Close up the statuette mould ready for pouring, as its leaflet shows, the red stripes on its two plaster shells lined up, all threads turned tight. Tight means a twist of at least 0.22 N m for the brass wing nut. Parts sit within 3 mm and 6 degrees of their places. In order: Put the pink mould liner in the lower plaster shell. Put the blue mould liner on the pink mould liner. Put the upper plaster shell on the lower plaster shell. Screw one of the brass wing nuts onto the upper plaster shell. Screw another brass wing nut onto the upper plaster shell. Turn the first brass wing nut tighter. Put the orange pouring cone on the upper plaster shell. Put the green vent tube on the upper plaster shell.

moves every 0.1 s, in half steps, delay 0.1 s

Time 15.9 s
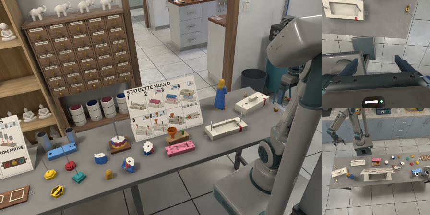C535 R627659475500600500588500547110e598578395

hold
B500500503
B498500512
B496500525
B495500538
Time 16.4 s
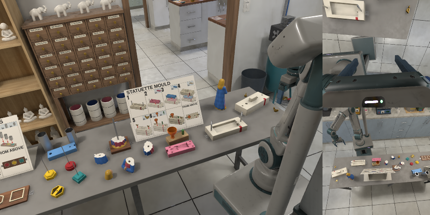C535 R626659475500600500587500549110e598578395

R498500500 B493500548
B492500557
B490499564
B490499571
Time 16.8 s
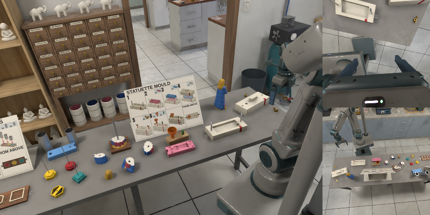C535 R613659476500600500577500563110e600578391

B489499575
B489499578
B488499578
B488499577
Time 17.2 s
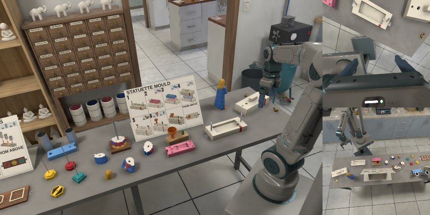C535 R597659473500600500561500579110e603578388

B489499574
B490499569
B491499562
B492499553
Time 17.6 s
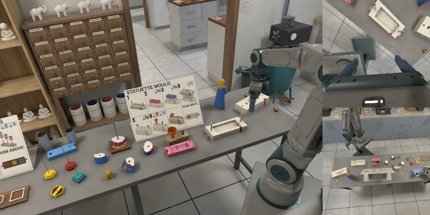C535 R584659468500600500545500589110e606578386

B494500543
B496500531
B497500520
B499500509
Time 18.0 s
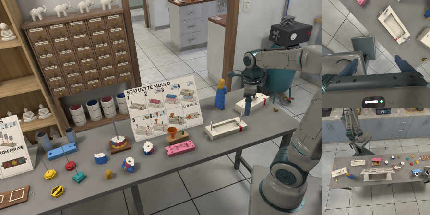C535 R576659463500600500533500594110e608578384

R502500500 B503500508
B511500516
R498500502 B520500530
B528501544
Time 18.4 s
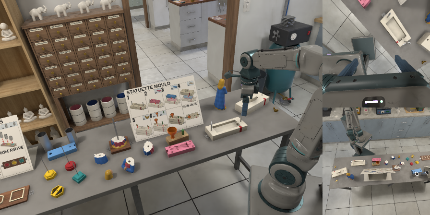C535 R571659463500600500530500595110e607578385

B535502556
B541502564
B546503569
R498500500 B549503575
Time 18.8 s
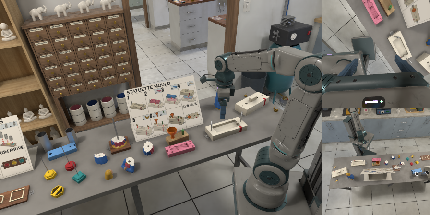C535 R538659459500600500511501599110e587578389

R498500498 B550504578
B550504577
B548504574
B546503568
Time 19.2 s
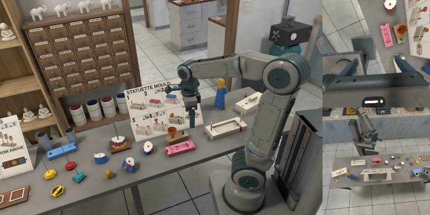C535 R502659446500600500488500599110e566578389

B541503561
B535502553
B529502543
B521501530
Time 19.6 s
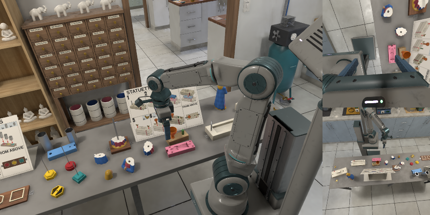C535 R480659432500600500473500596110e553578387

B512501517
R504500503
hold
hold
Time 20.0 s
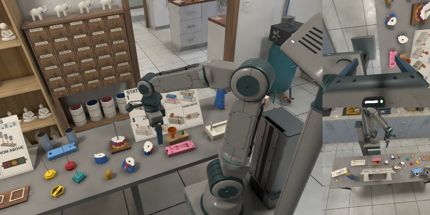C535 R474659428500600500469500595110e547578385

hold
R510498514 B500500500
R522502530500500500497
R535522546
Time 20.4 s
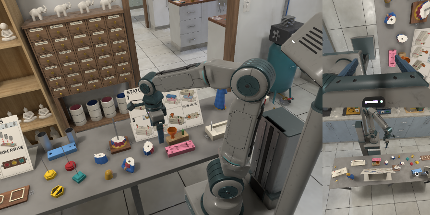C535 R476659431500600500469500595107e547578385

R544548557500500500494
R546564566
R548572566502502500494
R547578564
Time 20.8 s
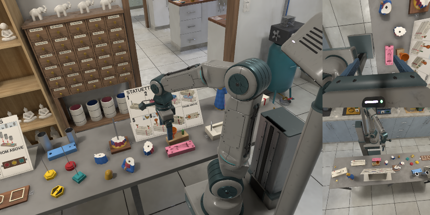C535 R485672445500600499470501595095e541577386

R547580564502500498494
R545582562
R543584561500500500494
R542586557
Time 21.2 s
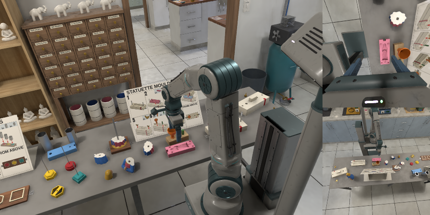C535 R494687456500600500470500595083e526578389

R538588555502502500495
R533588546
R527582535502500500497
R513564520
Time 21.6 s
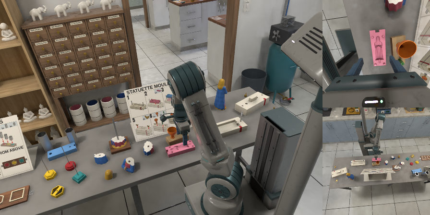C535 R502708468500600500471500596075e502586407

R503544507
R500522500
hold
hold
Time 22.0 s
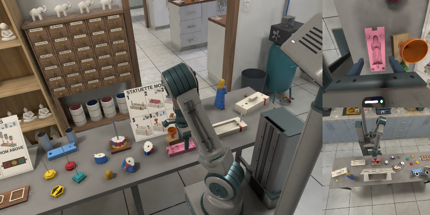C535 R503714469500600500471500596075e499589411

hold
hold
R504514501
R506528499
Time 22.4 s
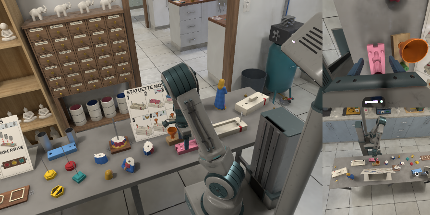C535 R503715469500600500471500596075e499589412

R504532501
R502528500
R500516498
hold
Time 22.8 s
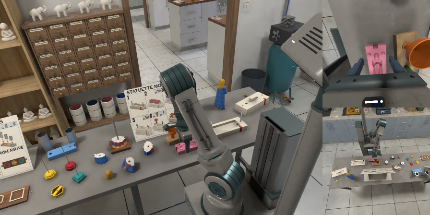C535 R504721469500600500471500596075e498592416

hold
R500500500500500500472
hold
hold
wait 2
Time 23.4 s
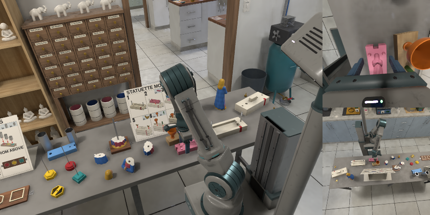C535 R504721469500600500471500596075e498592416

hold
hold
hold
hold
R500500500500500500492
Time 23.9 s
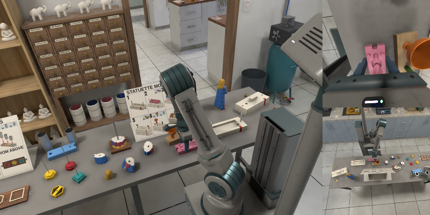C535 R504721469500600500471500596054e498592416

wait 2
R502474498500502500500
R509446495498508500500
R534424487500532498500
R558416481500556498500
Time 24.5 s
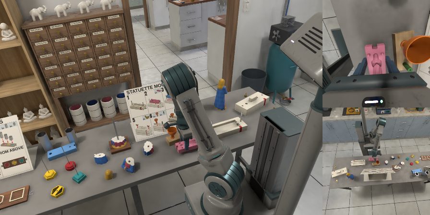C535 R506713468500600500476500597054e502587409

R574420477500572500500
R580432480500582500500e548474449
R579444486498586500500
R576452494498586498500
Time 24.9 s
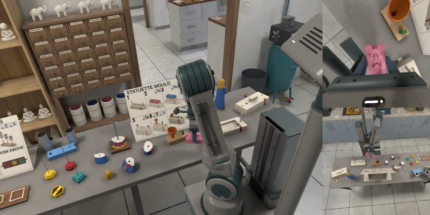C535 R521697464500600500531500595054e513581397

R575458502500586498500
R570460507500586498500e490502498
R565464514500586500500e465510515
R561468522500584498500
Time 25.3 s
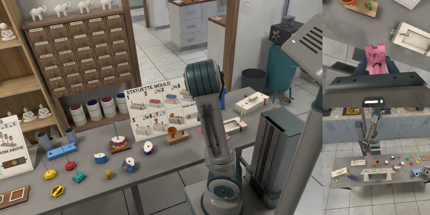C535 R537688465500600500582500557054e512581397

R558470529500584498500
R553474535500584500500
R550478542500584500500e454538574
R547482550500584498500
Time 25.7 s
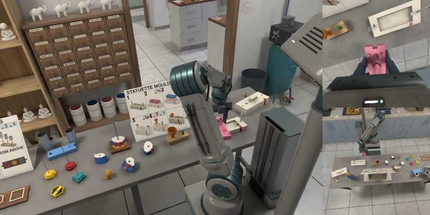C535 R549683472500600500600500496054e503587409

R542486557500584498500
R539492563500584500500
R536504570502584500500e483564597
R531520576502582498500
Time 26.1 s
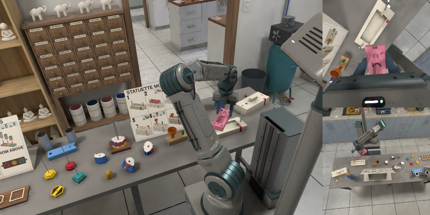C535 R558680485500600499577500436054e497599429

R523548572500574498500
R519576562500560500500
R510596540502538500500e502564563
R503600519502516500500e497552544
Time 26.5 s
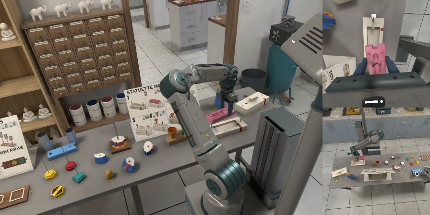C535 R562691498501600499539499408054e497611444

R499580504e498536528
R500558500
R500530500502500498504
R498512498
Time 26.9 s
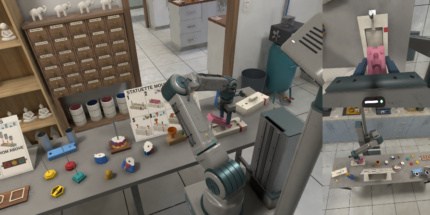C535 R563709501499600499532500405054e498620452

hold
hold
hold
R500498500500500500500
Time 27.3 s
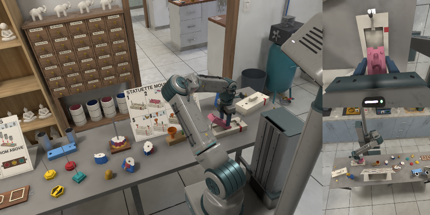C535 R563709501500600500532500405054e497620451

hold
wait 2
R500500498500500500518
hold
hold
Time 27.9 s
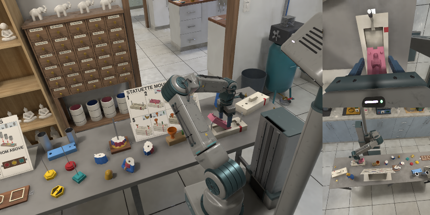C535 R563709501500600500532500405072e497620451

hold
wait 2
R496498499497500506500
R492496499496498512500
R492494497493498519500
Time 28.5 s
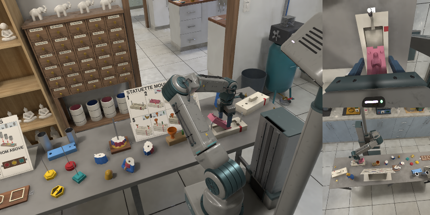C535 R562709501496600498532500405072e499620452

R490494496492500525500
R490492496489500529500
R488490496489500533500
R486490496488500537500
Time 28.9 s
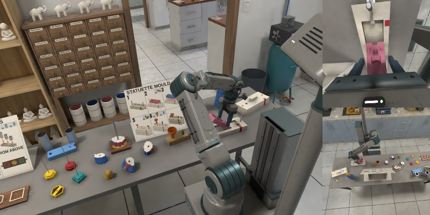C535 R560707500475596491533499406072e510619455

R487490494488500537500
R487492494488500537500
R486492496489500535500e549520522
R488492496489500531500
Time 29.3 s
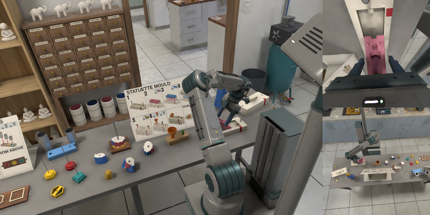C535 R557705499450585482533500406072e522621460

R490492496490500527500
R492494497492500523500
R494496499495500517500e532504505
R496496499498500510500
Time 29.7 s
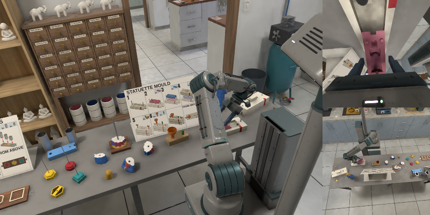C535 R555704498438575478533499406072e528624462

hold
hold
hold
hold
R500500500500500500475
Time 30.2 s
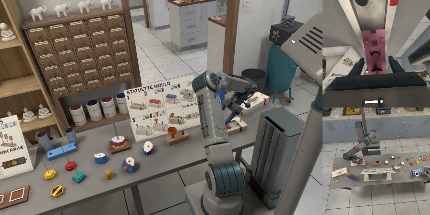C535 R555704498436573477533500406072e530623462

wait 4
R500500500500500500492
hold
hold
R502498500e507494497
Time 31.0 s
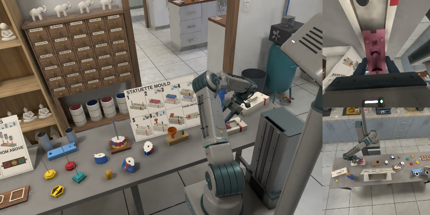C535 R555704498436573477533500406054e530623462

R504496501e513490494
R510490502e517488493
R514486502e519490493
R515482504500502498500e515492494
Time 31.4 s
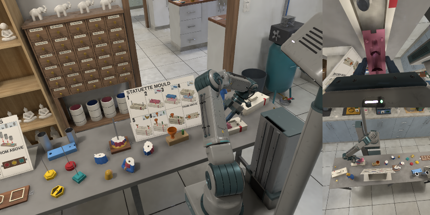C535 R557702499436573477533500406054e533621461

R515482504501502496500e509492495
R515486504502500490500
R515490504504500486500
R514498504507500481500
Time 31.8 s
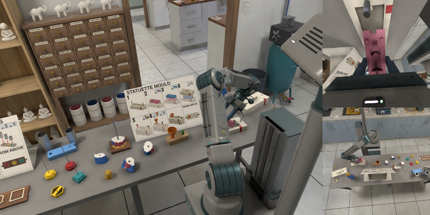C535 R560699500440577479533499405054e534620460

R514504504508500477500
R510508504508500473500
R510512504509500471500
R508516503511500469500
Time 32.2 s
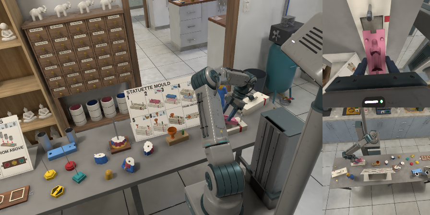C535 R563701501457589485532499405054e526616457

R508518503511500469500
R508518501511500469500
R506518501511500469500
R504518501509500471500
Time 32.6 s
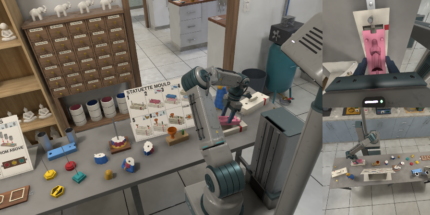C535 R564706501479597493532500405054e516613453

R502516500508500473500e447504488
R498514500508500477500
R496512499507500481500
R498508500504500486500
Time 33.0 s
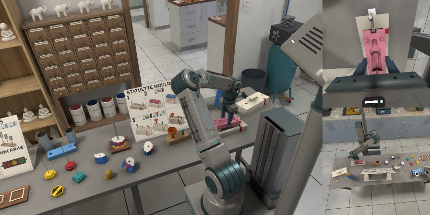C535 R564709501496600499532500405054e506614450

R498506500501500492500
R498502500501500496500
hold
hold
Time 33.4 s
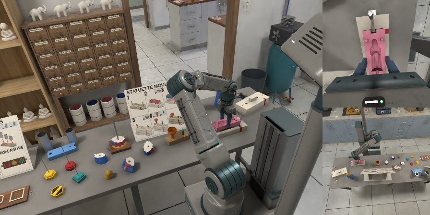C535 R564710501500600499532499405054e503614450

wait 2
R502500500
R504504501500498500500
R504506501
R502508500
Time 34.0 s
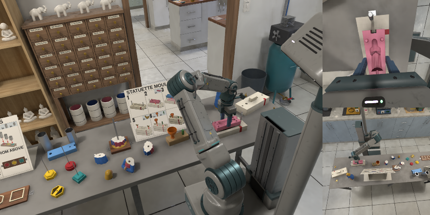C535 R565711501500600499533499406054e504615450

R500508500
R500508500
R500508500
R500510500
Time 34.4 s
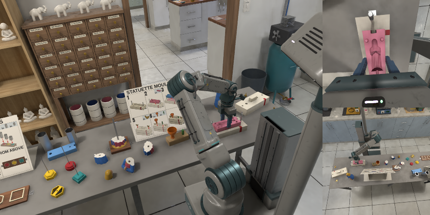C535 R565713501501600499533499405054e504616451

R500512500
R500496500500500500500
R502492500
hold
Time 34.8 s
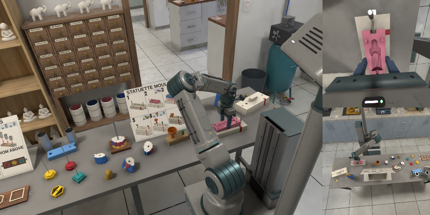C535 R565713501501600499533499405054e503616451

hold
hold
hold
R498498500500500502500
R496496499499500508500
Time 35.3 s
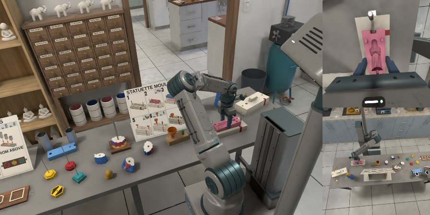C535 R565713502500600499533499405054e504616451

R496496499496500510500
R500500500497500506500
R500504500
R500506500
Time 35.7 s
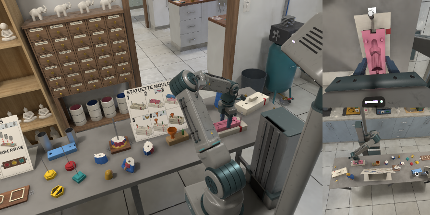C535 R564713502496600497533499405054e506616452

R500508498
R500508498
R500508500
R500508500
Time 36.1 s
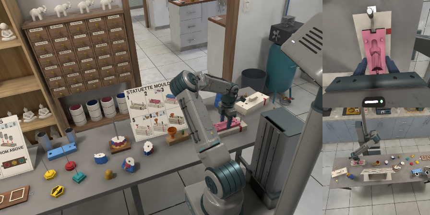C535 R564715501496600497533499405054e506617453

R500506500
hold
R500502500500500500500
hold
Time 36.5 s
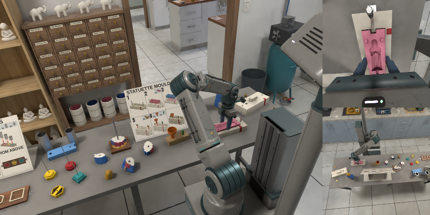C535 R564716501495600498532499405054e507617453

hold
R500502500500500498513
hold
hold
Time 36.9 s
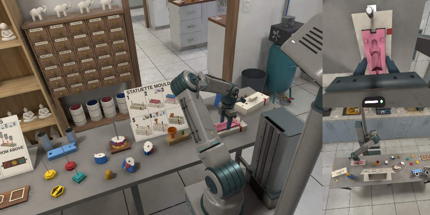C535 R564717501495600497533499405067e507617453

hold
hold
hold
R496474499500496500500
R486448500500490500500
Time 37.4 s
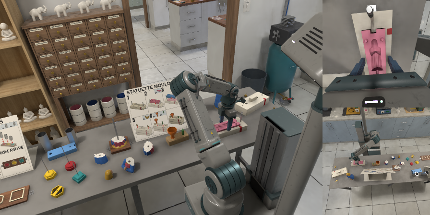C535 R564716501496600497533499406067e506616452

R460428500500476500500
R433420500500460500500
R413420501500448498500e464452434
R403426501500440498500e464456432
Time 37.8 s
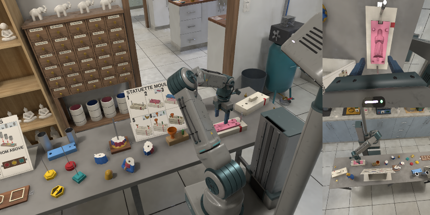C535 R553700502496600497553499415067e501606441

R396432502500434500500e472460435
R394436502500432500500e479464438
R392442501500432500500e485468443
R389446501500432500503e488474449
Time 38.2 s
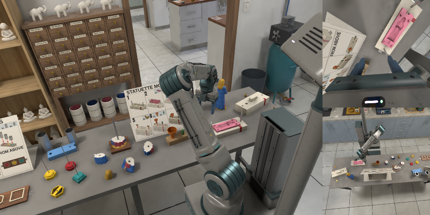C535 R531686502499600497587499451067e496598427

R388448503500432500500e491480456
R388450503500430500500e493486465
R386452502500428500500e492490472
R384454502500428502500e489494480
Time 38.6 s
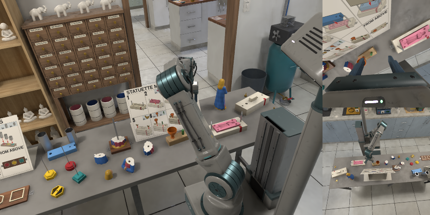C535 R506674502501600497600499502070e494594418

R384456502500428502500e488500488
R384460504502428500500
R382464504502426500500
R380466501500426502500
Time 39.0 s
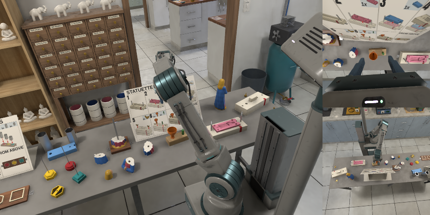C535 R481665502502600498584499555070e491595417

R380468503500426502500
R378472503500426500503
R376478501500424500500
R378484503500424502500
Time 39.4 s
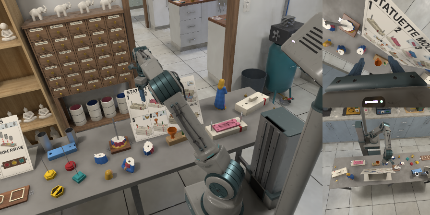C535 R454658502502600499541500591073e485602422

R378492503500424502500
R378506503500424502500
R388528503500432502500
R408546504500444502500
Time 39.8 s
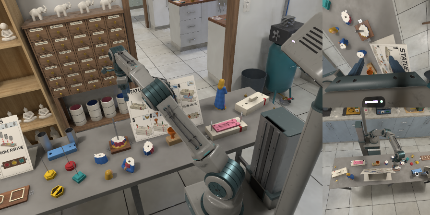C535 R428658503501600500485500599073e476618433

R443550501500464502500
R474544500500484502500
R492524499
hold
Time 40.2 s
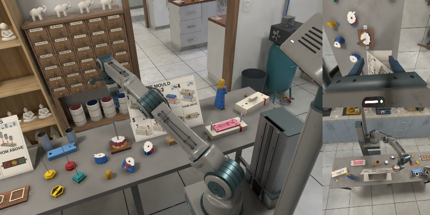C535 R417667503501600500462500593073e472625436

R500502502
hold
hold
B506500501
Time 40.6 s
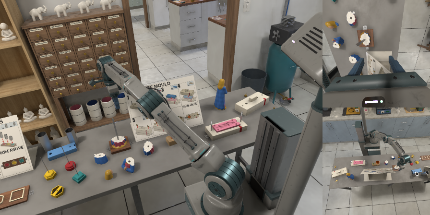C535 R417668503500600500463500593073e472625436

B517500502
B529500504
B540500505
B549500506
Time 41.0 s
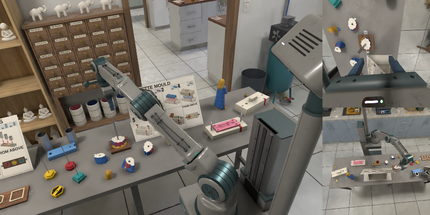C535 R406668498500600500462500592073e461625432

B557500507
B562501508
B565501508
B565501507
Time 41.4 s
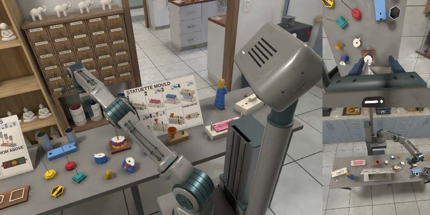C535 R378668487500600500460500592073e435625422

B564500506
B560500506
B553500506
B545500507
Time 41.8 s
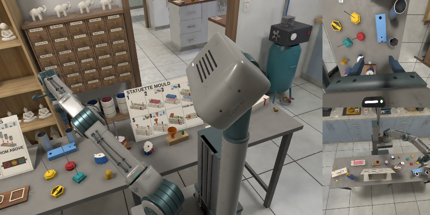C535 R351668475500600500458500591073e410625412

B535500505
B524500503
B512500501
hold
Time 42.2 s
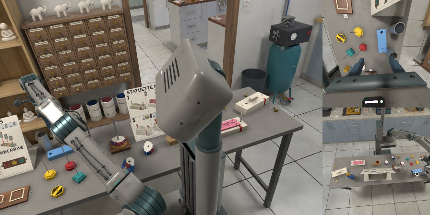C535 R339668470500600500457500590073e399625407

hold
hold
hold
hold
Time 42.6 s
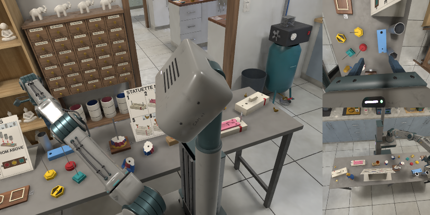C535 R340668470500600500457500590073e399625407

hold
R493512507
R484532514
R477570521
R474602522
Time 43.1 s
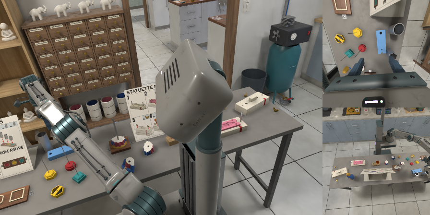C535 R338671471500600500457500590073e398630409

R477620519500498500500
R479624517
R484620514
R488610510
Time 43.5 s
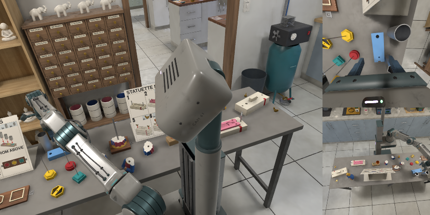C535 R333699476501600500457501590073e393644413

R495584505
R498556502
R500528500
hold
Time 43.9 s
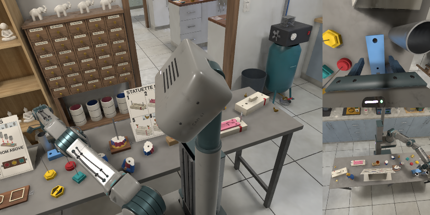C535 R332715477501600500457501590073e392649413

hold
hold
hold
R500514502
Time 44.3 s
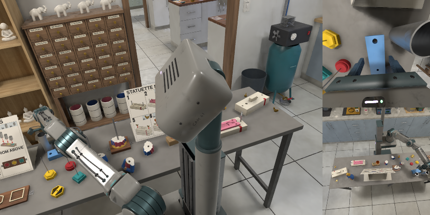C535 R332716477500600500457500590073e392649413

R502530502
R502534502
R500526500
R500514500502498502500
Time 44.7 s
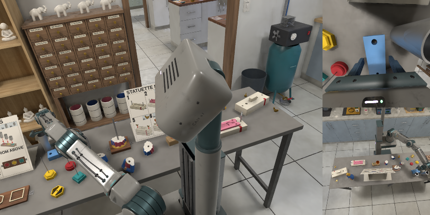C535 R332722477500600500457500590073e391651414

hold
R500498498500500500500
hold
R500502502500500500474
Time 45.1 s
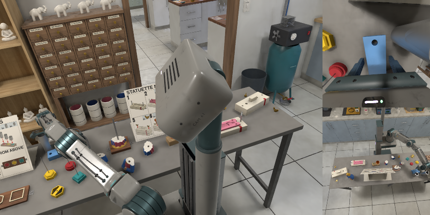C535 R332722477500600500456500590073e391650413

hold
R500500500
hold
hold
R500500500500500500492
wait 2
R500476500
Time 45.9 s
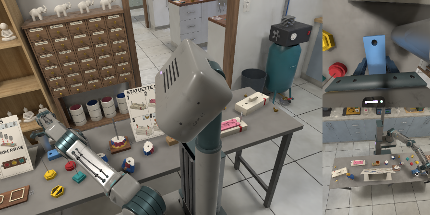C535 R332722477500600500456500590053e391650413

R502450498
R509420495
R515402492
R526394488
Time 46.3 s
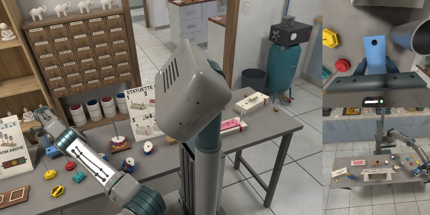C535 R333713477500600500456500590053e392645412

R541394482500502500500e518410462
R556400476
R567408470
R580422468500502498500
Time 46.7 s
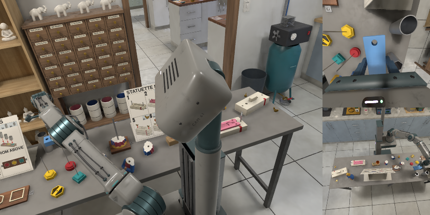C535 R343689473499600500457499590053e399620402

R589434463
R595446460
R600458459498502500500
R604470458
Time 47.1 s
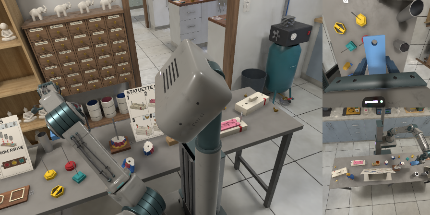C535 R362675465499600501458499591053e412600390

R606482456500502498500
R606492456500502498500
R606504456
R606516458500502500500
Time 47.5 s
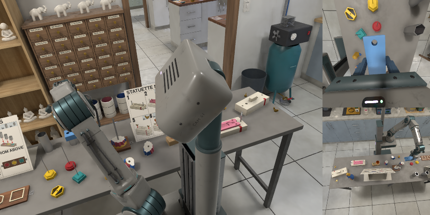C535 R385672456499600501459499591053e428587380

R602528459500504500500
R589542463
R569552470
R543548482
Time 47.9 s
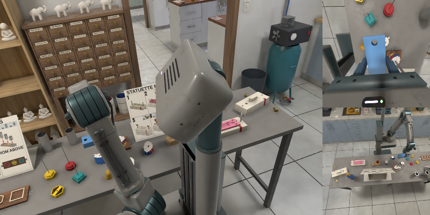C535 R406680447499600501461499592053e439582375

R522536491
R507520497
hold
hold
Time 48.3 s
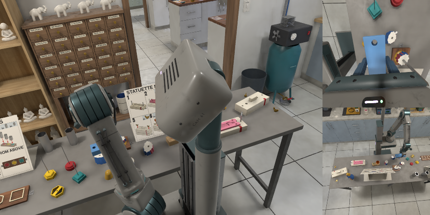C535 R410687445500600501461499592053e439582375

hold
B498500500
B494500500
B487500499
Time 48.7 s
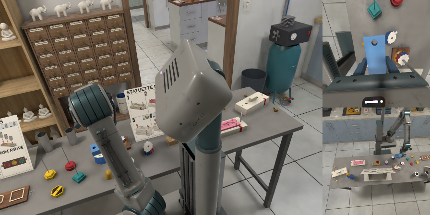C535 R411687446500600501461499592053e440582376

B479500498
B472500498
B465500497
B459500496
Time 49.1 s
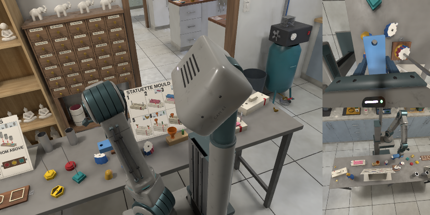C535 R422687450500600501461499592053e451582380

R502500500 B454500496
B448500496
B443500495
B439500495
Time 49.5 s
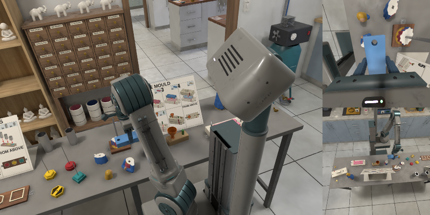C535 R444687459500600501462499593053e472583388

B436501495
R500498500 B433501495
B430500496
B428500497
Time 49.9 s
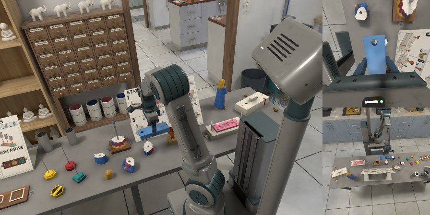C535 R469687468500600501464499593053e492583396

B428500495
B428501494
B428500495
B429500496
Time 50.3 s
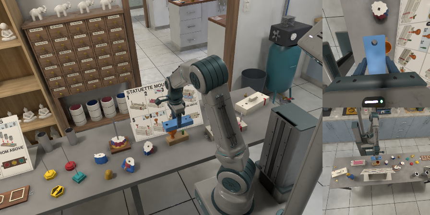C535 R504687481500600501465499594053e529583409

B432500496
B435500494
B438500495
B441500496
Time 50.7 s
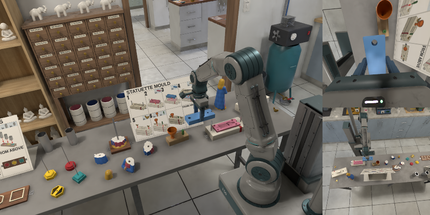C535 R532687490500600501466499594053e557583419

B446500496
B451500496
B457500496
B463500497
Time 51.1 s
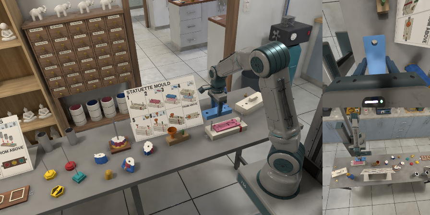C535 R552687497500600501467499594053e573583424

B470500498
B477500498
B484500499
B490500500
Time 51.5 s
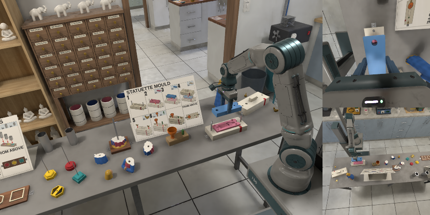C535 R564687501500600501468499595053e587583428

hold
hold
hold
hold
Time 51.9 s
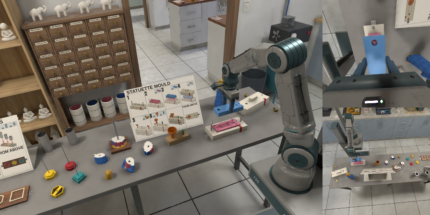C535 R565687501500600501468499595053e589583429

hold
R496482499 B500500500
R492472501
R488494500
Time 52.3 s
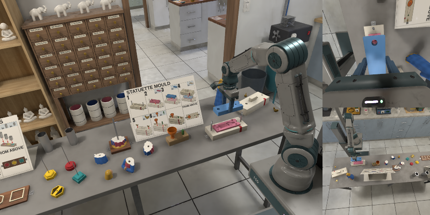C535 R565685501500600501468499595053e589582429

R486528500498498500500
R488540502
R496532501
R500516498
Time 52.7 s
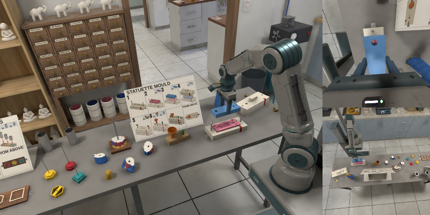C535 R562690502500600500467500594053e586584431

R500504498
hold
hold
hold
R506506499502500500500
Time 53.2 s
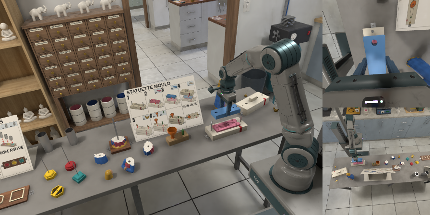C535 R562691501500600500467500594053e585584431

R510514498504500501500
R511526496504500499500
R509536495
R505544497
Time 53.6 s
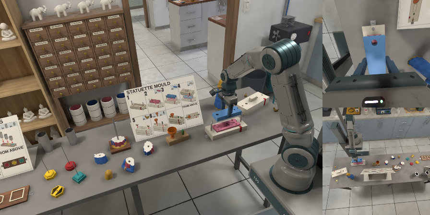C535 R564697501500600502467498594053e585585432

R502546500
R502540500
R500530500
R500514500
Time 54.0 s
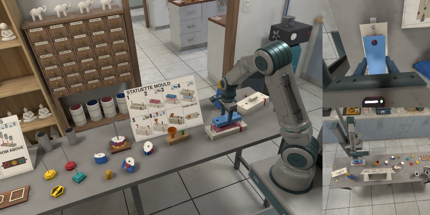C535 R565706501500600502467498594053e581587437

hold
hold
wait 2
R500502500
R502506502
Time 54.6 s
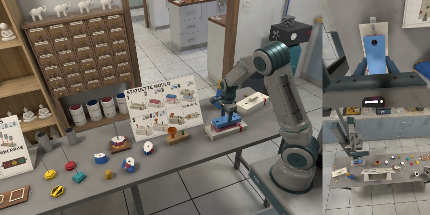C535 R565706501500600502467498594053e581587437

R502508502
R500510502
R500510500
R500508500
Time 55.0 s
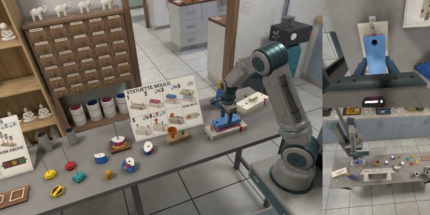C535 R565709501500600502467498594053e579588438

R500508500
R500510500502500500500
R500508502
hold
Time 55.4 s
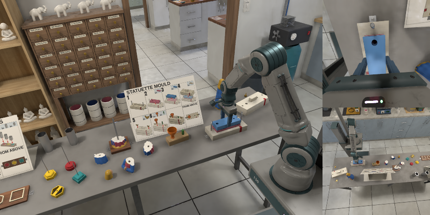C535 R565710501500600502467498594054e579589439

R500502500
hold
hold
R500498500
hold
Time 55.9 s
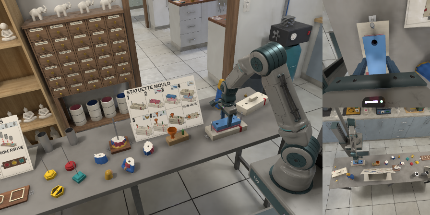C535 R565711501500600502467497594055e579589439

hold
hold
R500500500500500500512
hold
hold
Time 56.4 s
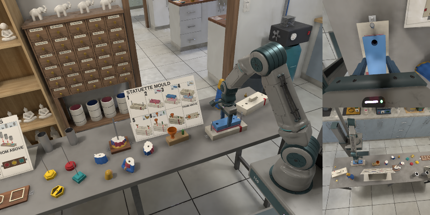C535 R565710501500600503467497594067e579589439

hold
hold
hold
R504476503498502500500
R513452510498508500500
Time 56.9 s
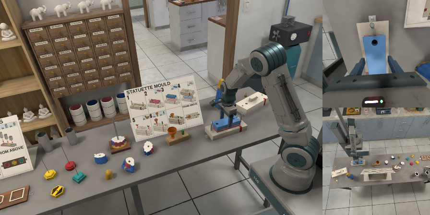C535 R565709501500600502468498595067e580588439

R537438534498524500500
R562438558498540500500
R577450575498550500500
R587466580498556500500
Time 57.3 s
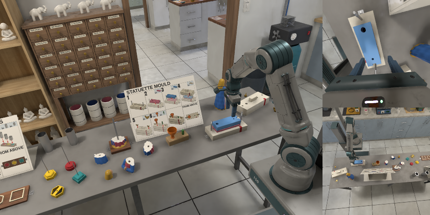C535 R577696513500600501494499600067e584587440

R590478585498560500500
R592486587500560500503
R592494587500560500500
R592500587500560500500
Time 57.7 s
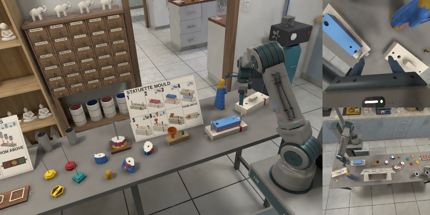C535 R596693532500600499538500592070e584594454

R590508587500558500500
R588516585502558500500
R583526578502554498500e518566580
R570536568502546498500e519566572
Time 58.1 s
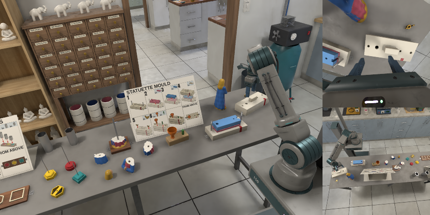C535 R615696550500600499574500568070e587608473

R544542545502530500500e514550551
R521538520502514500500
R505522505
R500508500
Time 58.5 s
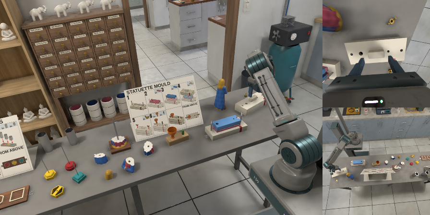C535 R621704557500600500583500556070e589615480

hold
R500500500500500500500
hold
hold
R495518503
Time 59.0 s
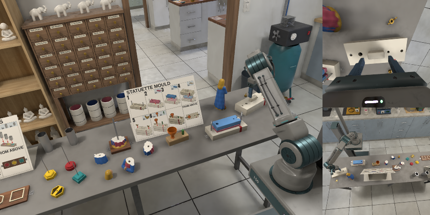C535 R621704557500600500583500556070e589615480

R493536505
R495542505
R498536502
R500522500
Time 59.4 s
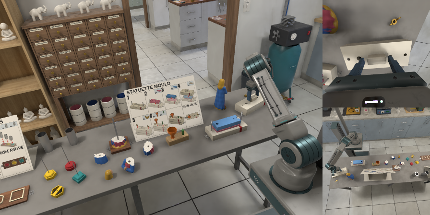C535 R620712558500600500583500556070e589619483

hold
hold
R500498498502500500470
R500500500
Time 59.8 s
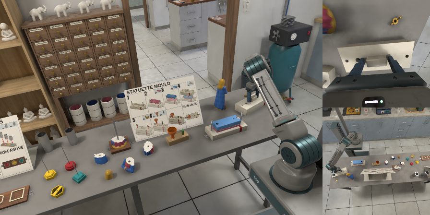C535 R620713557500600500583500556068e589619483

R500500500500500500500
hold
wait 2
R496478499
R493452495
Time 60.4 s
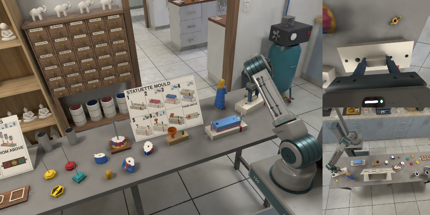C535 R620713557500600500583500556056e589619482

R479424479500502500500
R464408460500506500500
R446412443500508500500
R436424433500510502500
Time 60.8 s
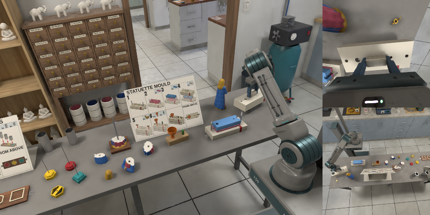C535 R614697552500600500584500554056e585607471

R429436426500510502500e465444416
R427444424500510500500
R421452421500510500500
R422458419500510502500
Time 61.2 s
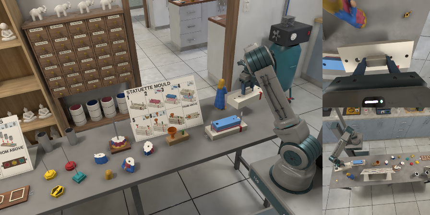C535 R601686538500600500588500548056e579598457

R422464417500512502500
R420468417500512500500
R416476416500510500500
R418484416500510502500
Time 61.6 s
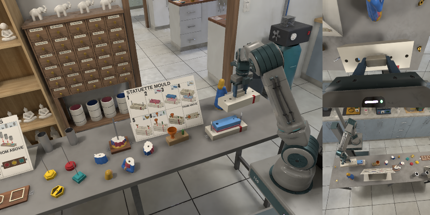C535 R582678518500600500592499539056e579587433

R427498426498510502500e505482440
R439510438498508502500
R460522461
R482526483500502500500
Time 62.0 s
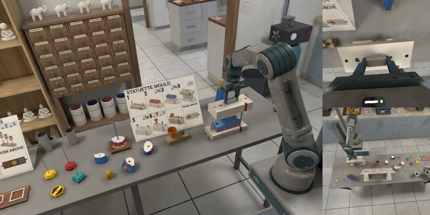C535 R568679504500600500594500533056e580584424

R497518495
hold
hold
hold
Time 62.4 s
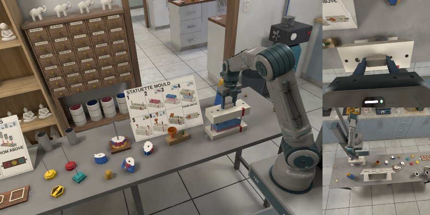C535 R566683501500600500595500532056e578585424

hold
hold
R500498500
R500500500
R502502500
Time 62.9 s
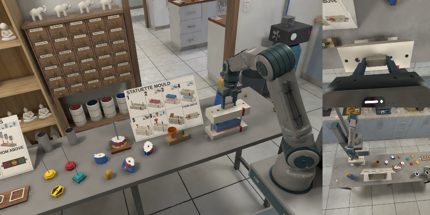C535 R566684501500600500595500532056e578585424

R502502500
R500504500
R500506500
R500506500
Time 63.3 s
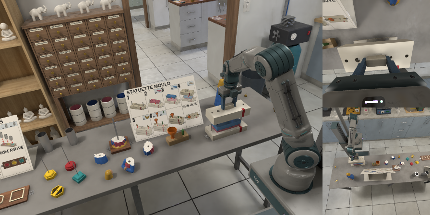C535 R566685502500600500595500532056e577586425

R500506500
R500506500
R500506500
R502506498
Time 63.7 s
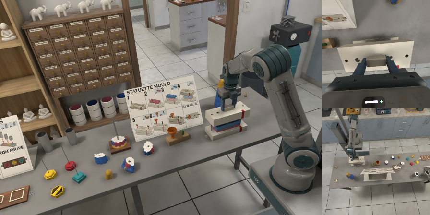C535 R566688502500600500595500532056e576586425

R500506498
R500506500
R500506500
R500506500
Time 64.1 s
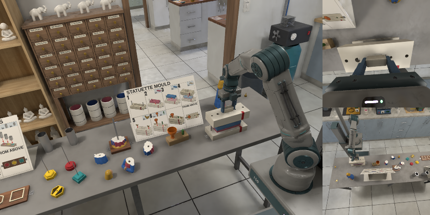C535 R566690502500600500595500532056e575587426

R500506498
R500506498
R500506500
R502506500
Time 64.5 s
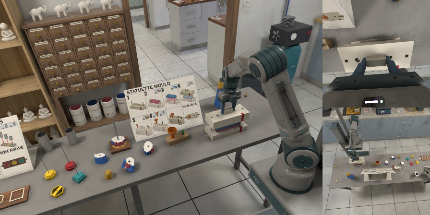C535 R566693501500600500595500532056e574588427

R500506500
R500506500
R500506500
R500510498
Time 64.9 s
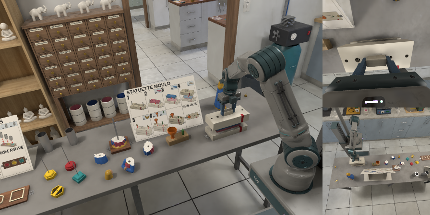C535 R566694502500600500595500532056e573588428

R500512498
R502508500
R502506498
R500506498
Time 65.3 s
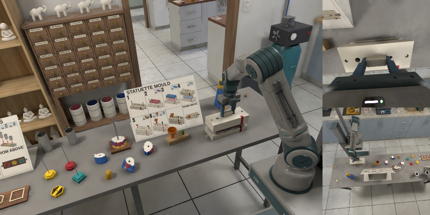C535 R566697502500600500595500533056e572589429

R500506498
R500506500
R500506500
R500506500
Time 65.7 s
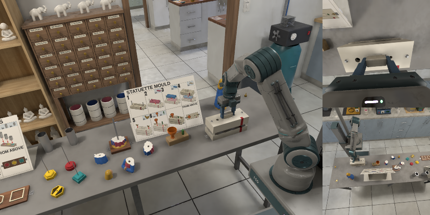C535 R566700502500600500595500532056e571590430

R500506500
R500506500
R500506498
R500502498
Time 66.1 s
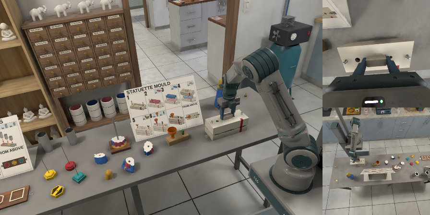C535 R566702502500600500595500532056e569591432

hold
hold
R500500500500500500512
hold
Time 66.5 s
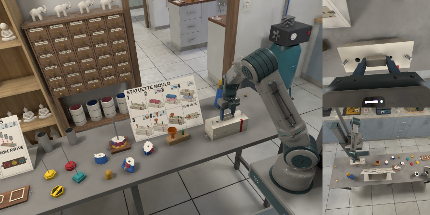C535 R566703502500600500595500532057e569591432

hold
hold
hold
hold
R504476501
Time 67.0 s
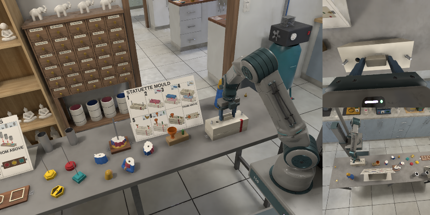C535 R566703502500600500595500532068e569591432

R510450502
R531432511500498502500
R555432523500498500497
R582450535500496500500e533490511
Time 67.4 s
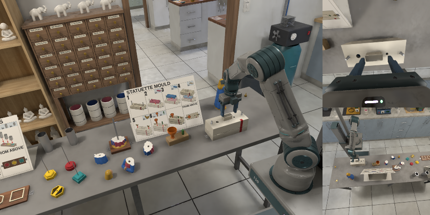C535 R569694503500600500594500533068e574588429

R601472542500496500495
R608494545500496500500
R610508548500496500495
R608520547500496498500
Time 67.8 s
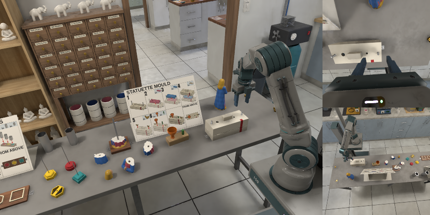C535 R592687513499600500593501536054e582587438

R608526547500496498495
R606532545500496500500
R604536545500496500495
R602542544500496498500e526540579
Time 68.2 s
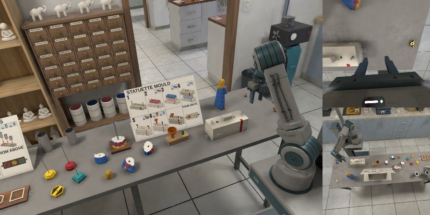C535 R616693523499600499592501539044e586594455

R601546542502496498496e532544578
R599550542502496500500
R599552542502496500495
R589556538
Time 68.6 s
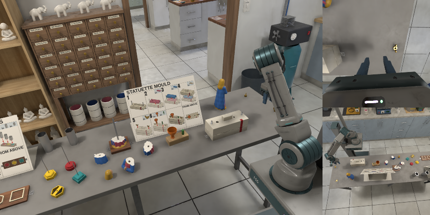C535 R637704533499600499591501542035e596604472

R574558532500496498496
R545552521
R521542509
R504522503502500500500
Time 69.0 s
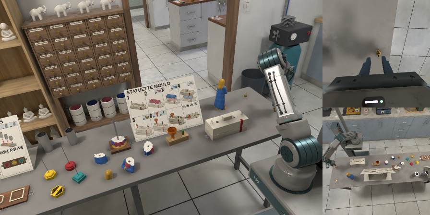C535 R650715539499600499590501544032e602612480

R500506500
hold
hold
hold
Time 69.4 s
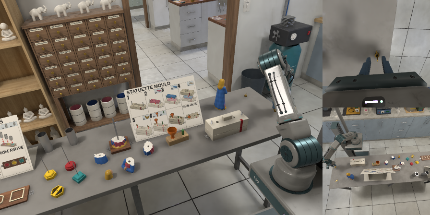C535 R651718539499600500590501544032e603613481

R502514502500504500500
R503530507500506498500
R501534506
R500528502
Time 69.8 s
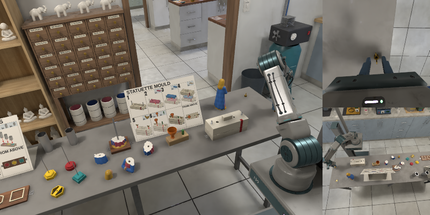C535 R651723540500600500591500541032e603616484

R500516498
hold
hold
R500500500500500500468
hold
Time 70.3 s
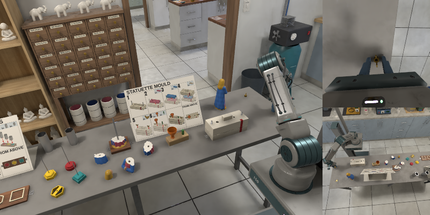C535 R651725540500600500591500541032e604617484

hold
hold
hold
hold
R494476497
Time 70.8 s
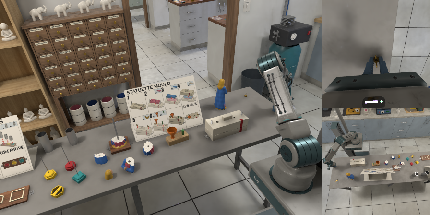C535 R651725540500600500591500541016e604617484

R483452491e477474478
R456438481
R430434471500502500500
R413434462
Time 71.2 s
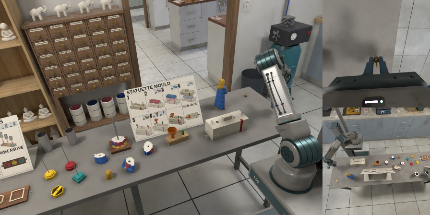C535 R643713536500600501591500541016e596608476

R406440457
R400446456498502500500
R398450456
R396452453
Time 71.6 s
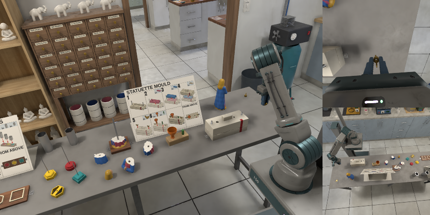C535 R624702528501600500592499540016e588599463

R396456453500502502500e464464419
R394462455e470470422
R394468455
R401478458498502500500
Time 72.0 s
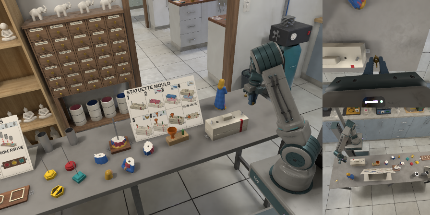C535 R599692516500600501592500539016e580589442

R414490464
R443510477
R474526488
R492520497
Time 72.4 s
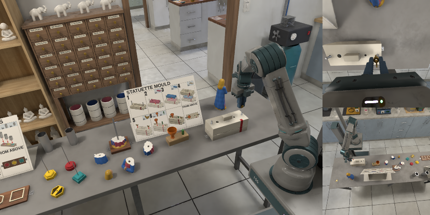C535 R586693510500600500592500538016e577589436

hold
R500500500
hold
hold
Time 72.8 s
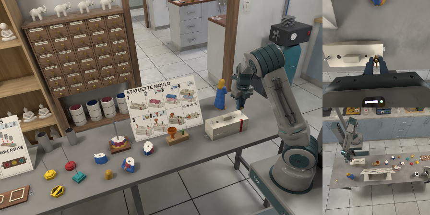C535 R585694510500600500592500538016e577589436

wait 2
R502502498
R506506499
R509508497
R507508497
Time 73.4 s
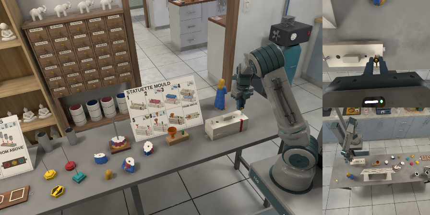C535 R586695510500600500592500538016e577589437

R507506497
R506506499
R506508499
R507508497
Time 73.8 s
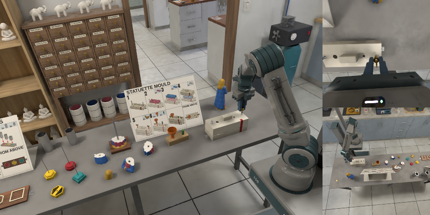C535 R588697510500600500592500538016e577589438

R504508499
R502508500
R500510500
R500510498
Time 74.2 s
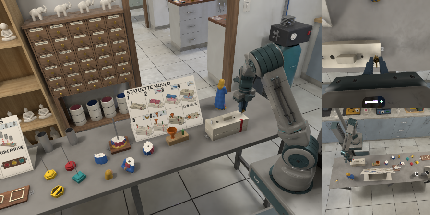C535 R589698510500600500592500538016e577589438

R500498500
hold
hold
hold
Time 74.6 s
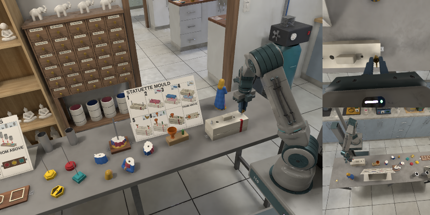C535 R589698510500600500592500538016e577589438

hold
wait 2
R498504500
R498508500
R500512500
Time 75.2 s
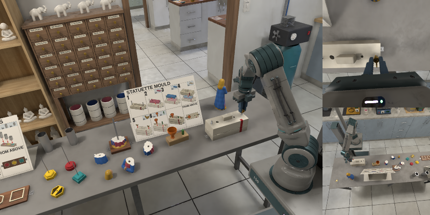C535 R588699509500600500592500538016e576590439

R500510500
R500510500
R500508500
R500510502
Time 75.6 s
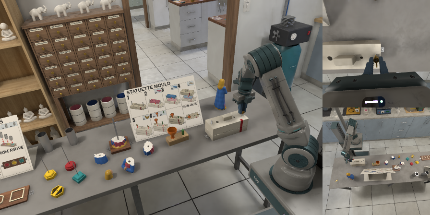C535 R589701509500600500592500538016e576590440

R500508500
R500500500
hold
hold
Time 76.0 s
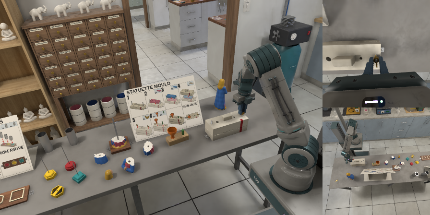C535 R589702509500600500592500538016e576591440

hold
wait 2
R498500502502542500500
R498500500502586500500
R498500500500602500500
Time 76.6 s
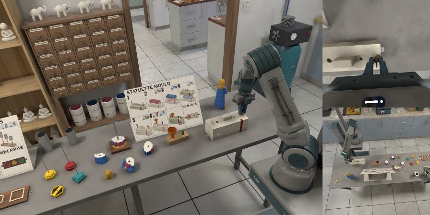C535 R589702509500600500598500517016e573592440

R498500500500594500518
R498500500500558500500
R500500500500522500500
hold
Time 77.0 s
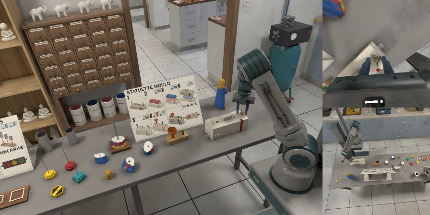C535 R588702509501600500593499463034e567595439

hold
hold
R516492513502498500500
R533484521502496502500e512502516
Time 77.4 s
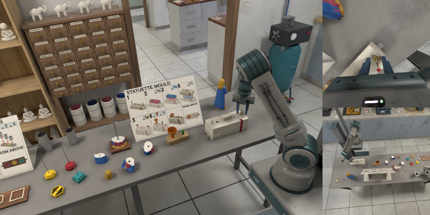C535 R589702510500600500593500463034e567595439

R540486514500496502500e514500516
R537496498500496500500
R529500482
R521500469500498500500
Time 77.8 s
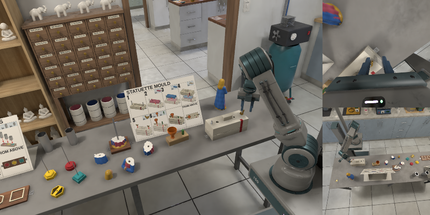C535 R596700512499600501594501466034e570594442

R506500462500496500500
R490502462498496498500
R479502468498496498500
R469500481500496500500
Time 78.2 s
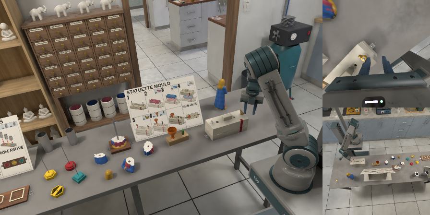C535 R596700504500600500595500468033e573590436

R465500501500496500500
R467500517500496500500
R477502529
R496502538500496502500
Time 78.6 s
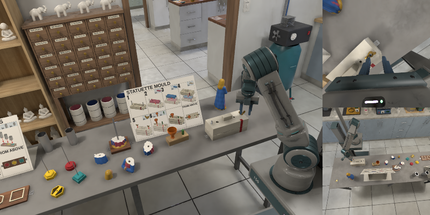C535 R590700506500600500595500470033e570592436

R514500543
R522500540502496500500
R531500519
R535500499500498500500
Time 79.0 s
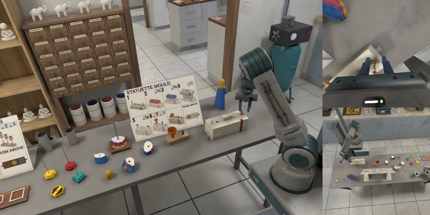C535 R594700513500600500596500473034e571594442

R529500482500498500500
R521500469500496500500
R506500460
R492500460500496498500
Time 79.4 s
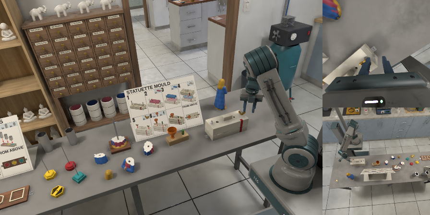C535 R598700508499600501597501475034e574591439

R479500468
R469500481498496500500e487498480
R465500501498496500500
R467500517500496500500
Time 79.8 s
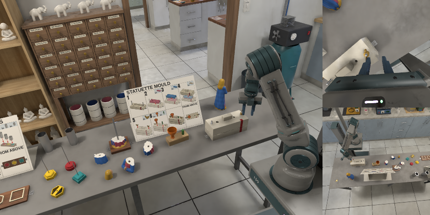C535 R593700504500600500597500477032e572590435

R477500529500496502500
R496500540500496502500
R512500542500496500500
R522500538
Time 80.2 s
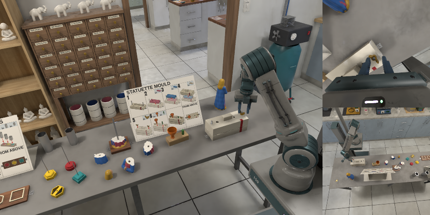C535 R591700511500600499598500481034e570593440

R531500519502498500500
R536500500502496500500
R531500481
R519502467500498500500
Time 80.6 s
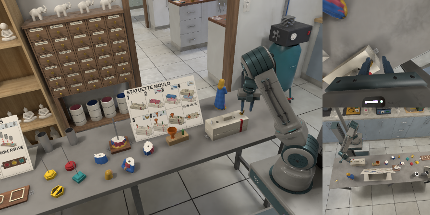C535 R597701512500600500598500482034e573593442

R504500460500496500500
R494500461500496500500
R479500468500496500500
R468500485500496500500
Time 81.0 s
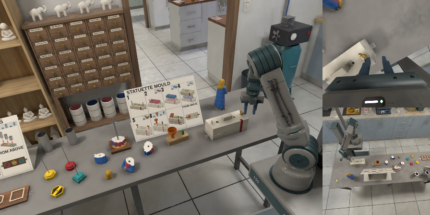C535 R596701504500600501599500485033e576589436

R463500504498496500500
R467500519498496500500
R479502531500496500500
R496502540500496502500
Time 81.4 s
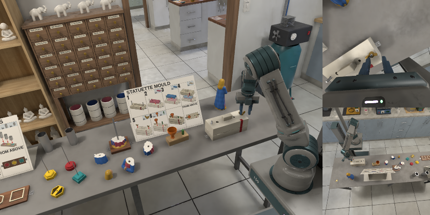C535 R590701507501600500599499488033e572591438

R512500542e493518533
R521500536502498500500e496514528
R530500517502496500500
R536500500502496500500
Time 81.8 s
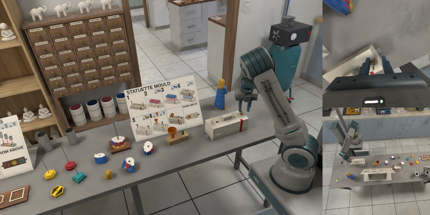C535 R593701513500600500599500490034e571594443

R533500483
R519500467500498498500
R502500460500496500500
R492500458500496500500
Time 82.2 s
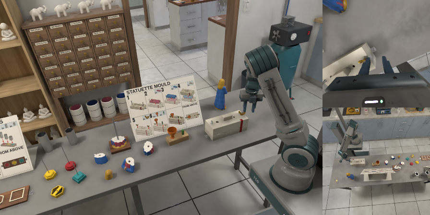C535 R598701508500600501600500492034e575591440

R481500469500496500500
R468500487500496500500
R465502507498496500500
R469500519498496500500
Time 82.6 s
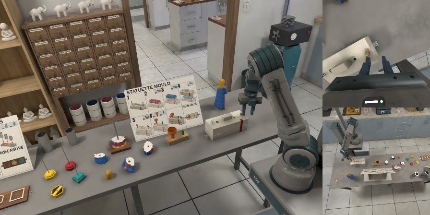C535 R593701505500600501600500495033e575590437

R479500531500496500500
R492500539
R502500529500498500500
R502500512
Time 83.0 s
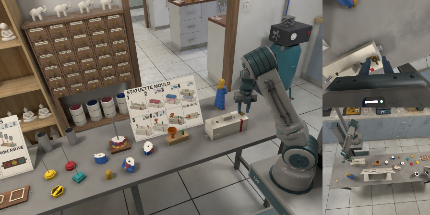C535 R590701511500600500600500497034e572593441

R500500500
hold
hold
hold
R502480502
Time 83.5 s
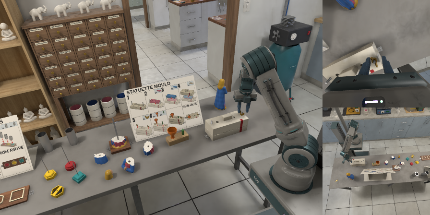C535 R590701511500600500600500497034e572593441

R506462511500502500500
R516466537500506500500
R526482565500510500500
R534496590500514500500e488544575
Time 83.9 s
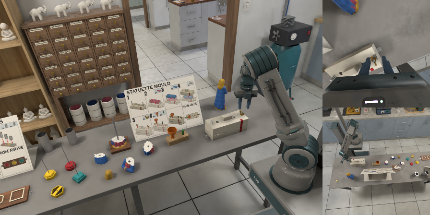C535 R593695517500600500600500494034e573594445

R540504605500516500500e494556592
R543510610500516500500e505564598
R545514610502516502500e517568596
R543516610502516500500e528570593
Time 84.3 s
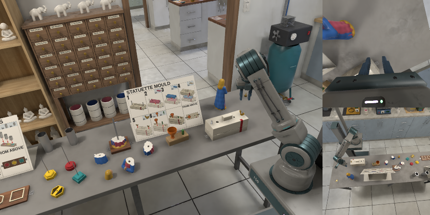C535 R600696537500600500599500484034e572604460

R543516610502518500500e536574591
R542520610502518500500
R544524608502516500500
R540528605502516500500
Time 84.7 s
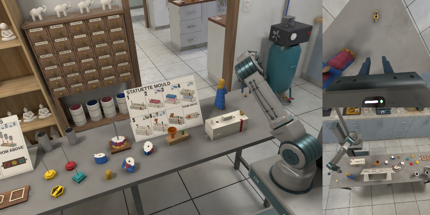C535 R610700563500600500595500470034e583625485

R539532601502516500500
R532538582502512500500
R524544565502508500500
R517544549502506500500
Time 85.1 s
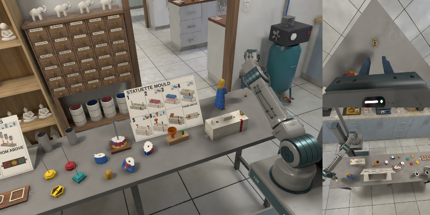C535 R618708583500600499592500460034e601647498

R510546528502504500500
R502538510
R496518501
hold
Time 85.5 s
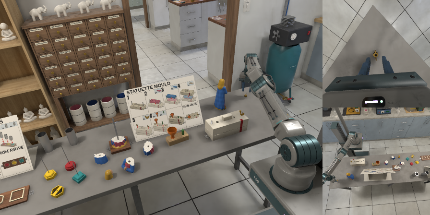C535 R620717588500600500591500458034e607656501

R500500500
hold
hold
hold
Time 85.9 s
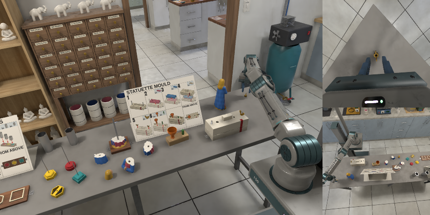C535 R620717588500600500591501458034e607655501

R500516502
R499534504
R502540502498498500500
R502532500
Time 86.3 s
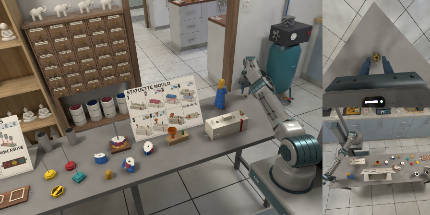C535 R620722589500600500591500459034e608659502

R500518500
R500506500
hold
hold
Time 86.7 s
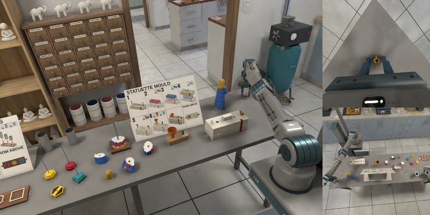C535 R620725588500600500591500459034e608661502

R500498500500500500466
hold
R500500500
hold
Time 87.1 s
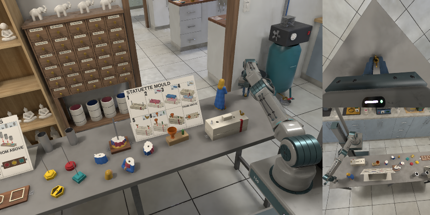C535 R620725589500600500591500459016e608661502

hold
hold
R497476493
R494454485500498500500
R483442465500492498500
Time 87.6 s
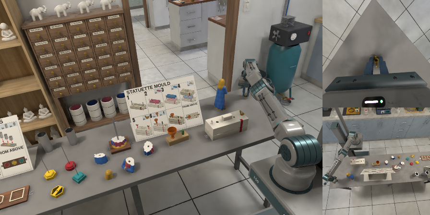C535 R620722588499600500591500459016e605655501

R476446446500486498500e413402464
R465446428500482500500e407398449
R457448412500480500500
R448452403498478500500
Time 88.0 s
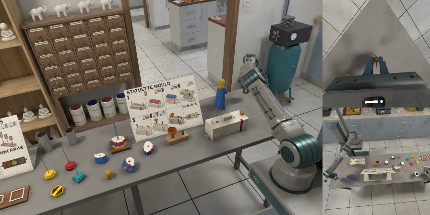C535 R615712578500600501595500468016e591639494

R443458400498476500500
R439462401498474500500
R436466403498474500500
R432468404498474498500
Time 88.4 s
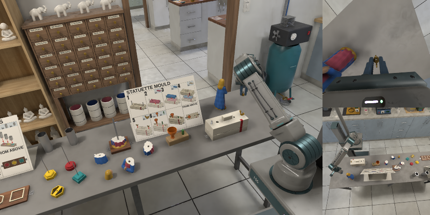C535 R603702556499600501599501485016e576618476

R430470406498474498500
R425472407498474500500e470444408
R421476411500474500500
R416478414500472500500
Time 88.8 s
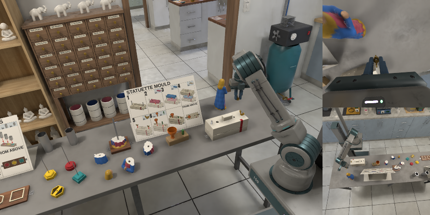C535 R588696536500600500600500504016e569603456

R416480416498472500500
R413482420498474500500
R409484423498474500500
R406486427500474500500
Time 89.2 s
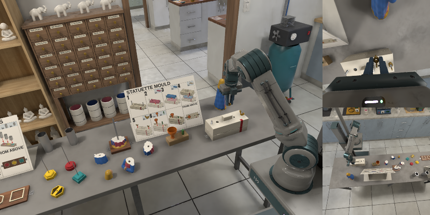C535 R570692517500600500597500525016e568594438

R404490428500474500500e495484441
R407496433500476500500e490492450
R412504442500478500500
R434514457498484502500
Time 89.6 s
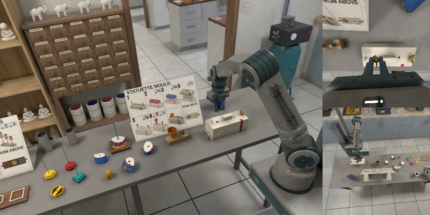C535 R547690499501600501589499545016e567590423

R461526478498490502500
R483524491
R496512497
hold
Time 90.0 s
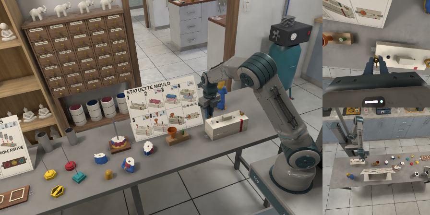C535 R540694495500600500586500550016e564591422

hold
hold
R500500500
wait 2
R502502500
R506504499
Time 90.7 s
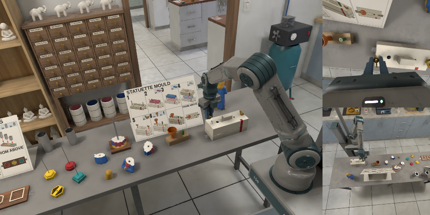C535 R540694495500600500586500550016e564591423

R509506497
R509506497
R508506499
R508508499
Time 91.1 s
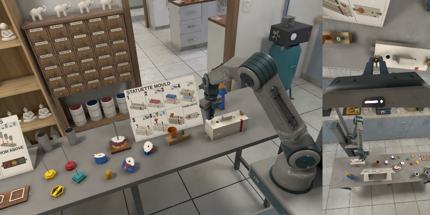C535 R542696494500600500586500550016e565591423

R509508497
R509508497
R506506499
R504508501
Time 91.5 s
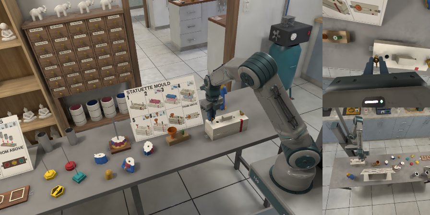C535 R544697494500600500586500550016e565591423

R502510500
R500510498
R498510500
R500508500
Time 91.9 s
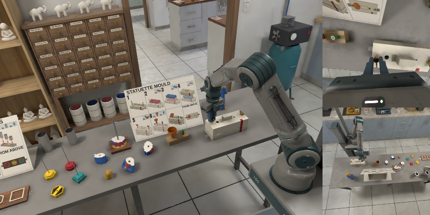C535 R544700494500600500586500550016e564592424

R500508500
R500510500
R500510500
R500508500
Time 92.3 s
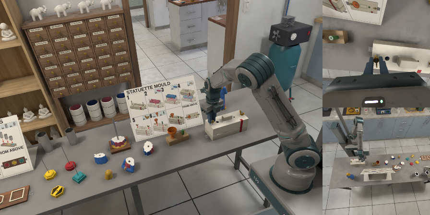C535 R544702494500600500586500550016e563592425

R500506500
R498504500
R500500500
hold
hold
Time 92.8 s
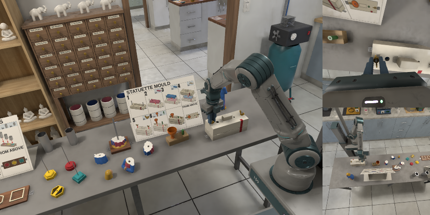C535 R544702494500600500586500550016e563592425

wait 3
R498500500500542500500
R498500500500584500500
R498500500500600500500
R498500500502594500518
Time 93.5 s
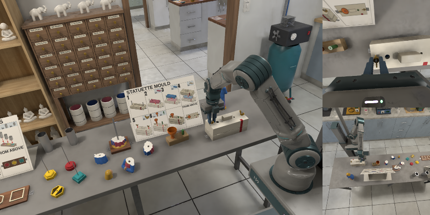C535 R544702494500600500599500512016e558595422

R498500500502560500500
hold
hold
hold
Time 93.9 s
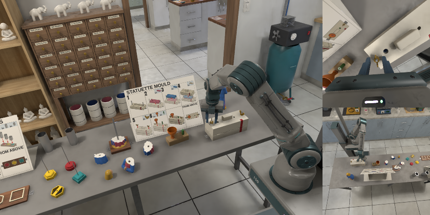C535 R544702494500600501597500476034e556596420

hold
R488492486498498502500
R476484474e502494476
R467488481500498500500
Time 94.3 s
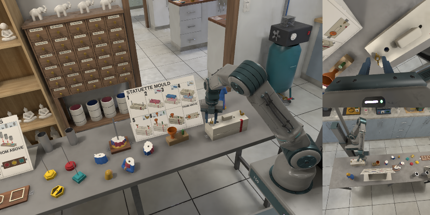C535 R542701492500600500597500477034e556596420

R464496496500496500500
R469500515500496500500
R476500527500496500500
R490502535500496500500
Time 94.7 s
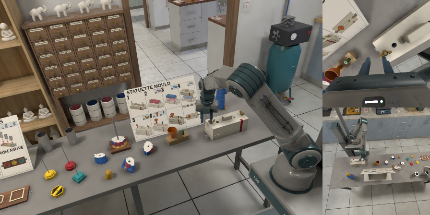C535 R536700492500600500598500479034e554597418

R506502539
R519500535500496502500
R529500523
R536500504500496500500
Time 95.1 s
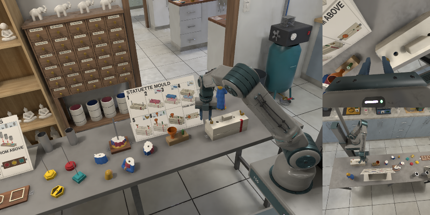C535 R537700499500600499598500482033e552600423

R536500489
R524500473502496498500
R508500461
R495500457500496500500
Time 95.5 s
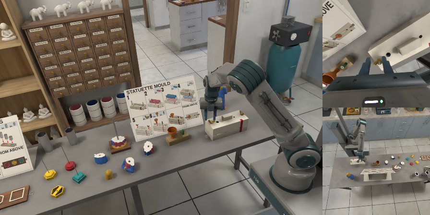C535 R543700495500600501599500485034e557596421

R484500461498496500500
R471500475
R464500494500498500500
R470500513500496500500
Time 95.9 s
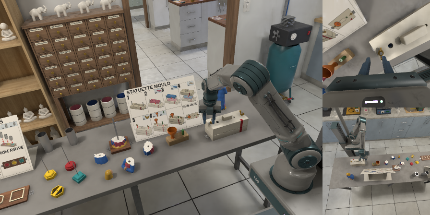C535 R538700490500600500599500487034e557595418

R477500529
R488502539500496502500e480520525
R502502541500496502500e486516526
R514500537502496500500
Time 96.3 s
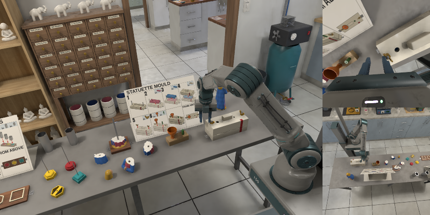C535 R535700496500600499599500490034e553599422

R529500523500496500500
R536500502
R536500489502496500500
R526500474
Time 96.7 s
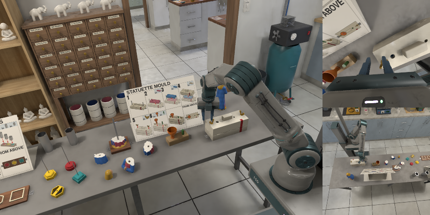C535 R541701498499600500600501492033e555597424

R508500461500496498500
R495500457498496498500
R484500461498496500500
R473500478
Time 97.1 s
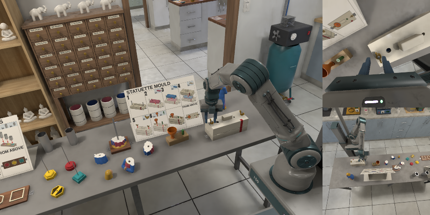C535 R541701490500600500600500495034e558594418

R464500494500498500500
R468500513500496500500
R477500529500496500500
R492502539500496500500
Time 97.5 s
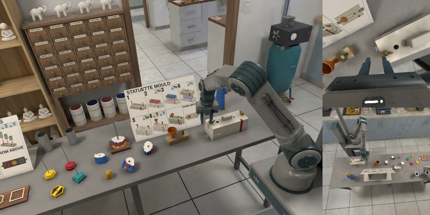C535 R535701492500600500600500497034e555597420

R501500543
R515500535500496502500
R529500521
R536500502502496500500
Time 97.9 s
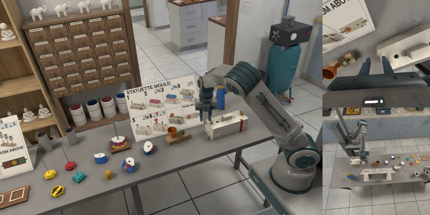C535 R537701498499600499600501499033e555598425

R536500489
R526500474500496498500
R510500461
R495500457498496500500
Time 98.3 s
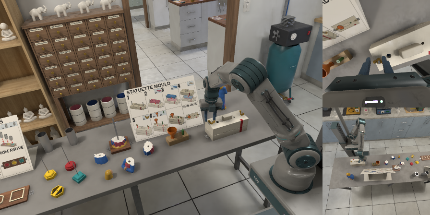C535 R542701494500600500600500502034e559595422

R486500461500496500500
R473500478e491504480
R464502494500498500500e479514491
R467500515500496500500
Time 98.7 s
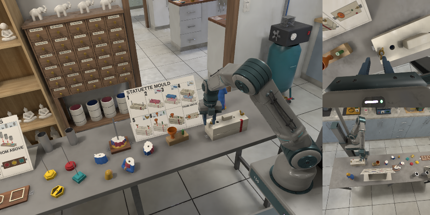C535 R539701489500600500600500504034e559594418

R477500531500496500500
R490500539500496500500
R499500542500496502500
R514502537500496502500
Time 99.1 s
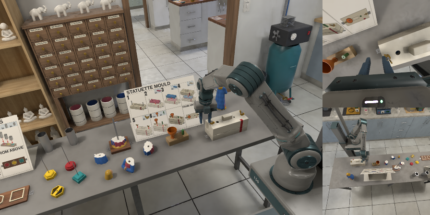C535 R535701496500600499600500507034e554598423

R531500519
R537500498502496500500
R535500485
R524500473500496498500
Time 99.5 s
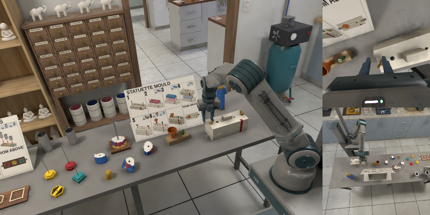C535 R541701497499600500600501509033e557596424

R513500466500496500500
R509500479
R512500502
hold
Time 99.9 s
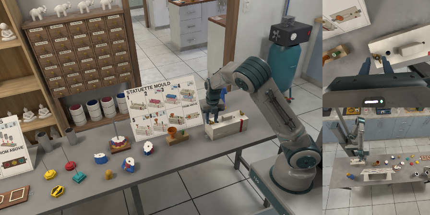C535 R544701494499600500599501511034e560594422

R501500504
hold
R502500500500500500482
hold
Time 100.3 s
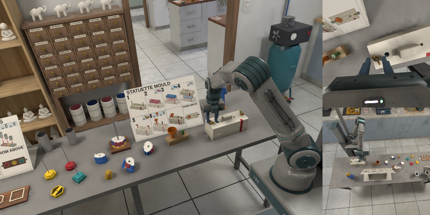C535 R544701494499600500599501511016e560594422

hold
hold
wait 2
R500498500500530498500
R500500500500560500500
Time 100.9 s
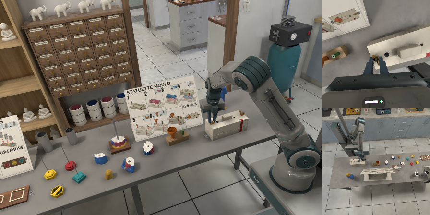C535 R544701494499600500600501508016e559594422

R500500500500572500500
R500500500500574500500e466522485
R500500500500572500500
R500500500500572500500
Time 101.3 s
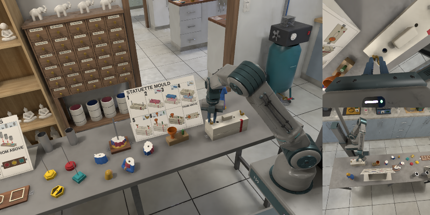C535 R544701494500600500590500456016e553598419

R500500500500572500500
R500500500500572500500
R500500500500572500500
R500502500500572500500e468530487
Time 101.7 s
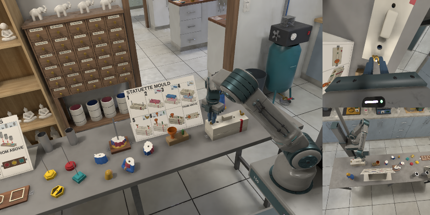C535 R544701494500600500554500416016e547603416

R500502500500572500500
R500502500500572500500
R500502500500572500500
R500502500500570500500
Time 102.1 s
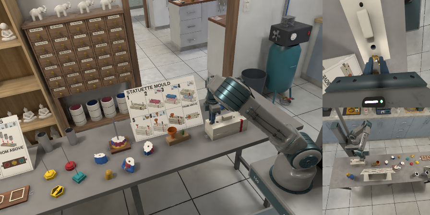C535 R544701494500600500503500400018e541609413

R500502500500554500500
R500502500500536500500e483520495
R500500500500498500500
hold
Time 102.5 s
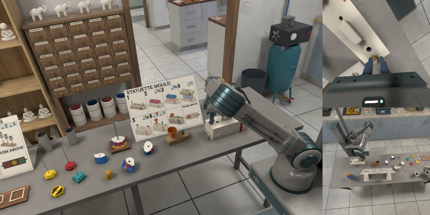C535 R544701494500600500472500404019e538612412

hold
hold
hold
R506476501500496500500
R514454504500486500500
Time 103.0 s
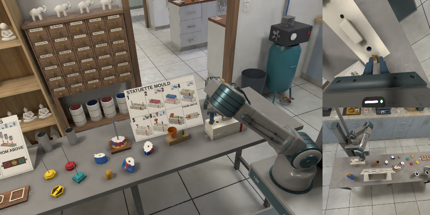C535 R544701494500600500478500402017e540610412

R535444510500460500500
R552456514500434500500
R561470522500422500500
R566478520500416500503
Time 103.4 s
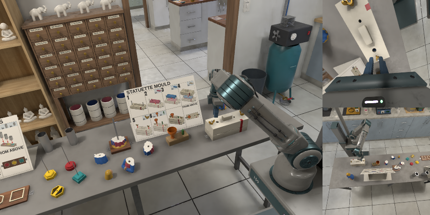C535 R552691497500600500514500401016e551600416

R570486521500414498500
R567490523500412498500
R567496523500412500500
R568500521500414500500
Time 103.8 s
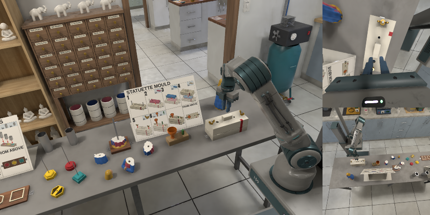C535 R567688502500600500571500430019e565591424

R568504521500414498500e552480532
R566508520500414498504e546486531
R564518520500418500500e541492535
R558526519500424500500e533498536
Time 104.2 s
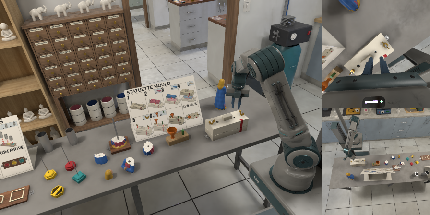C535 R581689506500600500599500487023e576587431

R541534512500446500500e515504533
R521540507500470500500
R508540503500486498500
R502534500
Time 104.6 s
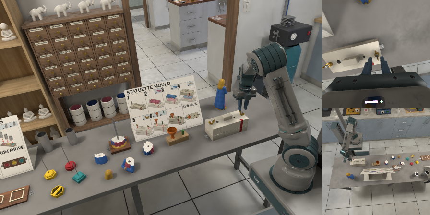C535 R589696509500600500598500520023e578588437

R500520500
hold
hold
hold
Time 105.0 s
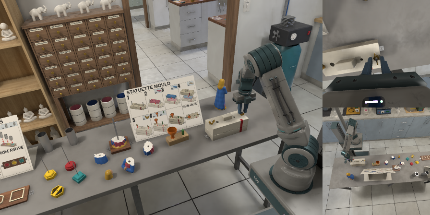C535 R589701509500600500597500522023e576590439

R500498498502500500493
R501500496500506500500
R501500496500530502500
R498500500500556502500
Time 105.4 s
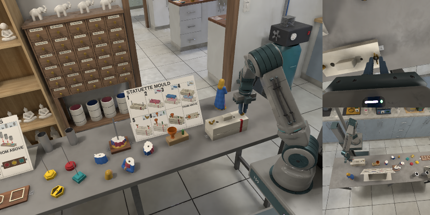C535 R589701509500600500599500513016e576590439

R498500500500570500500
R500500500500572500500
R498500498500570500500
R498500498500570500500
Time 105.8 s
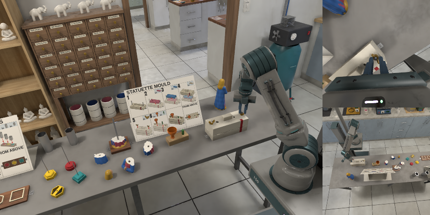C535 R589701509500600500594500467016e571592438

R500502500500572500500
R500502500500572500500e462524500
R500500500500572500500
R502500500500570500500
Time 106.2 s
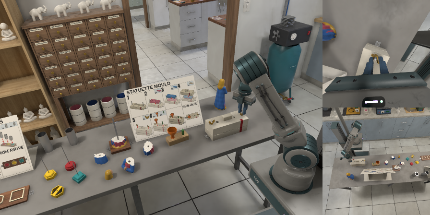C535 R588701509500600500559500419016e562597438

R502500498500570500500
R502500498500572500500
R504500499500572500500e461530502
R504500499500570500500
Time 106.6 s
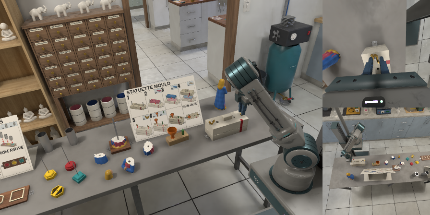C535 R588701509499600500510500401019e555602438

R505500497498554498500
R505500497498536498500
R502500498500492500500
hold
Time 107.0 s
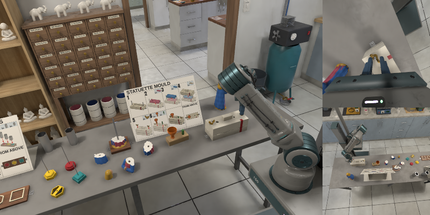C535 R588701509500600500485500401019e551605438

hold
hold
hold
R498480500
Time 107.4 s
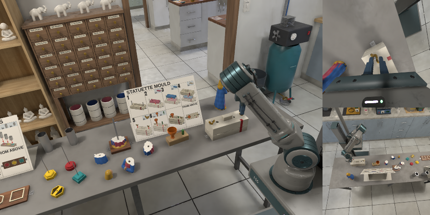C535 R588701509499600500493500400016e553604438

R488460496
R459456490500496500500
R428464485500492500506
R400474478500488500500e475504439
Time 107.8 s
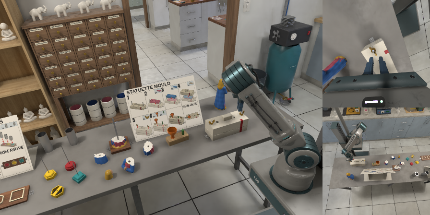C535 R582693507499600500495500400016e553602433

R387480474500488500506e469510438
R383486474500488500500e472512445
R382490476500488500507
R382494476500488500500
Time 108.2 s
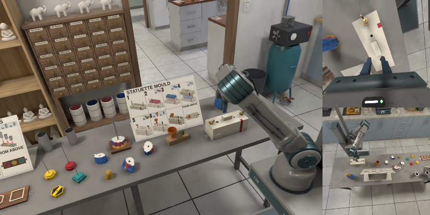C535 R555689501500600501505501400035e546604417

R383498474500488500507
R383500474500488500500
R381502473500488500507e471528475
R382504476500488500500e469534481
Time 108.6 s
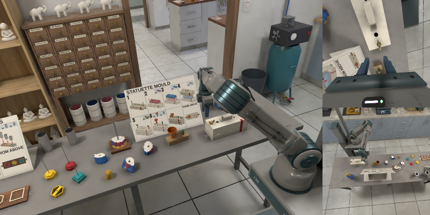C535 R529689495500600501514501401049e541609410

R383508474500488502507e472534487
R383512474500488502500
R385518474500488500506
R394526477500490500500
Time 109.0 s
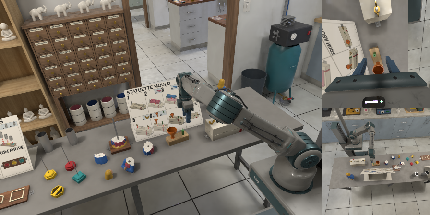C535 R503692489501600500522500403062e534617408

R410532482500492502506
R443536489500494502500
R474536496e484526501
R494522499
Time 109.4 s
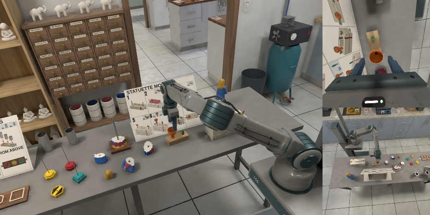C535 R490699486501600500527500404068e530624409

hold
R502500500
hold
hold
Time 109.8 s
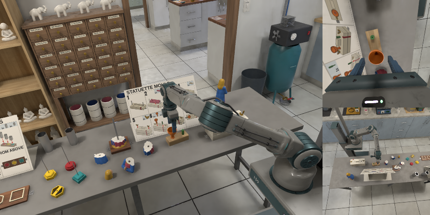C535 R490700486500600500527500404068e529625409

hold
R498516500
R496532499500498500500
R496536501
R498528502
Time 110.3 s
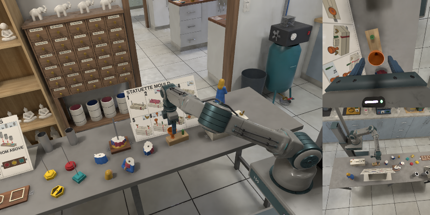C535 R489705486500600500527500404068e528627409

R500516500
hold
hold
R500500500500500500477
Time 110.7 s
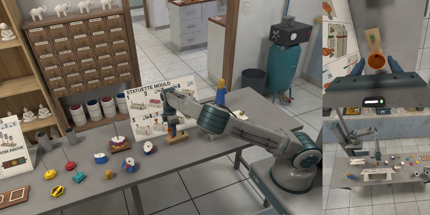C535 R489708486500600500527500404068e528628410

hold
hold
hold
hold
R500498500500500500496
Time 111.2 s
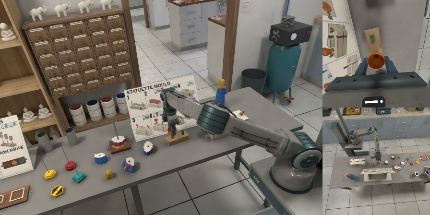C535 R489707486500600500527500404048e528628410

hold
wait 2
R500478500
R502452498
R514434500
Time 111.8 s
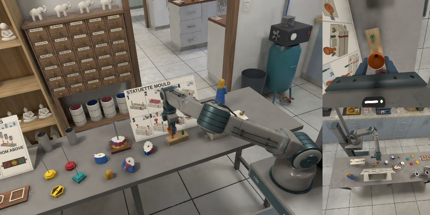C535 R489704486500600500527500404048e528627410

R532428505e521466493
R561426510500502500500
R589430514
R607440517498502500500
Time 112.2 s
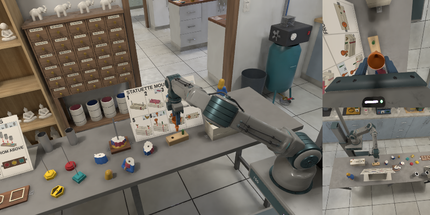C535 R499689488500600501527501404048e533619408

R613450518e541448496
R617460518e541454498
R619466517500502498500e542456503
R621476519e541460507
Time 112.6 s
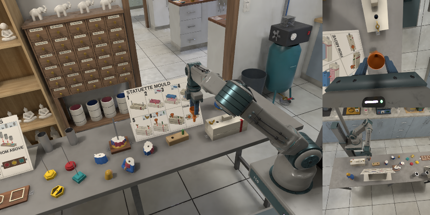C535 R527677492499600500526500403048e545604407

R619488519e539466512
R609508517e530476517
R591526514500502498500e517486521
R555538509e503498519
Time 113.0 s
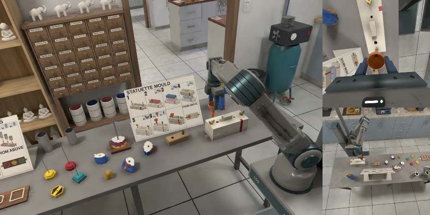C535 R550679496500600500525500403048e552598411

R522540503e494506513
R506526501500500500500e493508507
Re495504503
R500500500
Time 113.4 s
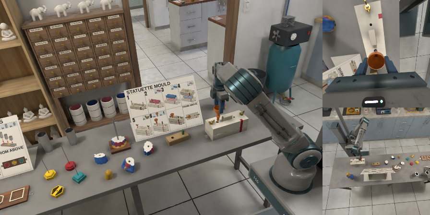C535 R553684496500600500525500403048e551599413

hold
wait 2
R500500500
R498504502
R497508504
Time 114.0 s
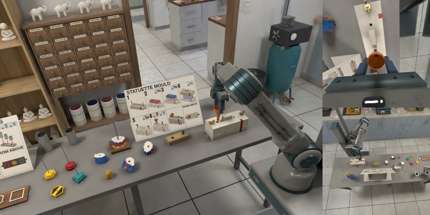C535 R553684496500600500525500403048e551599413

R497510504
R497510504
R498510502
R500510500
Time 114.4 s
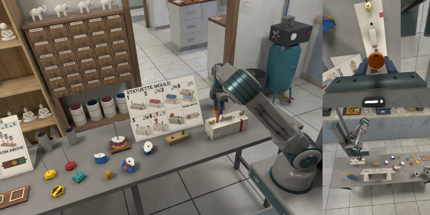C535 R552686497500600500525500403048e550600414

R500510500
R500510500
R500510500
R500510500
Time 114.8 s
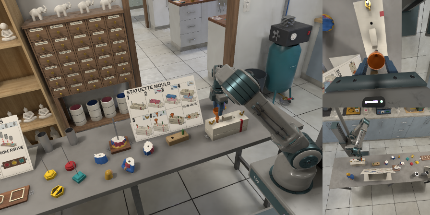C535 R552688497500600500525500403048e549601414

R500510500
R500510500
R500510500
R500510500
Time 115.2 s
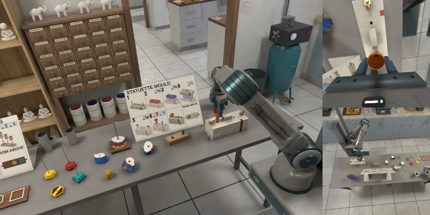C535 R552691497500600500525500403048e548602415

R500510500
R500510500
R500510500
R500508500
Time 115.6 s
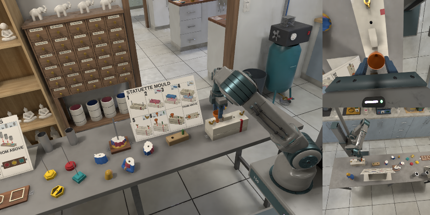C535 R552693497500600500525500403048e548602416

R500506498
hold
R500500500
hold
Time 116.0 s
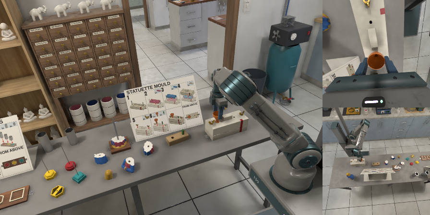C535 R552694497500600500525500403048e548602416

hold
hold
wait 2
R498500500500500500514
hold
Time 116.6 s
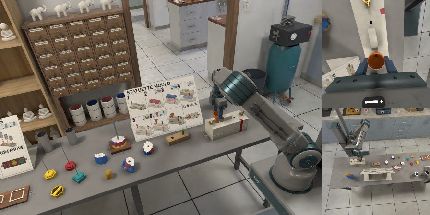C535 R552694497500600500525500403050e548602416

hold
hold
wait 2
R496478499
R484458498
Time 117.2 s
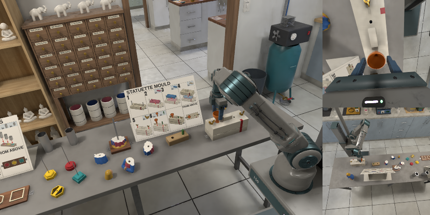C535 R552694497500600500525500403062e548602415

R451462492
R416480491500498500492
R392502489
R384520488500498500485
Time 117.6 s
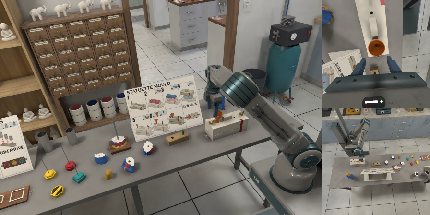C535 R542687496500600500525500403060e547603412

R382536488500498500500e450552494
R386548488500498500492
R398558490
R416562491500498502493
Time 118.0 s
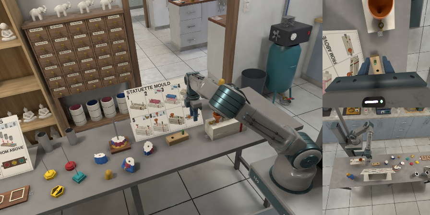C535 R514696493501600500527500404037e535616411

R446556494
R476546498
R496524501
R500508500
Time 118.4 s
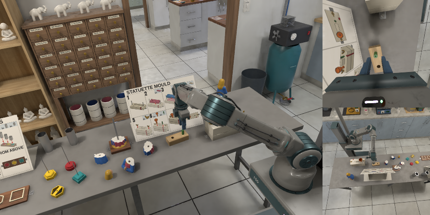C535 R504706492500600500527499404030e532621412

R500500500502500500500
hold
hold
R500516502
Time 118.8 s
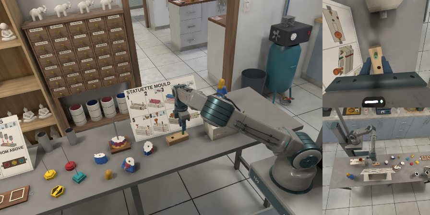C535 R504707492500600500527500404030e531622412

R500530502
R500534502e489520504
R500530500e490518502
R500518500e494510501
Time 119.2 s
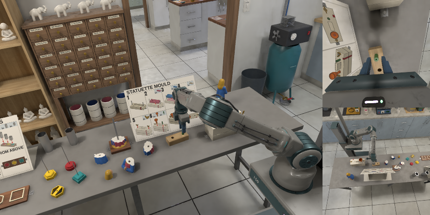C535 R504713492500600500527500404030e529625413

hold
R502500500
R502500500500500500478
hold
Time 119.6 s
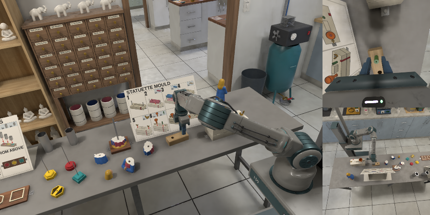C535 R504714492500600500527500404028e529626413

hold
hold
R500500500500500500495
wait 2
R500476500
R502452500
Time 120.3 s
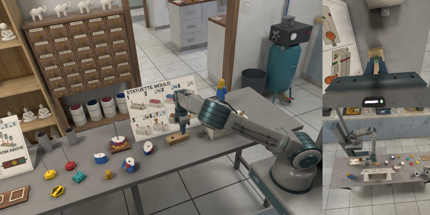C535 R504713492500600500527500404012e530625413

R506434499
R516426501
R538416506e529458494
R563412512498500500500e537452498
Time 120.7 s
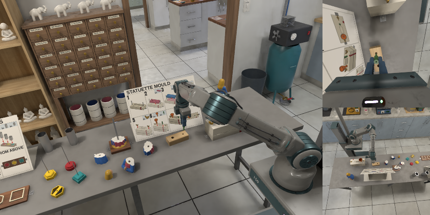C535 R507699492500600500528500404012e533619412

R583418515e542446501
R595428517498498500500e544448503
R601438516
R605448516500498498500
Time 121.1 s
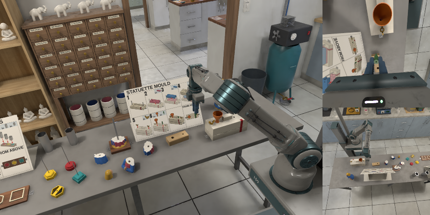C535 R525682496499600500528500404012e542608412

R608456519500498498500
R612466520500498500500
R616478520500498500500e542468519
R616492520500498500500e537476524
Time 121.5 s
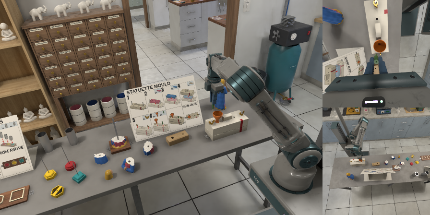C535 R552673501499600500530500405012e555596415

R612514520500498498500e532482529
R607536517500498498500e525490536
R579560512e510500540
R549576508500498500500e495510542
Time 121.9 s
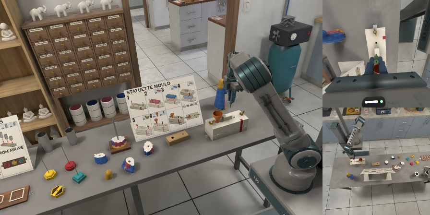C535 R572678504499600500531500405012e560593420

R523568506
R508548501
R502524498
R500508500
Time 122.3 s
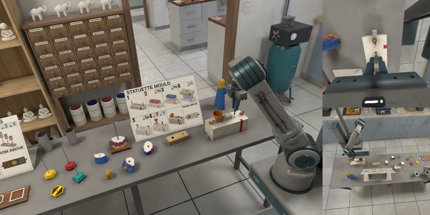C535 R577691505499600500532500405012e558596427

hold
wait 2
R500502500
R500506502
R500510502
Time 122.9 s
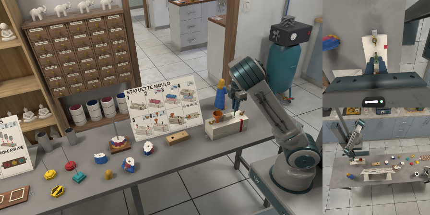C535 R577692505499600500532500405012e558596428

R500512502
R500510502
R502510502
R502510500
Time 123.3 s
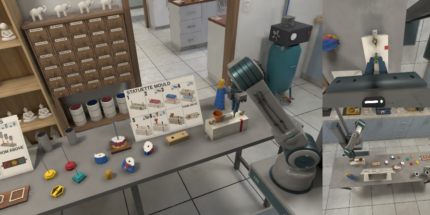C535 R577694506499600500532500405012e558597429

R500510500
R498510500
R500510500
R500510500
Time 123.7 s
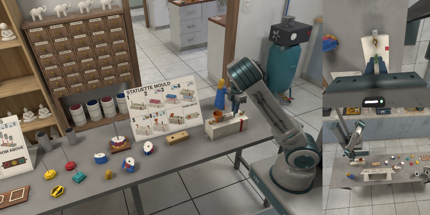C535 R577696506499600500532500405012e557598430

R500510500
R500510500
R500510500
R500510500
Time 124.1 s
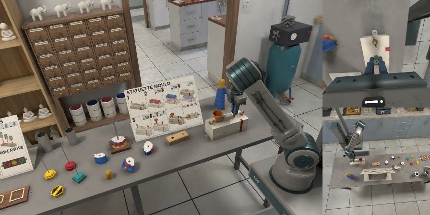C535 R577699506499600500532500405012e556598431

R500510500
R500510500
R500510500
R500508500
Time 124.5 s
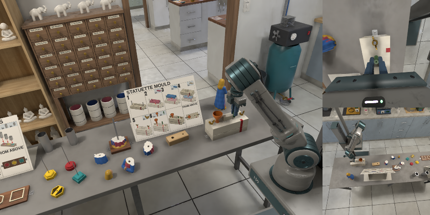C535 R577701506500600500532500405012e556599432

hold
R500500500
hold
hold
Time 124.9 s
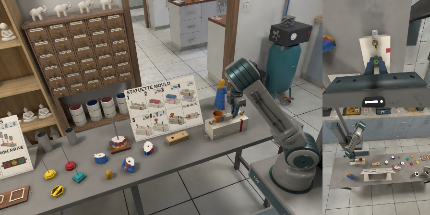C535 R577701506499600500532500405012e556599432

hold
hold
hold
R500500500500500500512
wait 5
R500480500
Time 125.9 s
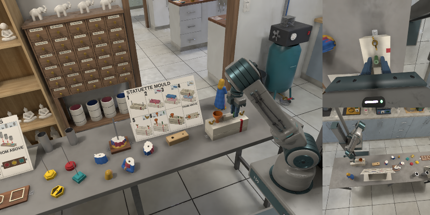C535 R577701506499600500532500405024e556599432

R500458498500500498505
R504434490
R507422481500500500515
R514428464
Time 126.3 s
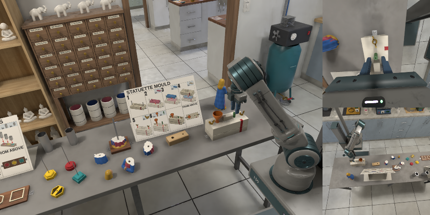C535 R577690505500600500532500405042e560594425

R518444450500500500507
R516462452
R511478465
R505490483
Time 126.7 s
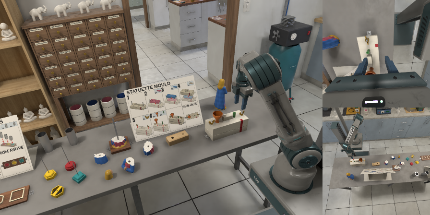C535 R581679495500600501532501405050e567588414

hold
hold
hold
hold
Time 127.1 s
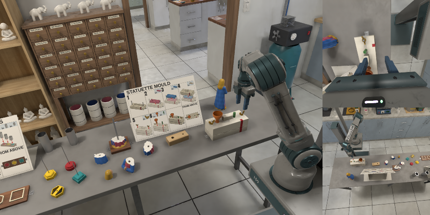C535 R581678494500600500532500405050e567588413

hold
hold
hold
hold
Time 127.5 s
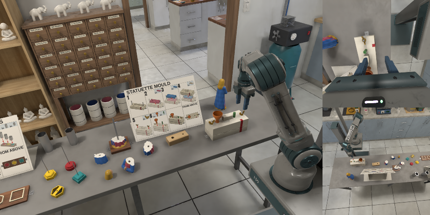C535 R581679494500600500532500405050e567588413

hold
hold
hold
hold
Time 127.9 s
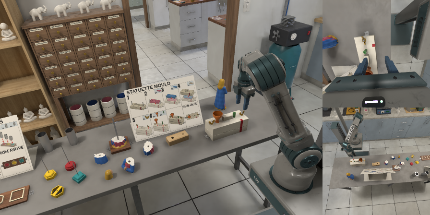C535 R581679494500600500532500405050e567588413

done
